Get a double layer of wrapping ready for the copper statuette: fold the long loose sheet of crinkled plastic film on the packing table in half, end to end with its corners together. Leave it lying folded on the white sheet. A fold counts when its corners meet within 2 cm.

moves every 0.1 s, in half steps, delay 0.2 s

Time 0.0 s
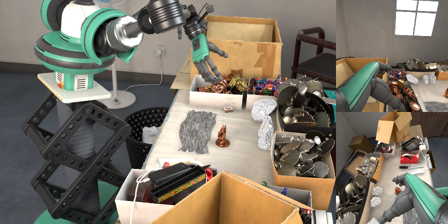C527 R546650631573568506471539413096t515488623i521606624m504606625r487607622l472604602e497587576 L527650739534565432408537490096t515512623i521394624m504394625r487393622l472396602e416672765

hold
Rm500498500
Ri498500500m500481499r500489501l500498501
Ri496500500m500456485r500458494l502476507
Ri495500500m502444462r502436467l506446496
Rm502457456r503448447l507438468
Ri498500500m502481467r502476454l504461454
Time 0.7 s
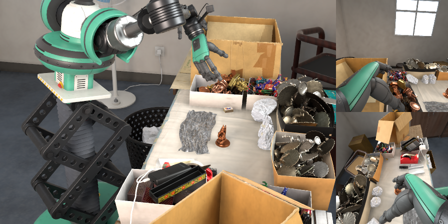C527 R546651631573568506471539413087t515488623i518605624m504574618r487579621l473591608e497587576 L527650739534565432408537490096t515512623i521394624m504394625r487393622l472396602e416672765

Rr501496475l502487462
Rm500499494r500500493l500501484
Ri499499500m500500496r500500496l501500495
R499500498503504501500t500502501l501500497
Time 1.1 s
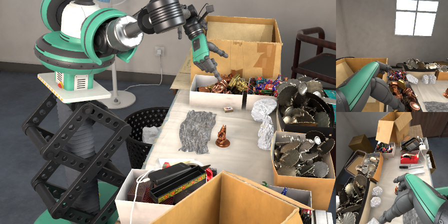C527 R546651631573568506471539413072t515488623i516605624m506544578r490540569l478539563e497587576 L527650739534565432408537490096t515512623i521394624m504394625r487393622l472396602e416672765

R494502494509512500500t500510503i500491503m500500497r500500497
R491504492514520501500t500502501i500496501m500500499r500500499l500500499
R489504488519526501500t500503501i500494502e494514485
R489504485522530502500t500509502i500488502m500500499r500500499l500500499e490514483
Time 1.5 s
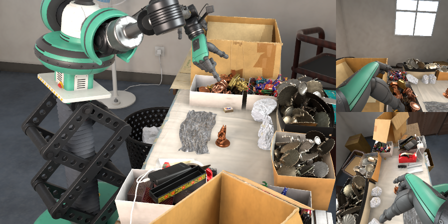C527 R545651630573568504466543416064t515493624i515600625m506544574r490540565l479539560e497588575 L527650739534565432408537490096t515512623i521394624m504394625r487393622l472396602e416672765

R488506486523532501500t500502500i500498500m500500501r500500501l501500500
R488508486522532502500t500502500i500500499e490520483
R489510485522532502500t500499498i500503498m500500501l500500501e484508484
R489510485522532502500t500501499i500499499e480508481
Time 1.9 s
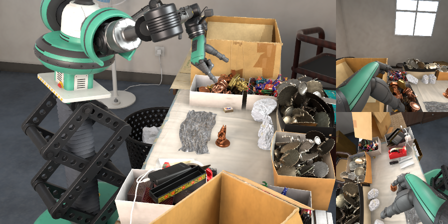C527 R543652627573568499449554433055t515498626i515592627m506544574r490540565l479539559e495592571 L527650739534565432408537490096t515512623i521394624m504394625r487393622l472396602e416672765

R488512486523530501500t500503500i500497500e481518479
R488514486522530502500t500505500i500495499e483522478
R488514486522532502500t500505500i500495497e479512480
R489518485522532502500t500507496i500495495
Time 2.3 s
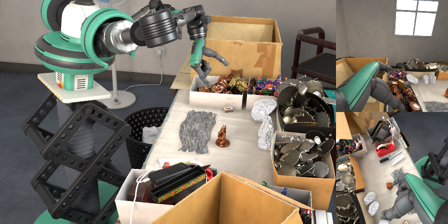C527 R540655624572569494436563456055t515499625i515593626m506544575r490540566l478539560e492595567 L527650739534565432408537490096t515512623i521394624m504394625r487393622l472396602e416672765

R489518485521530500500t500504497i500496493
R488518486522530502500t500505493i500496493
R488520486523530501500t500504493i500496492
R489522485523532501500t500507488i500496492
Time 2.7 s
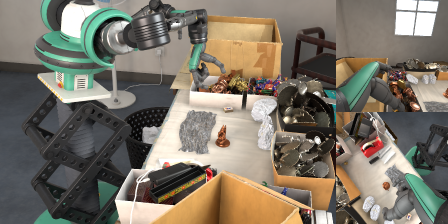C527 R538659621569571488428567482043t516506622i515585619m506544575r490540566l478539560e486596563 L527650739534565432408537490096t515512623i521394624m504394625r487393622l472396602e416672765

R489522485522532502500i500496492
R490522487522530502500t500505492i501496495
R490524487522530502500t500504497i500498499
R488526486523530501500t500506499i501494499m500500498r500500499l500500498
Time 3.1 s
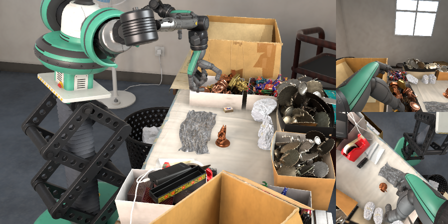C527 R535664618566574484427567510033t516513610i515579609m506544575r490540566l478539560e478593561 L527650739534565432408537490096t515512623i521394624m504394625r487393622l472396602e416672765

R488528486522530499500t500502498i500498499m500500499r500501500l500500499
R489528485522530502500t501503499i501497499r500501500
R489530485522530502500i501496500m500500501r500500501
R489532485523530501500t501504500l501500501
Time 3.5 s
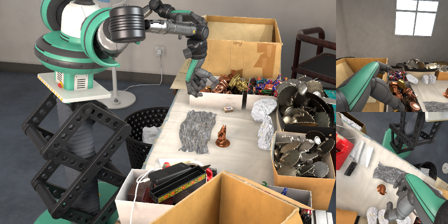C527 R533670616562577482432563537026t516518607i516575608m506544573r490540566l478539559e471590559 L527650739534565432408537490096t515512623i521394624m504394625r487393622l472396602e416672765

R489532485523530501500
R488532484522530502500t500501499i500498499
R489534485522530502500t500504498i501494498m500500498r500500498l500500498
R489536485521530500500t500499500i499500500m501500500r500500499l500500499
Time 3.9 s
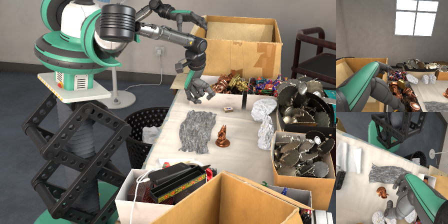C527 R531677612557580481443555561021t517522607i517571608m506544574r490540566l479539560e464589558 L527650739534565432408537490096t515512623i521394624m504394625r487393622l472396602e416672765

R489536485521530500500t500501500i500499500
R489538485523530501500t500500501i499503501m500500501r500500501l500500501
R488538484523532501500
R488540484522532502500
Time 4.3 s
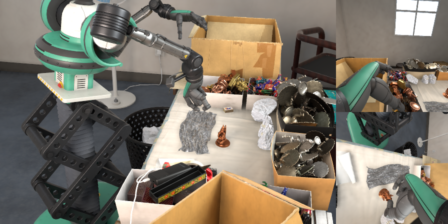C527 R528685610552583482459543580019t517523606i517569607m507544574r490540565l479539559e459589558 L527650739534565432408537490096t515512623i521394624m504394625r487393622l472396602e416672765

R488542484522530502500
R489544485521530500500
R489544485521530500500
R488544484522530502500
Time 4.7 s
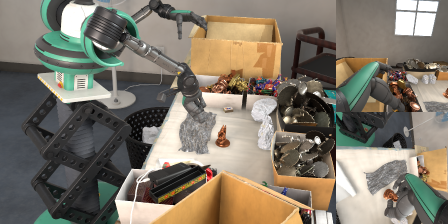C527 R525694606547587484478529593019t517523606i517570607m506544574r490540566l478539559e456591557 L527650739534565432408537490096t515512623i521394624m504394625r487393622l472396602e416672765

R488544484523530501500
R488546484522530499500
R488546484521530500500
R489540485519526501500
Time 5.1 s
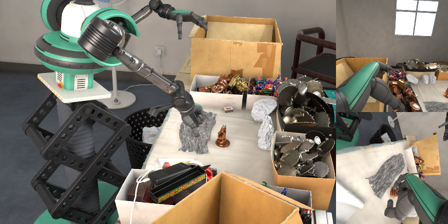C527 R523703603544589488500513599019t517523606i517570607m506544574r490540566l478539559e452598554 L527650739534565432408537490096t515512623i521394624m504394625r487393622l472396602e416672765

R491532489514520501500
R494522494510514501500
hold
hold
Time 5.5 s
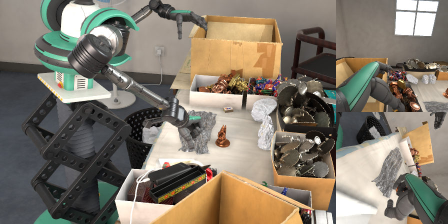C527 R521711601542590492518501598019t517523606i517570607m506544574r490540566l478539559e445610551 L527650739534565432408537490096t515512623i521394624m504394625r487393622l472396602e416672765

hold
R501502502501498506500
R502506503505498513500
R504510507510500522500e537500497
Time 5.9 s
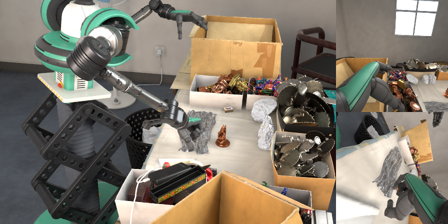C527 R521712601541591492519500598019t517523606i517570607m506544574r490540566l478539559e444611551 L527650739534565432408537490096t515512623i521394624m504394625r487393622l472396602e416672765

R505512509510500526500
R505512509511498528500
R505512509511498528500
R505512509510498526500
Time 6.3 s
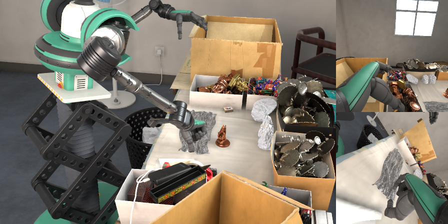C527 R521715603526597498519497598019t517523606i517570607m506544574r490540566l478539559e451611551 L527650739534565432408537490096t515512623i521394624m504394625r487393622l472396602e416672765

R504512507511500524500
R505510504509500520500
R503508505506500515500
R502504503503500510500
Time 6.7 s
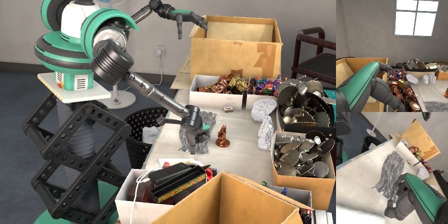C527 R521717604507600507519492598019t517523606i517570607m506544574r490540566l478539559e459615551 L527650739534565432408537490096t515512623i521394624m504394625r487393622l472396602e416672765

hold
R499500498
hold
hold
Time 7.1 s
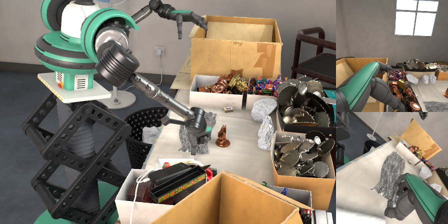C527 R522718605501600509519491598019t517523606i517570607m506544574r490540566l478539559e463616551 L527650739534565432408537490096t515512623i521394624m504394625r487393622l472396602e416672765

R493504499
R487510501
R489508501
hold
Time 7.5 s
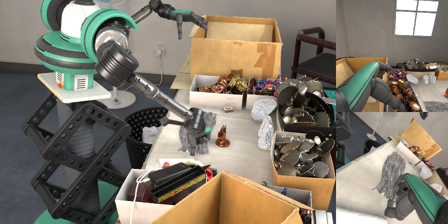C527 R520719605501600509519491598019t517523606i517570607m506544574r490540566l478539559e463616551 L527650739534565432408537490096t515512623i521394624m504394625r487393622l472396602e416672765

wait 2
R500502500
R499506498
R500510500
R500512500
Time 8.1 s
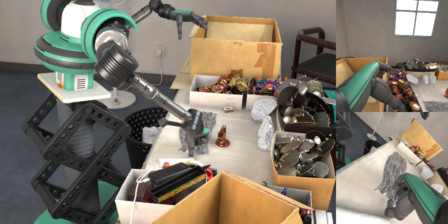C527 R519720605501600509519491598019t517523606i517570607m506544574r490540566l478539559e462616551 L527650739534565432408537490096t515512623i521394624m504394625r487393622l472396602e416672765

R500512500
R500512500
R500498500
hold
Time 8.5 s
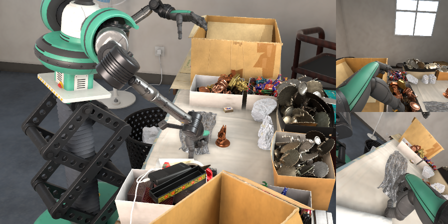C527 R519722605502600509519491598018t517524606i517570607m506544574r490540566l478539559e463618551 L527650739534565432408537490096t515512623i521394624m504394625r487393622l472396602e416672765

Rt500499501
hold
hold
hold
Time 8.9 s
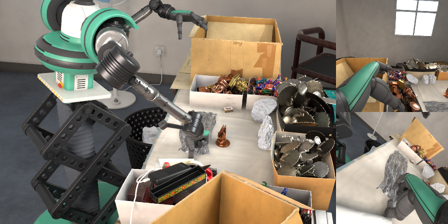C527 R520722605501600508519491598018t517524606i517570607m506544574r490540566l478539559e463617551 L527651739534565432408537490096t515512623i521394624m504394625r487393622l472396602e416672765

hold
hold
hold
Rt501504500i501496500
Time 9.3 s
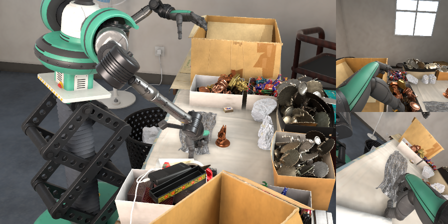C527 R519722605502600509519491598019t517523607i517570607m506544574r490540566l478539559e463618551 L527650739534565432408537490096t515512623i521394624m504394625r487393622l472396602e416672765

Rt501505500i501495500
hold
Rt500503500i500495500
Ri500495500
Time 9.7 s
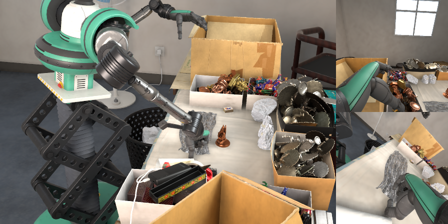C527 R519722605502600508519491598015t517526607i518568607m506544574r490540566l478539559e463618551 L527650739534565432408537490096t515512623i521394624m504394625r487393622l472396602e416672765

Rt500501500
R500500500t500502500i500495500
R500502500t500503500i500495500
Rt500504500
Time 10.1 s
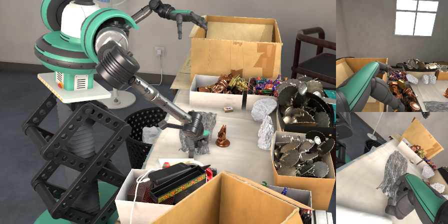C527 R519722605502600509519491598009t517529607i518562608m506544574r490540566l478539559e463618551 L527650739534565432408537490096t515512623i521394624m504394625r487393622l472396602e416672765

R498504501t500504500i500495500
Rt500504500i500495500
Ri500495500
R501500502t501503501i501495500
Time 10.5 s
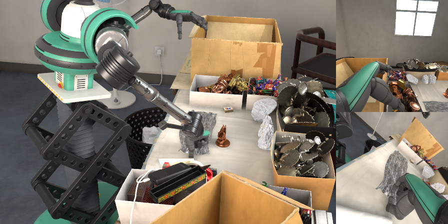C527 R519722605502600508519491598003t517533606i518558608m506544574r490540566l478539559e463618551 L527650739534565432408537490096t515512623i521394624m504394625r487393622l472396602e416672765

Ri501495499
R500502500t500503500i501495499
Rt500503500i501496499
Rt500504500i500497499
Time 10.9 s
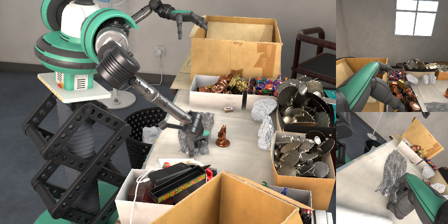C527 R519722605502600508519491598000t518536606i519552608m506544574r490540566l478539559e464618551 L527650739534565432408537490096t515512623i521394624m504394625r487393622l472396602e416672765

Rt500504500
Rt500504500
Rt500505500
hold
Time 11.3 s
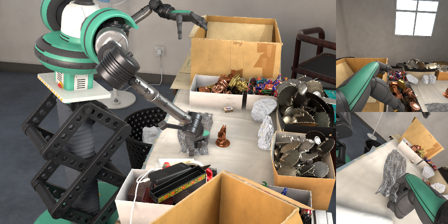C527 R519722605502600509519491598000t517539606i519549608m506544574r490540566l478539559e463618551 L527650739534565432408537490096t515512623i521394624m504394625r487393622l472396602e416672765

hold
Rt501505499
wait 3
Ri500499499
hold
R500500500t501502498i501497498
Rt501505497i501494497m500500498r500500498l500500498
R501502502t502508495i502491494m500500497r500500497l501500497
Rm500500497
R500502500m500500497r500500497l501501497
Rm500500497r500500497
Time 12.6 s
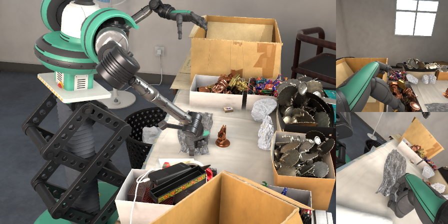C527 R519722605501600509519491598000t517541607i519550608m506544573r490540565l478539558e463618551 L527650739534565432408537490096t515512623i521394624m504394625r487393622l472396602e416672765

Rm500500497l501501498
Rm500500497r500500497l500500498
Rm500500497l500500498
Rm500500497r500501497l500500498
Rm500500497l500501498
Rm500500497r500501498
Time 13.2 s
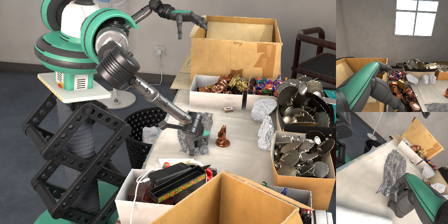C527 R519722605502600509519491598000t517541606i519550608m506544567r490540559l479540553e464618551 L527650739534565432408537490096t515512623i521394624m504394625r487393622l472396602e416672765

hold
R499500498m500501498r499501499l500501499
R498488497496500500500
R497472495489500501500
R495454491481498504500r500501499
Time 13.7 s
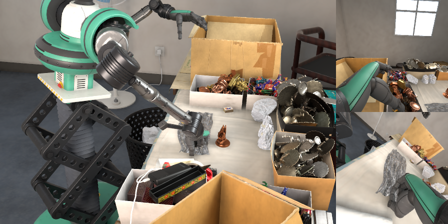C527 R519722605502600509519491598000t517541606i519550608m506544563r490541557l478541552e463618551 L527650739534565432408537490096t515512623i521394624m504394625r487393622l472396602e416672765

R494438490475498505500
R494426494471500505500r500501499
R497420502466500505500i501493495
R497422511465500506500
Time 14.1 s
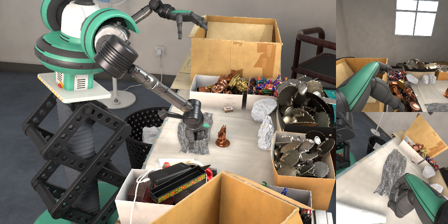C527 R518714603499600496519504598000t517541607i519550608m506545563r490542556l478542551e462608552 L527650739534565432408537490096t515512623i521394624m504394625r487393622l472396602e416672765

R498428522464500509500i500493496r500501499
R501434538465500508500t500501498i497499499m500501499l500501499
R505444554465500508500t500501499i496501500m500500501r500500501l500500501e550490515
R508454571465502508500t500501499m500499503r500499503l501499502
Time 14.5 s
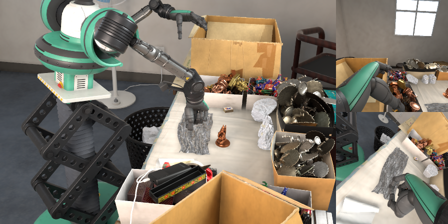C527 R518697603495596471518530594000t518541606i524549607m506545562r490543556l478542551e464593557 L527650739534565432408537490096t515512623i521394624m504394625r487393622l472396602e416672765

R509460577465502508500t500501499i499499499m500498504l501498503
R510468570472502507500m500499504r500499503l501499503
R509476552480502505500
R504488528m500500502
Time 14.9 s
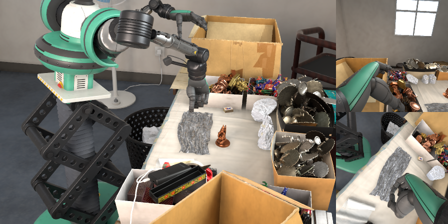C527 R519687616490584447515554583000t517540606i520552608m506544565r490542558l479541552e478595560 L527650739534565432408537490096t515512623i521394624m504394625r487393622l472396602e416672765

R499496507497500499500r500500501
hold
hold
R501508490509498500500
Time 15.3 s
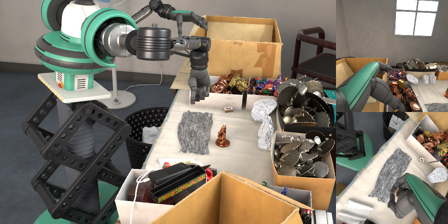C527 R520683622488579440515561577000t517540606i520551607m506544568r490542560l479541554e488604561 L527650739534565432408537490096t515512623i521394624m504394625r487393622l472396602e416672765

R503518480517496497500t501500500i500501500m500500502r500499502l500500501
R501526469525496495500t500494500i499508500m500500505r500498503l500500503
R502530462529494495500t500497500i499506500m500500506r500499505
R504534459534494495500t500492500i499510500
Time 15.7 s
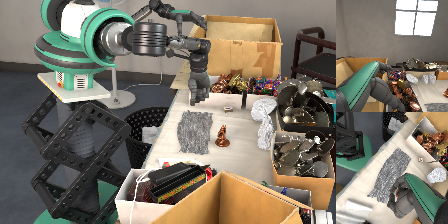C527 R520685621490582444515557581000t517540606i520552607m506544568r490542561l479541555e484600561 L527650739534565432408537490096t515512623i521394624m504394625r487393622l472396602e416672765

R505536460534494495500t500496501i499505501r500500502l500500502
R503536461534496495500t500491502i498509500r500500501
R503538464534496495500t500496500i499503500l500499501
R503540469533498493500t500494500i499506500
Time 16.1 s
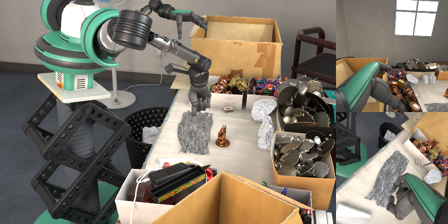C527 R521693613495593464512536592005t517533606i518561608m506544574r490540565l478541558e473594559 L527650739534565432408537490096t515512623i521394624m504394625r487393622l472396602e416672765

R503542473531500494500t500498499i500503500
R501542474532500496500t500496500i500504500l501499501
R500542475533498497500
R499542478532498496500t500497500
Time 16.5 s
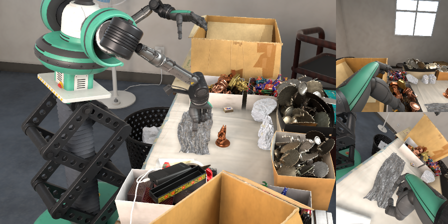C527 R522702608499599488513512598014t517527606i517568608m506544574r490540566l478540559e466599555 L527650739534565432408537490096t515512623i521394624m504394625r487393622l472396602e416672765

R498540480529498495500i500501500
R499534482525500495500e486554492
R500524488520500498500e487546494
R499512494
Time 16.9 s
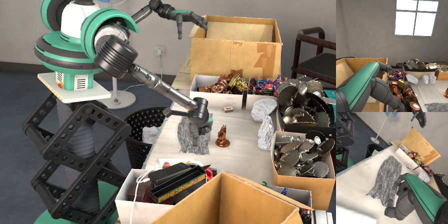C527 R522710604502599512512488599018t517524606i517570608m506544574r490540566l479539560e462611551 L527650739534565432408537490096t515512623i521394624m504394625r487393622l472396602e416672765

R499504498
R497502499500500500500
R500500500
hold
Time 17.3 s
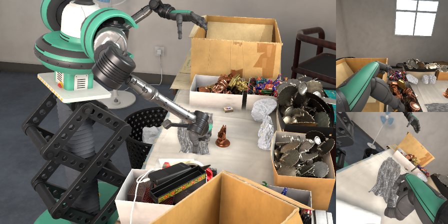C527 R522714603502598521512479597018t517524606i517570608m506544574r490540566l479539560e461618551 L527650739534565432408537490096t515512623i521394624m504394625r487393622l472396602e416672765

hold
hold
R496508505491500500500t500502500i500498500
R492518507485500502500t500504499i500496498m500500498r500500498l500500498
R490524510480500502500t500501500i500499500m499500500r499500500l499500500
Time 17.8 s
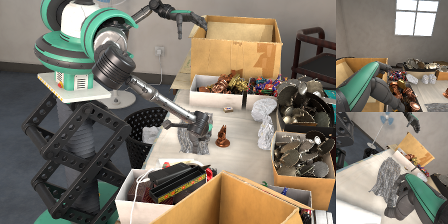C527 R522714603503598521512479597018t517524606i517570608m506544574r490540566l479539560e461618551 L527650739534565432408537490096t515512623i521394624m504394625r487393622l472396602e416672765

R490526510480500502500t500503499i500497499m500500499r500500499l500500499
R491520508482500501500t500500501i500499501m500500501r500500501l500500501
R494514506487500501500t500501500i500499500
Rt500503499i500496499m500500499r500500499l500500499
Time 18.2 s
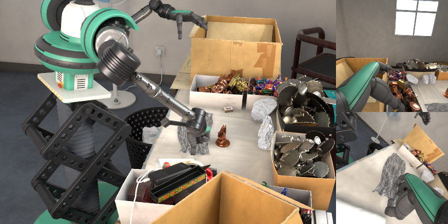C527 R520719604501600508512492599015t517526606i517568607m506544573r490540565l478539559e465615551 L527650739534565432408537490096t515512623i521394624m504394625r487393622l472396602e416672765

R498502501t500501500i500500501m500500501r500500501l500500501
Ri500500501
Rt500499501r500500501
R500500500i500501500
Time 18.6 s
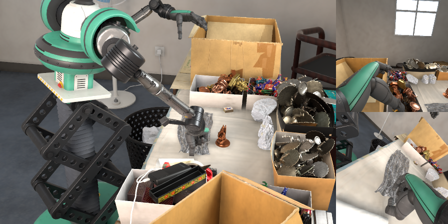C527 R519721605501600502512498599011t517529606i517565607m506544573r490540566l478539559e467613552 L527650739534565432408537490096t515512623i521394624m504394625r487393622l472396602e416672765

R500504500503500501500
R498508501506500499500
R497510499
R499508498
R500508500
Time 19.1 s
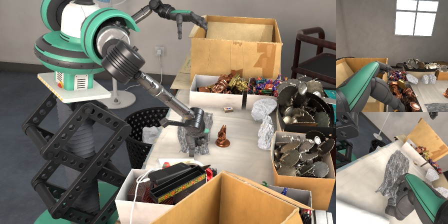C527 R519722605501600504512496599012t517528606i517567608m506544574r490540566l478539560e467615552 L527650739534565432408537490096t515512623i521394624m504394625r487393622l472396602e416672765

R500508500
R500498500t500499501
R500498500
hold
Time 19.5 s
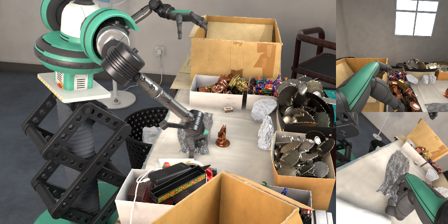C527 R519723605502600505512495599012t517528605i517567608m506544574r490540566l478539560e467615552 L527650739534565432408537490096t515512623i521394624m504394625r487393622l472396602e416672765

hold
hold
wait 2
R500502500497500502500
R500504500495500503500
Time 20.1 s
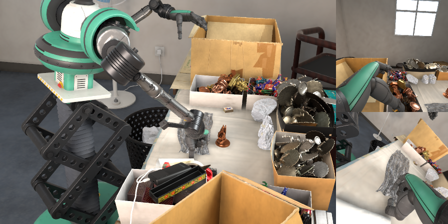C527 R519722605501600505512495599013t517527606i517567608m506544574r490540566l478539560e467615552 L527650739534565432408537490096t515512623i521394624m504394625r487393622l472396602e416672765

R500506500495500503500
hold
hold
Rt501501501i500499501
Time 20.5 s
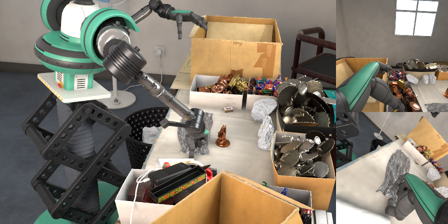C527 R519723605500600502512498599013t517527606i518567607m506544574r490540566l478539560e468614552 L527650739534565432408537490096t515512623i521394624m504394625r487393622l472396602e416672765

Rt500505500i500496500
hold
Ri500495500
R500502500i500496501
Ri500496501
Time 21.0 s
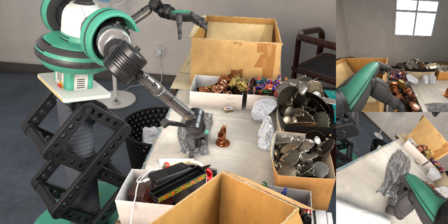C527 R519723605500600502512498599009t517530606i518564607m506544574r490540566l478539560e469614552 L527650739534565432408537490096t515512623i521394624m504394625r487393622l472396602e416672765

R499504498t500501501i500496501
Rt500502500i500496500
Rt500503500i500496500
Rt500503500i500496500
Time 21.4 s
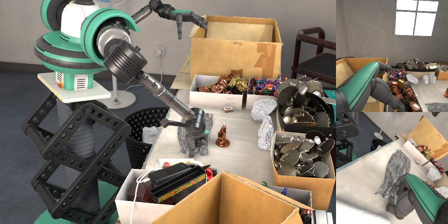C527 R519723605500600502512498599004t517533606i518560607m506544574r490540566l478539560e469614552 L527650739534565432408537490096t515512623i521394624m504394625r487393622l472396602e416672765

Rt500503501i500496501
Rt500503500i500496501
Ri500496501
Rt500503500i500496500
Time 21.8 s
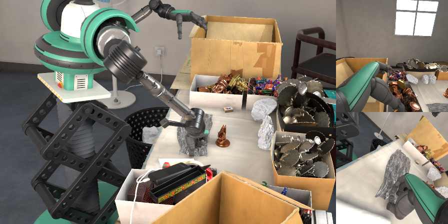C527 R519723605500600502512498599000t517536606i519556607m506544574r490540566l478539560e469614552 L527650739534565432408537490096t515512623i521394624m504394625r487393622l472396602e416672765

Ri500496500
Rt500504500i500496500
hold
Rt501499500i500500501
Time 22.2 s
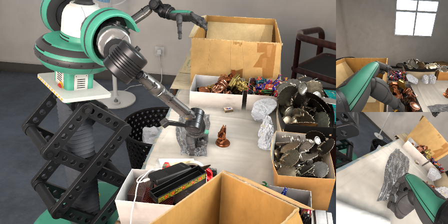C527 R519723605500600502512498599000t517539606i519552607m506544574r490540566l478539560e469614552 L527650739534565432408537490096t515512623i521394624m504394625r487393622l472396602e416672765

Rt501503498i501497498m500500499r500500499l501500499
Rt501506497i501494497m500500497r500500497l501500497
Rt501508496i501493496
Rm500500497r500500497l501500497
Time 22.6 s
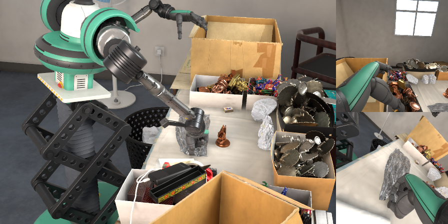C527 R519723605500600502512498599000t517539606i519552607m506544574r490540566l479539560e469614552 L527650739534565432408537490096t515512623i521394624m504394625r487393622l472396602e416672765

Rm500500497r500500497l501500497
Rm500500497r500500497
Rm500500497r500500497l500500498
Rm500500497r500500497l500500498
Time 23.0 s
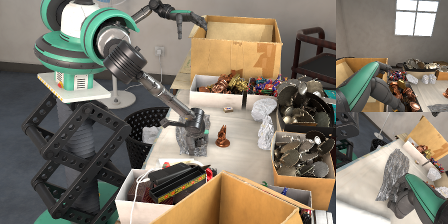C527 R519723605500600502512498599000t517539606i519552607m507544570r490540562l479539556e469614552 L527650739534565432408537490096t515512623i521394624m504394625r487393622l472396602e416672765

R500496496497500499500m500500497l500500498
R499484494496498500500m500500497r500501497l500501498
R501464493489498501500m500500497
R497446490484498500500l500501499
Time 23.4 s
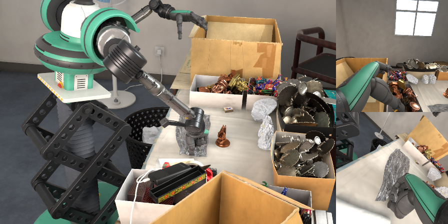C527 R519722604500600501512499599000t517539606i519552607m507544566r491540559l479539553e468614552 L527650739534565432408537490096t515512623i521394624m504394625r487393622l472396602e416672765

R497430495478498501500m500501498r499501499l500501499
R497420499470498503500
R499422507465498504500r499501499l500501499
R502428515465498504500r500502499l500501499
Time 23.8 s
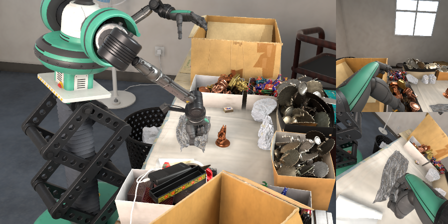C527 R518710602499599487510513599000t517539606i519551607m507544563r490541557l479541552e465605553 L527650739534565432408537490096t515512623i521394624m504394625r487393622l472396602e416672765

R503438530466500505500
R502444545466502505500e537488513
R504454560466500505500
R506460572465500504500
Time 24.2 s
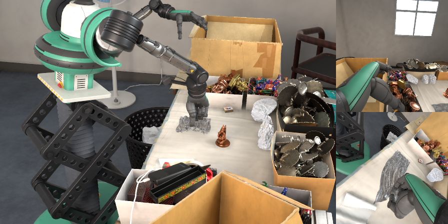C527 R519695606497593462509538592000t517539606i519551607m507545563r490543556l478542551e467594557 L527650739534565432408537490096t515512623i521394624m504394625r487393622l472396602e416672765

R505468570468502504500
R506474559474502503500
R505484536485502502500
hold
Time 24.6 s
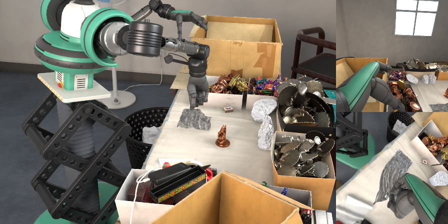C527 R520687619494581441507559580000t517539606i519551607m507545563r490543556l478542551e482600559 L527650739534565432408537490096t515512623i521394624m504394625r487393622l472396602e416672765

hold
hold
hold
R501504522496500500500
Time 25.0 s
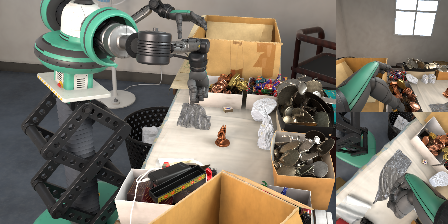C527 R520685621494578438508563578000t517539606i519551607m507545563r490543556l478542551e488607561 L527650739534565432408537490096t515512623i521394624m504394625r487393622l472396602e416672765

R502508545489502501500
R504516564485504502500
R507520577483504503500
R505526582485504502500
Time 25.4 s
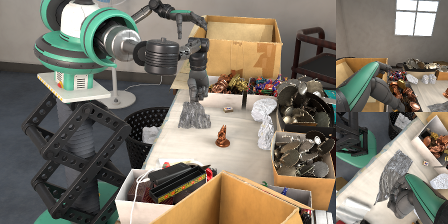C527 R521686627493575434508566574000t517539606i519551607m507545563r490543556l478542551e494615563 L527650739534565432408537490096t515512623i521394624m504394625r487393622l472396602e416672765

R504532580487502501500
R503542574491500500500
R502550568496500500500e524558571
R503554558
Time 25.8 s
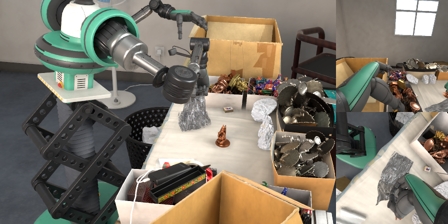C527 R522692644490567427509574567000t517539607i519551607m507545563r490543556l478542551e507643579 L527650739534565432408537490096t515512623i521394624m504394625r487393622l472396602e416672765

R505556550503500498500
R505548536
R502538524504498500500
R502520512
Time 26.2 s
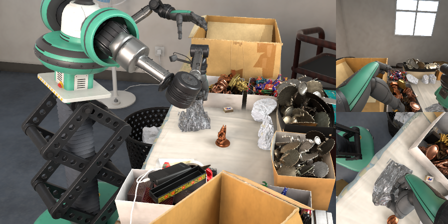C527 R523703656490567426509574566000t517539607i519551607m507545563r490543556l478542551e511654592 L527650739534565432408537490096t515512623i521394624m504394625r487393622l472396602e416672765

hold
R500500500502500499500
hold
hold
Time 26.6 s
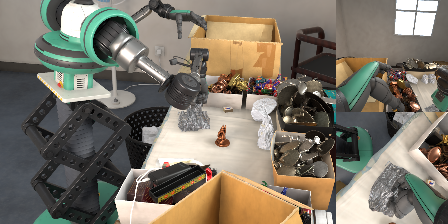C527 R523707658490568427508573567000t517539607i519551607m507545563r490543556l478542551e510657595 L527650739534565432408537490096t515512623i521394624m504394625r487393622l472396602e416672765

Lt517491502i501493497m500497500
Lt548461497i502480490m500484497r499493498l499498499
Lt560431479i504471482m500471491r498479491l496494496
Lt539411459i505469475m500462481r496474486l492488490
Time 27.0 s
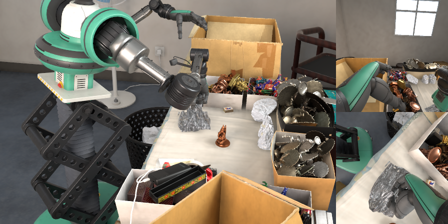C527 R523707658490568428509573568000t517539607i519551607m507545563r490543556l478542551e510657595 L527650739534565432408537490096t524508624i521392623m504392625r487393622l472396602e416672765

Lt500419455m500469481r496472481l490486487
Lt482448469m501484488l492487487
Lt481475485m501493493r499490491
Lt489492496r499496495
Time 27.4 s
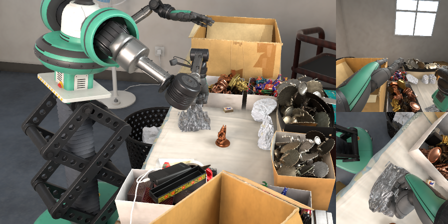C527 R523707658490568428509573568000t517539607i519551607m507545563r490543556l478542551e510657595 L527650739534565432408537490042t573412583i526361602m504350606r483362605l464385594e416672765

L497500499t493496499m500498497l499497496
L488506495507504501500t496498499l499497496
L476514490513508499500r500499499
L463524484521514500500
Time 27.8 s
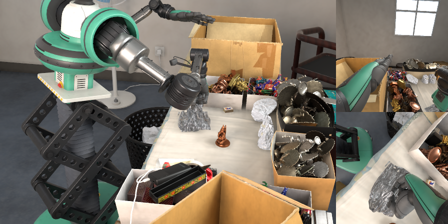C527 R523707658490568428509573568000t517539607i519551607m507545563r490543556l478542551e510657595 L527651739533565432408537490028t557397575i526360601m505347602r482356598l461380589e416672765

L452532481527516499500
L447534479531518498500
L446536478532520500500
L445538476532520500500
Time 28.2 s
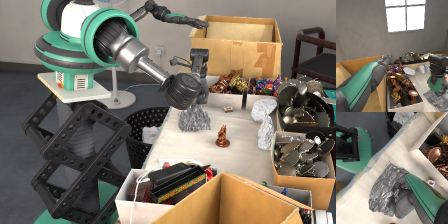C527 R523707658490568428509573568000t517539607i519551607m507545563r490543556l478542551e510657595 L518657736528576441408539506028t555396574i526360601m505347602r482355597l461380589e411673767

L443540472532520500500
L444550465531520498500
L446562457530518499500
L454574448525516500500
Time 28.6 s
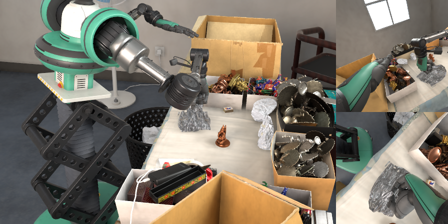C527 R523707658490568428509573568000t517539607i519551607m507545563r490543556l478542551e510657595 L506666731521588458411535528028t555396574i526360601m505347602r482355597l461380589e402672769

L460578442521512497500
L464582440520510498500
L466582439519510496500
L467582438519512496500
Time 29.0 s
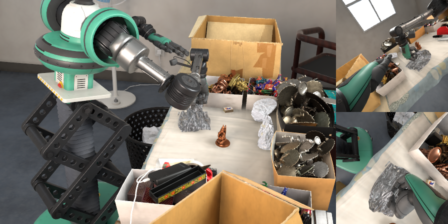C527 R523707658490568428509573568000t517539607i519551607m507545563r490543556l478542551e510657595 L496682720519594472415530543028t555396574i526360601m505347602r482355597l461380589e393674768

R500498500 L466584436519510496500
R500494496 L470582434517510497500
R501490493 L476578429515508498500
R499486489 L487570420512506498500
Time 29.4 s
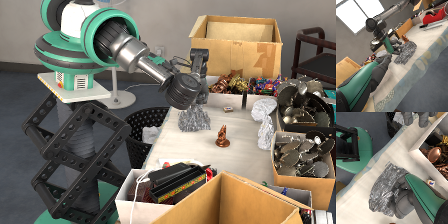C527 R523707658490568428509573568000t517539607i519551607m507545563r490543556l478542551e510657595 L489700708520597484419526553028t555396574i526360601m505347602r482355597l461380589e386678763

R500482488 L496560412510504497500
R501480486 L504552413507502496500
R501480486 L508544420504502495500
R499484489 L506534434502502496500
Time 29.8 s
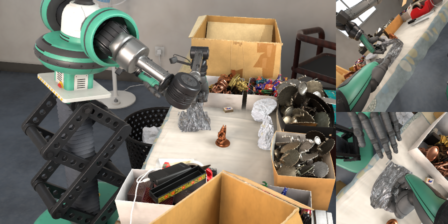C527 R523704656490568428509573568000t517539607i519551607m507545563r490543556l478542551e510655593 L487714691521597491422522558028t555396574i526360601m505347602r482355597l461380589e386685752

R500486491 L505526451
L502514476502500499500
L501504493
hold
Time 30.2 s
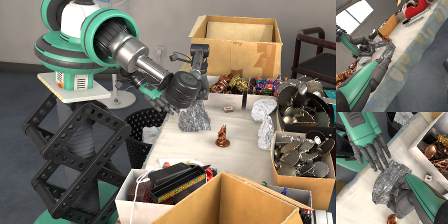C527 R523701653490568428509573568000t517539607i519551607m507545563r490543556l478542551e510653590 L489721678523597493423522559028t555396574i526360601m505347602r482355597l461380589e388690741

hold
hold
L516500491
L530502481
L545502470
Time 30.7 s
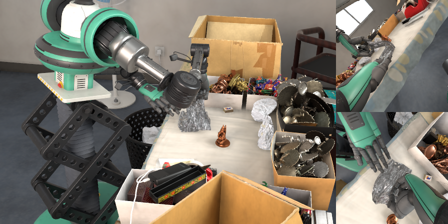C527 R523701653490568428509573568000t517539607i519551607m507545563r490543556l478542551e510653590 L489722678523597493423522559028t555396574i526360601m505347602r482355597l461380589e388691741

L553502463
L558502460
L556504461
L551506464
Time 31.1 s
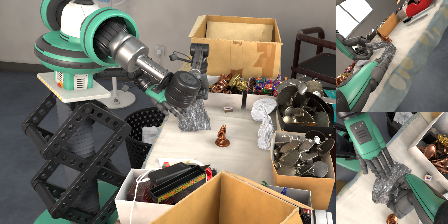C527 R523701653490568428509573568000t517539607i519551607m507545563r490543556l478542551e510653590 L497722672523597494423522559028t555396574i526360601m505347602r482355597l461380589e397692735

L544508468
L535512476
L523512484
L512506493
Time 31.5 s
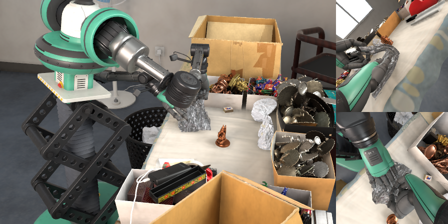C527 R523701653490568428509573568000t517539607i519551607m507545563r490543556l478542551e510653590 L508724664523597494423522559028t555396574i526360601m505347602r482355597l461380589e408692727

hold
hold
hold
L500502500
L500506500
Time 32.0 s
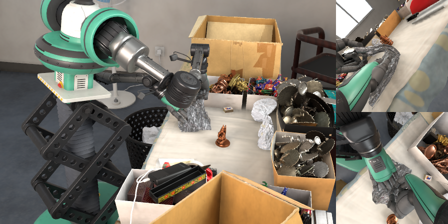C527 R523701654490568428509573568000t517539607i519551607m507545563r490543556l478542551e510653590 L512725662523597494423522559028t555396574i526360601m505347602r482355597l461380589e411692725

L500508500
L497510499
L497510499
L500510500
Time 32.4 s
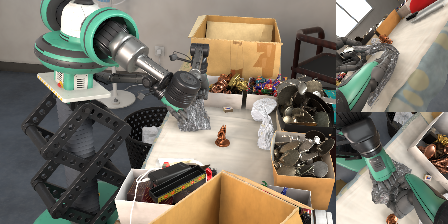C527 R523701653490568428509573568000t517539607i519551607m507545563r490543556l478542551e510653590 L512726662523597493423522559028t555396574i526360601m505347602r482355597l461380589e411692725

L501508502i500497496
L500510500i500497496
L500512500i500497496
L500498500
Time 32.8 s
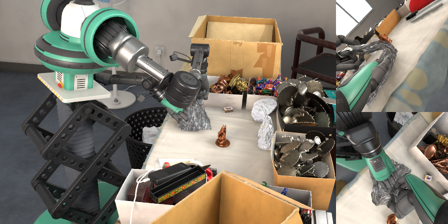C527 R523701653490568428509573568000t517539607i519551607m507545563r490543556l478542551e510653590 L512728662523597493423523559028t555396574i527359600m505347602r482355597l461380589e411692725

Li501499497
Li501499497
Li501499498
L500498500500500500500i501498496
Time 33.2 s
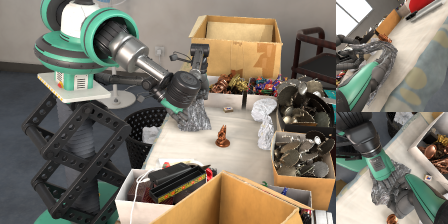C527 R523701653490568428509573568000t517539607i519551607m507545563r490543556l478542551e510653590 L512728662523597493423523559029t555396574i526358599m504347601r482355597l461380588e411692725

Li500499497
L500500500i500499496
L500502500i500499498
L500504500i500498497
L500506500i500499499
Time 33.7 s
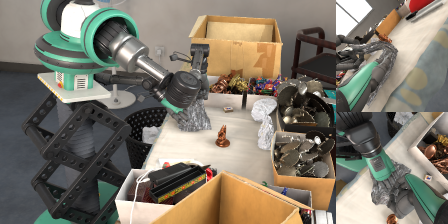C527 R523701653490568428509573568000t517539607i519551607m507545563r490543556l478542551e510653590 L512728662523597493423523559029t555396574i527357598m504347602r482355597l461379588e411692725

L500506500
L498508501i500501501
Lm500501502
Lm500502503
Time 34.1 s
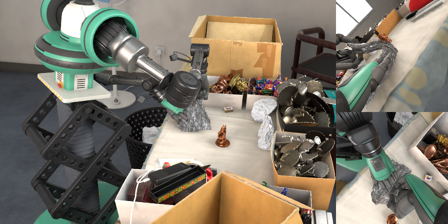C527 R523701654490568428509573568000t517539607i519551607m507545563r490543556l478542551e510653590 L512729662524597493423523559030t555396574i527356596m504346600r482355597l461379588e411692725

hold
Li500502503m500503504
Lm500504504
Lm500504505
R501500502 L501504497
R499502503500498500500 L502506495m500504505
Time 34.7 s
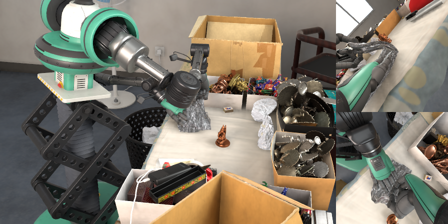C527 R523701654490568428509573568000t517539607i519551607m507545563r490543556l478542551e510653590 L512729662524597492423524559030t555396574i527356596m504345600r482355597l461379588e410692725

R500506504500496500500 L500506488i501502503
R501508506500494500500 L498506485m501505505
R500510509500494500500 L499508482
R501510511500494500500 L499508482i501505505m503505505
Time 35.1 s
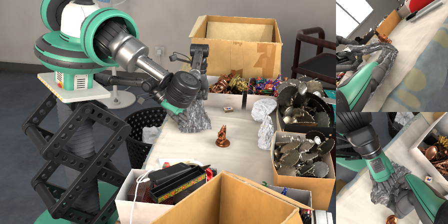C527 R523702654492568427507573568000t517539607i519551607m507545563r490543556l478542551e510653591 L512729661525597492423525559030t555396574i526356597m503346601r482355597l461379588e410692724

R501510511500494500500 L498508480
R500510509500494500500 L498508480m504504505
R499508507500494500500 L499510482i503501500
R500506504500494500500 L498510485
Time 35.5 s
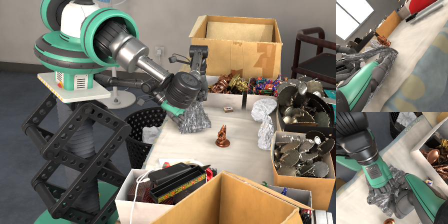C527 R523704657495568427504573568000t517539606i519551607m507545563r490543556l478542551e511655593 L512729657525596492423525558029t555396574i525357598m503347602r482355597l461379588e411693722

R500504504 Lm503504504
L497508495
R500500500
hold
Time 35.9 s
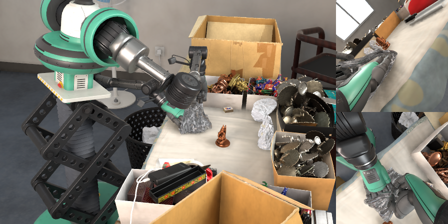C527 R523705658497568427502573568000t517539606i519551607m507545563r490543556l478542551e511656594 L512729655525596492423525558029t555396574i527357597m504346601r482355597l461379588e411693720

hold
R500502500 L497508495m504505505
L498508492i501501502
R501504502 L498508488m504505506
R503506501 L497506486e516496500
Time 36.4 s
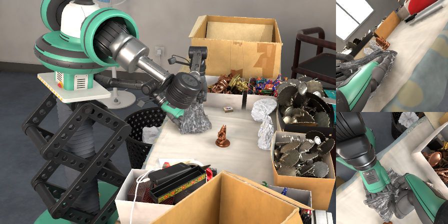C527 R523705658497568427502573568000t517539606i519551607m507545563r490543556l478542551e511656594 L512729654525596492423525558029t555396574i527357596m504346601r482355597l461379588e411693719

R503508501 L498506485e519494505
R501506502 L499508487e519494505
R501504502 L499508489e514496501
Lm503506506
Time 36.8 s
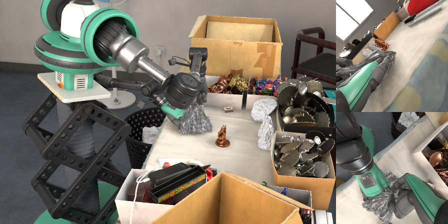C527 R524706658497568427502573568000t517539606i519551607m507545563r490543556l478542551e511656595 L512729652525596492423525558030t555396574i527357597m505346602r482355597l461379588e413692719

hold
Li500501501
hold
Lm502506506
R501502502500498500500
R500506504500496500500
R499508507500494500500 Li500501501
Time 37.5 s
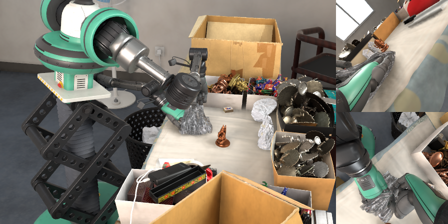C527 R524707658497568427502573568000t517539606i519551607m507545563r490543556l478542551e511656595 L512729651525596492423525558029t555396574i527357597m505346601r482355597l461379588e414692720

R500508509
R500508509
R500506509 Lm503506507
R500506509
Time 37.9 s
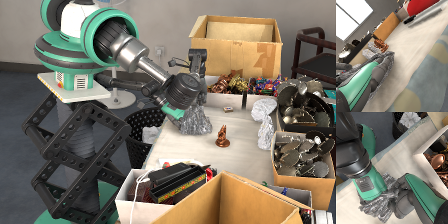C527 R524708660500568427500573568000t517539606i519551607m507545563r490543556l478542551e511657597 L512729651525596492423525558029t555396574i527357597m504346601r482355597l461379588e414692720

R500506509
R499506510
R499504510
R501504506 Li499501501
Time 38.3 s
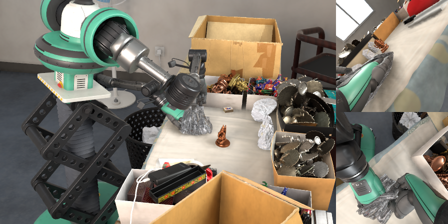C527 R524710662500568427500573568000t517539606i519551607m507545563r490543556l478542551e511658599 L512729651525596492423525558029t555396574i527357597m504346602r482355597l461379588e414692720

R501502502
R500500500
hold
Li500500501
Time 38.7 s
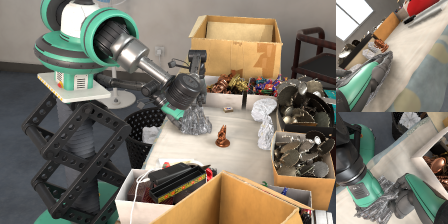C527 R524710663500568427500573568000t517539606i519551607m507545563r490543556l478542551e511659600 L512729651525596492423525558029t555396574i526357597m504346602r482355597l461379587e414692720

hold
R501496497 L497504499499500503500m503507507
R500492496 L499500498497500502500
R500492496 L502498499494500501500i500500499
R500492496 L500496500494500501500m501505505
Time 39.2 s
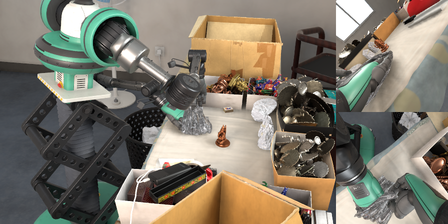C527 R524710663500568427500573568000t517539606i519551607m507545563r490543556l478542551e511659600 L512729651526596491423526558029t555396574i526357598m505347602r482355597l461379587e414692720

R500494496 L500498500496500500500i500500499m500503503
R501496497 L500498500496500500500i500501500m499501501
L500498500497500499500i500501500m499500500
Li501497496m499498499
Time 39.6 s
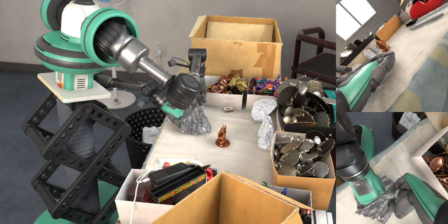C527 R524709662500568427500573568000t517539606i519551607m507545563r490543556l478542551e511658599 L513728650526596487423529557026t555396574i526359600m507351607r482355597l461379587e413692721

Lm499496496
Lm499496496
Lm499497496
L495496503m499497496l500499499
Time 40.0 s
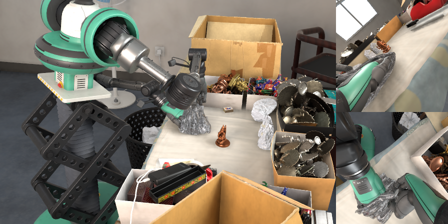C527 R524709662500568427500573568000t517539606i519551607m507545563r490543556l478542551e511658599 L513728650526595485423530556026t555396574i526360602m505349605r482355597l461378587e413692721

L488494507l500500499
L476492511i500497496
L465492515l500499498
L452494520
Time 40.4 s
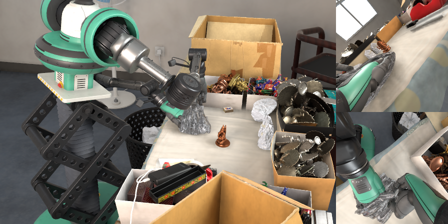C527 R524709662500568427500573568000t517539606i519551607m507545563r490543556l478542551e511658599 L511728651526595485423530556027t555396574i527360601m504349605r482355597l461378587e412692722

L443496525
L440494527
L441492529501500502500
L441492529502500503500
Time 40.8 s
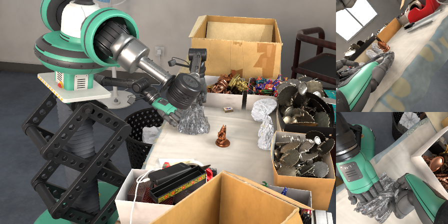C527 R524709662500568427500573568000t517539606i519551607m507545563r490543556l478542551e511658599 L502726655527595485423530556027t555396574i526360601m504349605r482355597l460377585e403693726

L442490531502500503500
L442488531502500503500
L442486531503500505500
L445480533503500505500
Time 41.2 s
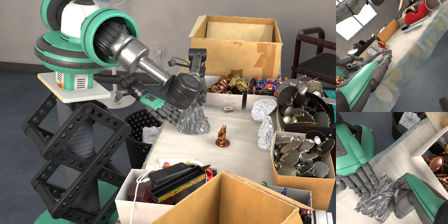C527 R524709662500568427500573568000t517539606i519551607m507545563r490543556l478542551e511658599 L489724662525596486422529556027t555396574i526360601m504349605r482355597l460377585e391693733

L451474535503502505500
L459474530503502505500
L470478524505500504500
L483486514
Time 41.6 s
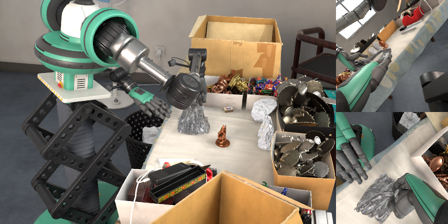C527 R524709662500568427500573568000t517539606i519551607m507545563r490543556l478542551e511658599 L477720669523597488422525557027t555396574i526360601m504349605r482355597l460377585e382690740

hold
hold
hold
R498508501504500500500
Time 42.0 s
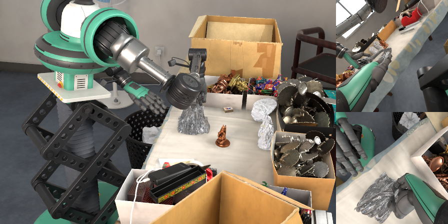C527 R524709662500568427500573568000t517539606i519551607m507545563r490543556l478542551e511658599 L473717672521597490421523557027t555396574i526360601m504349605r482355597l460377585e379688743

R498518501506502499500
R497528502507504501500
R497530502507504501500
R497524502507504501500
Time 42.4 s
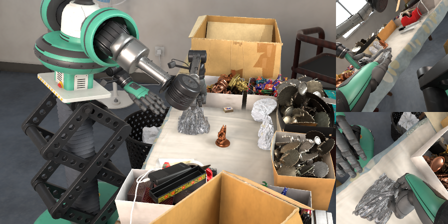C527 R523711662499570429501571570000t517539606i519551607m507545563r490543556l478542551e511659598 L473717672521597490421523557027t555396574i526360601m504349605r482355597l460377585e379688743

R498518501
hold
R498504501502500499500
hold
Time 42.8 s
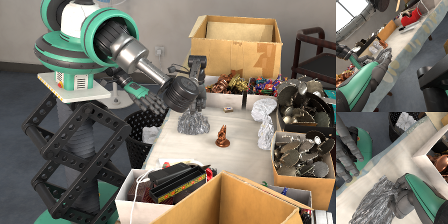C527 R523716663497573431502569573000t517539606i519551607m507545563r490543556l478542551e509660596 L473717672521597490421523557027t555396574i526360601m504349605r482355597l460377585e379688743

hold
R500496496
R501494493t501506496i501496497m500500502r500499502l500499501
R501492493t500498499i499505500m500499507r500499503l501498505
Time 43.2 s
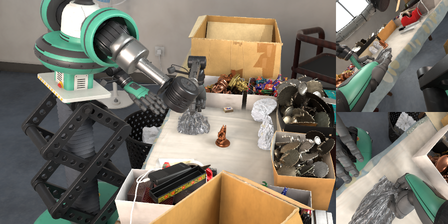C527 R523716663497573432502568573000t517539606i519551607m507545563r490543556l478542551e509660596 L473717672521597490421523557027t555396574i526360601m504349605r482355597l460377585e379688743

R499492494t500499500m500499506r500498508l500499506
R499494494t500493501i498510501m500499508r500499505l501498507
R499494494t500490502i498510501
Ri499508500m500499504r500500502
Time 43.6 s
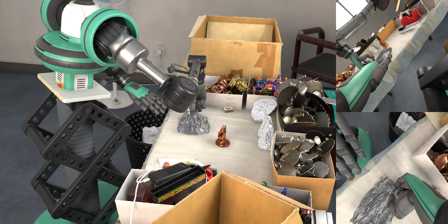C527 R523715661498573432502568573000t517538606i519555607m507544569r490541561l478540556e509659595 L473717672521597490421523557027t555396574i526360601m504349605r482355597l460377585e379688743

Rt500496500m499500502r500500502l500500501
Rr500500502
Rr500500502
hold
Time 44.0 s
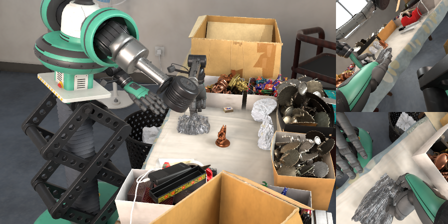C527 R523715661497573432502568573009t517530607i518565607m506543574r490541564l479539559e509658594 L473717672521597490421523557027t555396574i526360601m504349605r482355597l460377585e379688743

hold
R501488502
R500474504503500501500
R499456503509500500500
R499444494515500498500
R497442483525500500500
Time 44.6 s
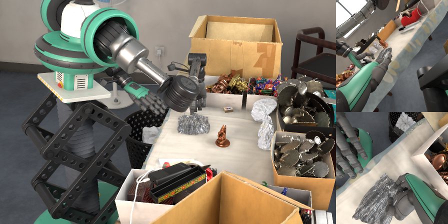C527 R523712661497574433502567574009t517530607i518565607m506543574r490541566l478539559e509658594 L473717672521597490421523557027t555396574i526360601m504349605r482355597l460377585e379688743

R495448475532500500500
R496458468534500499500
R495466464534500499500
R495472464532500500500
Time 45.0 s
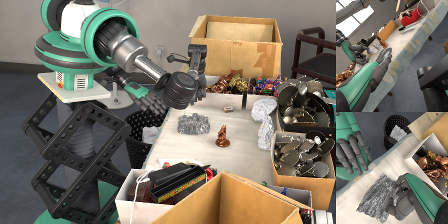C527 R522701659498584446503554584009t517530607i518565607m506543574r490541566l478539559e507649583 L473717672521597490421523557027t555396574i526360601m504349605r482355597l460377585e379688743

R496474468530500499500
R497480474525500500500
R498484480521500500500
R500492488
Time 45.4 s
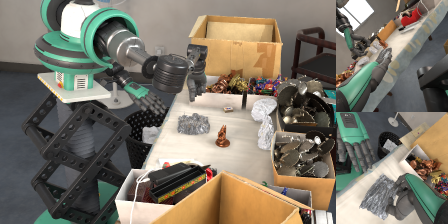C527 R521695652499594467503533594009t517530607i518565607m506543574r490541566l478539559e499626566 L473717672521597490421523557027t555396574i526360601m504349605r482355597l460377585e379688743

hold
hold
hold
R507510508504500500500t500502499i500498500 L510500497498494501500
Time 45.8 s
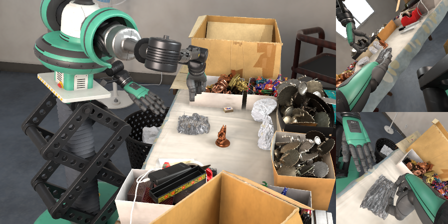C527 R521693650499597476503524597009t517530607i518565607m506543574r490541566l478539559e495613564 L473717672521597490421523557027t555396574i526360601m504349605r482355597l460377585e379688743

R513522518509500500500 L521500493499488503500
R520536528513500499500t500502500 L535502489501482502500
R527542535518500499500t500504500i500495500 L543502487502478503500
R529548539520500498500 L548504487502474503500
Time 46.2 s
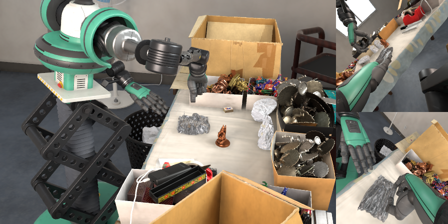C527 R522696652499598479503521598008t517531606i518564608m506543574r490541566l478539559e496616564 L475717672520597490419522554027t555396574i526360601m504349605r482355597l460377585e380689741

R526552538520500498500i500495500 L549502486501474502500
R522556531520500498500t500502500i500495500 L548502487501474502500
R518556524517502497500i500495500 L543502487501476502500
R511548515511502499500t500502500i501495500 L535502489501482502500
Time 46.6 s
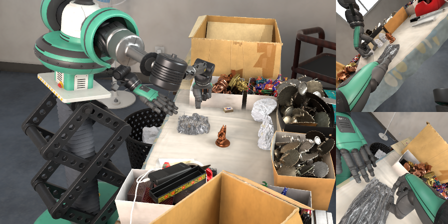C527 R528706660499600492503508600002t517534606i518560608m506543574r490541566l478539559e499629567 L485718669519598494410520539027t555396574i526360601m504349605r482355597l460377585e385693728

R506534510508500498500t500502500i501495500 L526500492501488502500
R503516505t500503500i501495499 L514500497500492500500
R501506502t500503500
R500500500500500500500t500503500i500495499 L500500500500500500500
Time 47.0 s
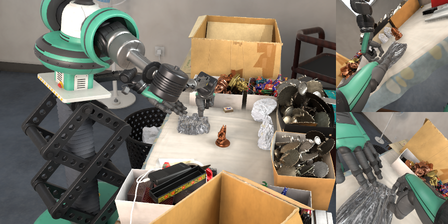C527 R531716664500600501503499600000t517536606i519554608m506543574r490541566l478539559e499638569 L493719667518598497405518526027t555396574i526360601m504349605r482355597l460377585e390695718

Rt500504500
Rt500504500
Rt500501499i500499499
Rt501503498i501498498m500500498r500500498l500500498
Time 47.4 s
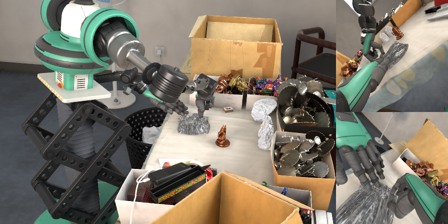C527 R531717665500600502503498600000t517539607i519551608m506543574r490541566l478539559e499638569 L494719667518598497405518525027t555396574i526360601m504349605r482355597l460377585e391695717

Rm500500497r500500497
Rl501500497
Rm500500497r500500497l501501498
R501502502r500501498l501501498
R503510501503500501500m500501498
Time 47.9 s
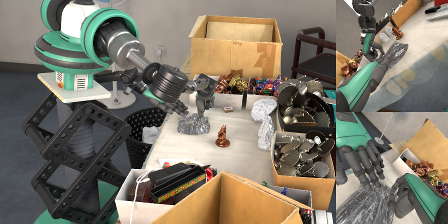C527 R531717665500600502503498600000t517540607i520551608m506543571r490541563l479539557e499638569 L494719667518598497405518525027t555396574i526360601m504349605r482355597l460377585e391695717

R504518502
R504522502t501505498i501495497
R504518502502500499500t501508496i501492495m500500498r500500498l500500499
Rt501508495i501491494m500500497r499500497l500500498
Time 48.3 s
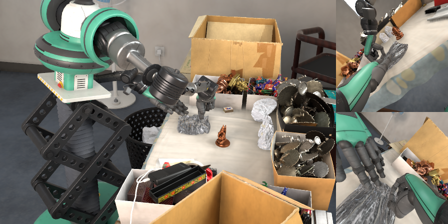C527 R531719665500600503503497600000t517540607i520551608m506544569r490541561l479540555e499640569 L494719667518598497405518525027t555396574i526360601m504349605r482355597l460377585e391695717

hold
Ri501492495m501500497r500501497l500501498
Rm501500497l500501498
Rr500501498
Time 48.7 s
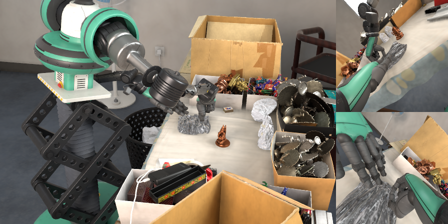C527 R532721665500600504503496600000t517540606i520550607m506544566r490541559l479540554e499642570 L494719667518598497405518525027t555396574i526360601m504349605r482355597l460377585e391695717

R500502500m500501498r500501498l500501498
R500504500
R500506500
R500506500
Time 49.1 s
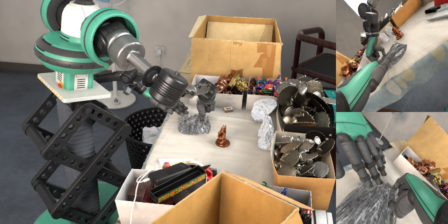C527 R532722665500600504503496600000t517540606i520550607m507545563r490542556l478541551e499642570 L494719667518598497405518525027t555396574i526360601m504349605r482355597l460377585e391695717

R498506501
R498506501
R500508500
R500500500
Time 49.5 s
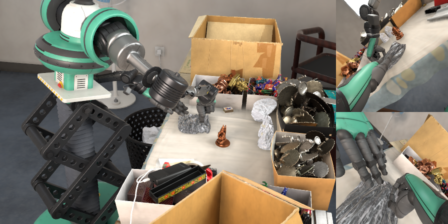C527 R532723665500600504503496600000t517540606i520550607m507545563r490543556l478542551e499643570 L494719667518598497405518525027t555396574i526360601m504349605r482355597l460377585e391695717

hold
hold
hold
hold
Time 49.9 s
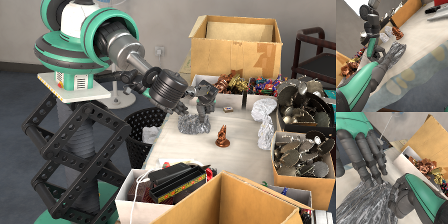C527 R532723665500600504503496600000t517540606i520549607m507545563r490543556l478542551e499643570 L494719667518598497405518525027t555396574i526360601m504349605r482355597l460377585e391695717

hold
hold
R500502500
R500504500
R499508498
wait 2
L501510502498500501500
L499520503497498502500
L498526504
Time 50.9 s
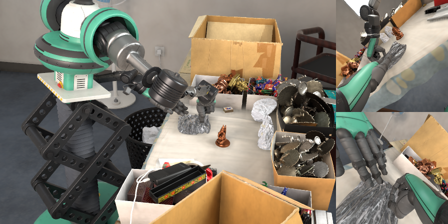C527 R532723665500600504503496600000t517539606i520549607m507545563r490543556l478542551e498643570 L494719667518598497405518525027t555396574i526360601m504349605r482355597l460377585e391695717

L497526502
L497526502
L496524500
L497520499
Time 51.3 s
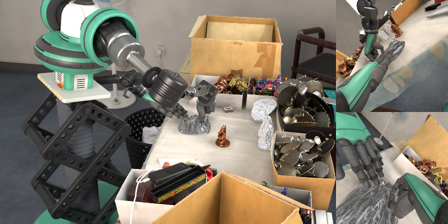C527 R532723665500600504503496600000t517539606i520549607m507545563r490543556l478542551e498643570 L493723667517598496404518524027t555396574i526360601m504349605r482355597l460377585e389694718

L498516501
L497514502
L497514502i500501500m501498497
Li500500499m501498497
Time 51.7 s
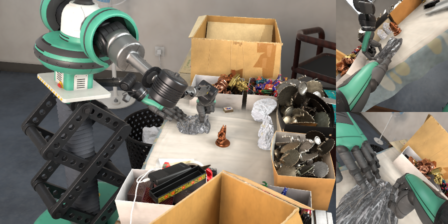C527 R532723665500600504503496600000t517539606i520549607m507545563r490543556l478542551e498643570 L492727667518598496405519524028t555396574i526359600m504347603r482355597l460377585e388694718

Li501497496m501498497
Lm501499496
Li501498496
Li501499496
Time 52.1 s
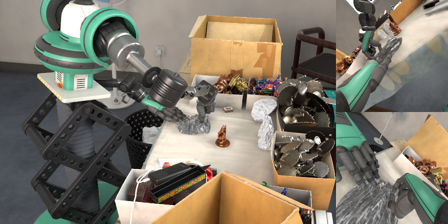C527 R532723665500600504503496600000t517539606i520549607m507545563r490543556l478542551e498643570 L492728667519598495405520524030t555396574i526358598m504345601r482355597l460377585e387694719

Lm501502501
Li501499496m500502503
Li500500499m500503505r500502502
R502508499 L498502501i500500501
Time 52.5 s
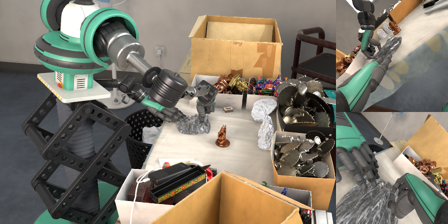C527 R532723665500600504503496600000t517539606i520549607m507545563r490543556l478542551e498643570 L492729667519598496405519524031t555396574i527356595m505344597r482354596l460377585e387694719

R506508499 L494502501i500500501m500504506r500502503
R509508500 L491504500i500500502m500504506r500502502
R512508500 L489504501i499502504m500505507
R513508499 L487504501i499502503m500506508r501503502
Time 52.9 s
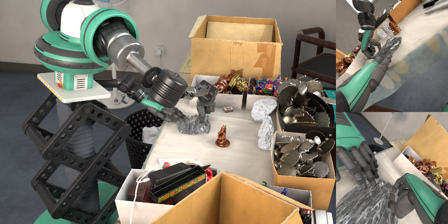C527 R532723665500600504503496600000t517539606i520549607m507545563r490543556l478542551e499643570 L491728667519598496405519524031t555396574i527355594m505344598r482354596l460377585e386694719

R512508498 L487504501
R512508498 L487504501m500507508
R512508498 L489506501m500506507r500501502
Lm500506507
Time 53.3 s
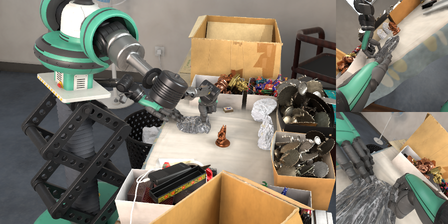C527 R534723666500600504503496600000t517539606i520549607m507545563r490543556l478542551e499644571 L489728667519598496405519524030t555396574i526357597m504344599r483356597l460377585e384694719

L498506501m500507508
Lm500508508
Lm500508508
Lm500508509
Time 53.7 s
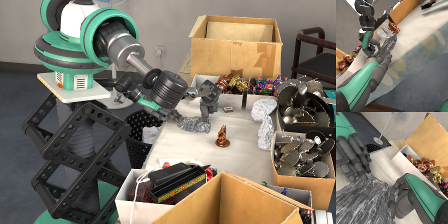C527 R535723666500600504503496600000t517539606i520549607m507545563r490543556l478542551e499645571 L488728668519598496405519524030t555396574i526357597m504345600r483356598l460377585e383694720

Lm500508509r499500500
hold
Lm500509509r500499499
hold
R503506498 L498506501
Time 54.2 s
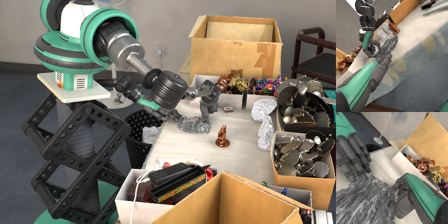C527 R535723666500600504503496600000t517539606i520549607m507545563r490543556l478542551e499645571 L488728668519598496405520524030t555396574i526357597m504345601r482356599l460377585e383694720

R503500498 L498500501
R502496499 L498492501m501509509
R500488500t501505497i500497497m500499503r500499502l500499501 L500486500
R500482500t501502499i500502499m500498507r500499504l501499503 L499480498
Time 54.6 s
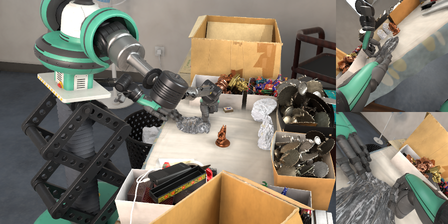C527 R535723665500600504503496600000t517539606i520549607m507545563r490543556l478542551e499644571 L488727668519598496405519524029t555396574i526357597m504347602r482355598l460377585e383694720

R500476500t501494501i499511501m500499507r500498508l501498508 L499472498m500504504
R499470498498500501500l500498505 L500464500m500499499
R498466497496500500500t500494501l500499503 L496462500501500502500m499494494
R494462494491500500500i499503500m499500505r500500502l500500502 L486462503501502506500m499493493
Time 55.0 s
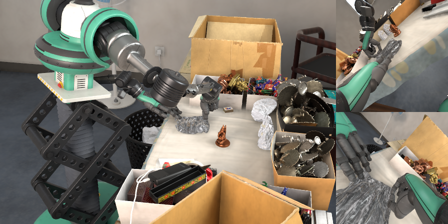C527 R535719665500600504503496600000t518538606i519556607m507543569r490541561l479540556e499642571 L488723667517598496404518524025t555396574i526357597m505354610r482355598l460377585e384694719

R492452486487500501500r500500502 L474458508503504510500
R490444478482500501500m500500502 L464454514504508511500
R487442468482500501500m500500501l500500501 L453458518502512512500m500499499
R485446460483500503500 L448466522502514512500
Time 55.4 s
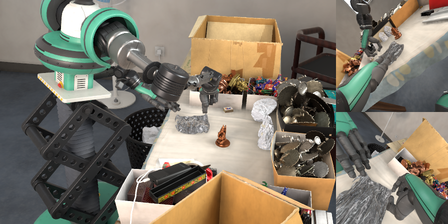C527 R534710663500600496503504600004t517533607i518561608m506543574r490540565l478539559e500637569 L484714669513599497404513526029t555396574i526357597m504347603r482355598l460377585e385694718

R484452456483500503500 L454476519503512510500
R487456457485500502500 L467482514502510508500
R490464462489500501500 L483490507
R491474473491500500500
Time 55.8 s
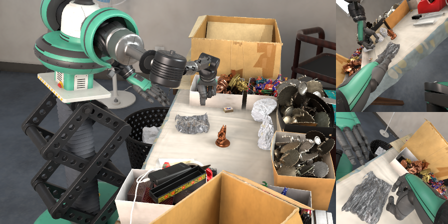C527 R531699654499599484503516599004t517533607i518561608m506543574r490540566l478539559e498625566 L474707673505600498406506535029t555396574i526357597m504347602r482355598l460377585e382693723

R497486486
R498496497
hold
L500500500
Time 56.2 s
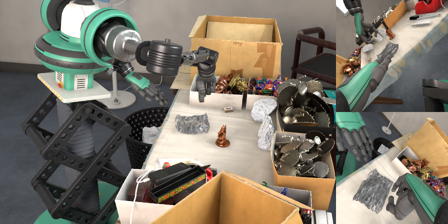C527 R530694649499598479503521598004t517533607i518561608m506543574r490540566l478539559e496616564 L472707673504600499407504536029t555396574i526357597m504347602r482355598l460377585e382693724

R501502502t500503500i500497500
R504510511504500500500t500505500i500495500
R507522524509500500500
R509534536512500500500i501495500
R514540545516500500500i501495500
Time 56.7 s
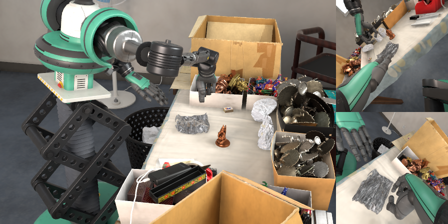C527 R530695650499598480503520598001t517535607i518559608m506543574r490540566l478539559e496617564 L472707673504600499407504536029t555396574i526357597m504347602r482355598l460377585e382693724

R515546551518500499500t500501500i501495500
R514548549518500499500t500502500
R514550540518500499500t500504500
R512548530515500498500t500505499
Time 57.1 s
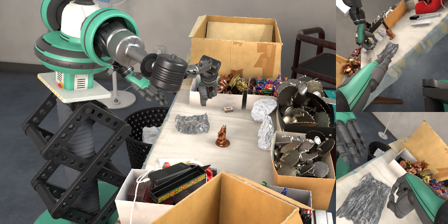C527 R533703659499600490503510599000t517538607i519553608m506543574r490540566l478539559e499630567 L472707673504600499407504536029t555396574i526357597m504347602r482355598l460377585e382693724

R509540520512500498500t500502498i500497498
R506528515508500498500i500496498m500500498r500500498l501500498
R504514507t501501498m500500497r500500497
Rm500500497l501500497
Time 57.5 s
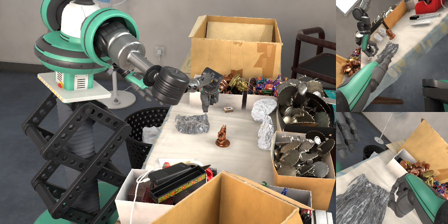C527 R535713667499600501503499600000t517541607i519553609m506543574r490540566l478539559e500641571 L472707673504600499407504536029t555396574i526357597m504347602r482355598l460377585e382693724

Rm500500497r500500497
Rm500500497l500501498
Rr499501498
R501502497502502499500
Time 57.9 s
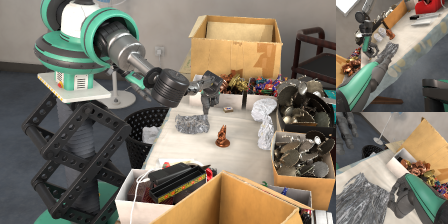C527 R536715668500600503503497600000t518540606i519551608m506543571r490540562l479539556e500643571 L472707673504600499407504536029t555396574i526357597m504347602r482355598l460377585e382693724

R502506496
R505512497
R509518500
R507522501
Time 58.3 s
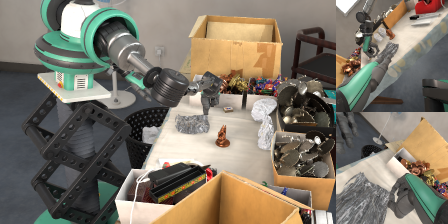C527 R536716667500600503504497600000t518540606i519551608m506543569r490541561l479540555e500642571 L472707673504600499407504536029t555396574i526357597m504347602r482355598l460377585e382693724

R505522502t500502499
R504516500t500503499
R503510498t501506497i501494496
Rt501508496i502492495m500501498r500501498l500500498
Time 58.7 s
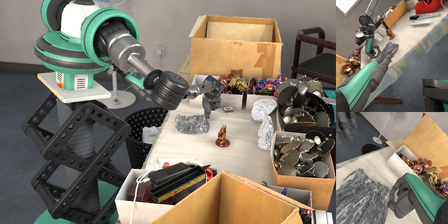C527 R537720667500600504504496600000t518540606i519551608m506543569r490541561l479540555e500646572 L472707673504600499407504536029t555396574i526357597m504347602r482355598l460377585e382693724

R500502500m500500497r500501497
Rm500500497l500501498
Rm500500497r500501497l500501498
hold
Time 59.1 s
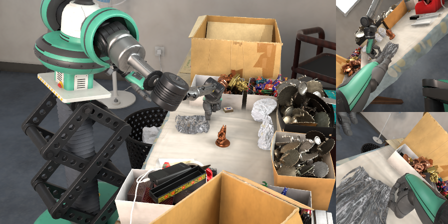C527 R538721667500600504504496600000t517540606i519550607m506544567r490542559l478541554e499646573 L472707673504600499407504536029t555396574i526357597m504347602r482355598l460377585e382693724

R500502500m500501498l500501498
R500504500
R498506501m500501499
R500508500
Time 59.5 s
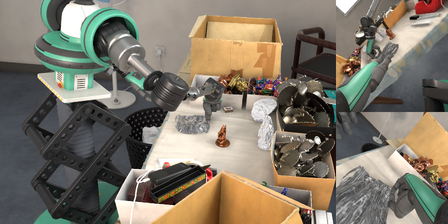C527 R538722667500600503504496600000t517540606i519550607m506544564r490543556l478542551e499647573 L472707673504600499407504536029t555396574i526357597m504347602r482355598l460377585e382693724

R500508500
R500508500
Rt501508496
R499508498
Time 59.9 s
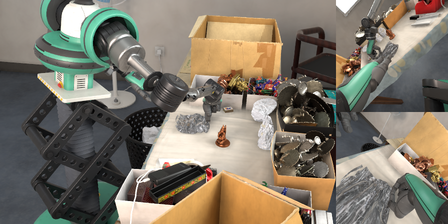C527 R538723667500600504504496600000t517540606i519550607m506545563r490543556l478542551e499647573 L472707673504600499407504536029t555396574i526357597m504347602r482355598l460377585e382693724

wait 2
R499502498
R499494498
R500484500500500500500t501505497i501497497m500500502r500500502l501499502
R500474500t501502499i500501499m500497505r500498506
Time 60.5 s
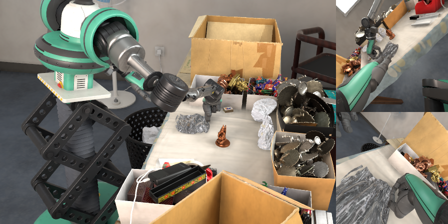C527 R538723667500600504504496600000t517540606i519550607m506545563r490543556l478542551e499647573 L472707673504600499407504536029t555396574i526357597m504347602r482355598l460377585e382693724

R496466498496500500500t500496500i499508500m500499509r500498505l501497507
R493458492491500500500t500498501i499505501m500499509r500498507l500499504
R492442486487498501500t500493501i499508501l500499503
R489432481485498502500t500495500r500500504l500500502
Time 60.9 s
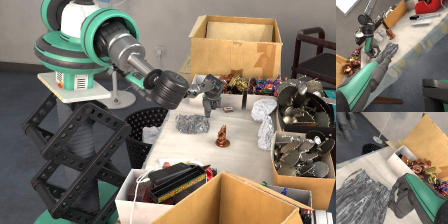C527 R537717667500600502504498600000t518539606i519554607m507543570r490541561l479540555e500645572 L472707673504600499407504536029t555396574i526357597m504347602r482355598l460377585e382693724

R483430466482500501500t500496500
R480436452482500501500
R478440446485500502500l500500501
R479446447486500503500
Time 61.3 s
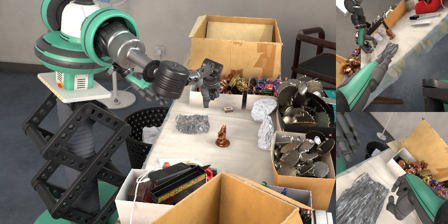C527 R535703660500599490504510599003t517534606i518561608m506543574r490540566l478540558e500635569 L472707673504600499407504536029t555396574i526357597m504347602r482355598l460377585e382693724

R483458454488500502500l501500501
R487470466491500500500
R494482481
R499494494498500501500
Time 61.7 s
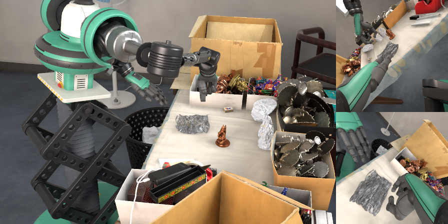C527 R531693649499598481504519598004t517533607i518561608m506543574r490540566l479539559e496617564 L472707673504600499407504536029t555396574i526357597m504347602r482355598l460377585e382693724

hold
hold
R502488496499498498500t500497500i499503500
R506476494499498494500
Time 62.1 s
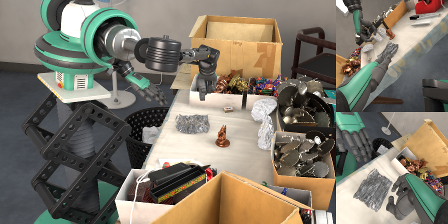C527 R531692648499598479504521598004t517533607i518561608m506543574r490540566l479540559e495613564 L472707673504600499407504536029t555396574i526357597m504347602r482355598l460377585e382693724

R509464492500498488500t500492501i499507500
R510458490499498487500t500498500i500502500
R512454489498496485500t499493501i499506500
R512456489498496485500t500498499i500502499
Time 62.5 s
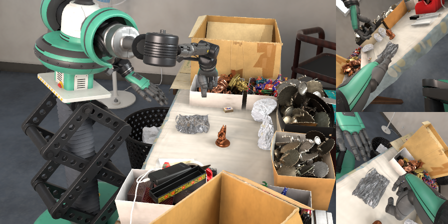C527 R532686646505598479503521598011t517528607i517566608m506543574r490540566l479540559e493609563 L472707673504600499407504536029t555396574i526357597m504347602r482355598l460377585e382693724

R511462491500498488500t499493500i499507500
R509472492500498491500t498492501i499508500
R504486495t498493500i499507500
Rt499496500
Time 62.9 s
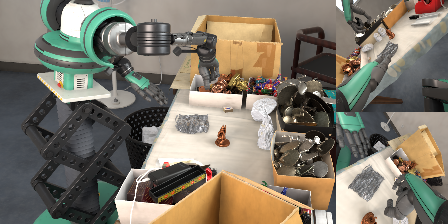C527 R535678644515597479503521598019t517523607i517571608m506543574r490540566l479540559e488601562 L472707673504600499407504536029t555396574i526357597m504347602r482355598l460377585e382693724

Rt501499499
hold
R500498500
hold
hold
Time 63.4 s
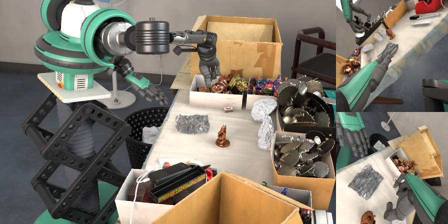C527 R536677644516596478503521598027t516518607i516576608m506543574r490540566l479540559e487600562 L472707673504600499407504536029t555396574i526357597m504347602r482355598l460377585e382693724

hold
hold
hold
hold
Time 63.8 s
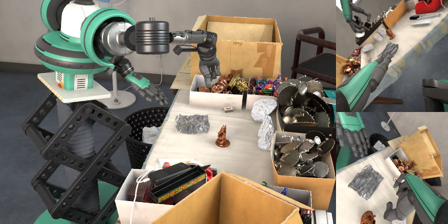C527 R536676644516596479503521598027t516518607i516576608m506543574r490540566l479540559e487600562 L472707673504600499407504536029t555396574i526357597m504347602r482355598l460377585e382693724

hold
hold
R500500500
hold
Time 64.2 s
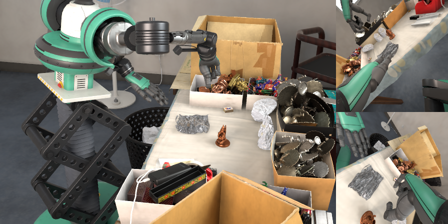C527 R536676644516596479503521598027t516518607i516576608m506543574r490540566l479540559e487600562 L472707673504600499407504536029t555396574i526357597m504347602r482355598l460377585e382693724

done
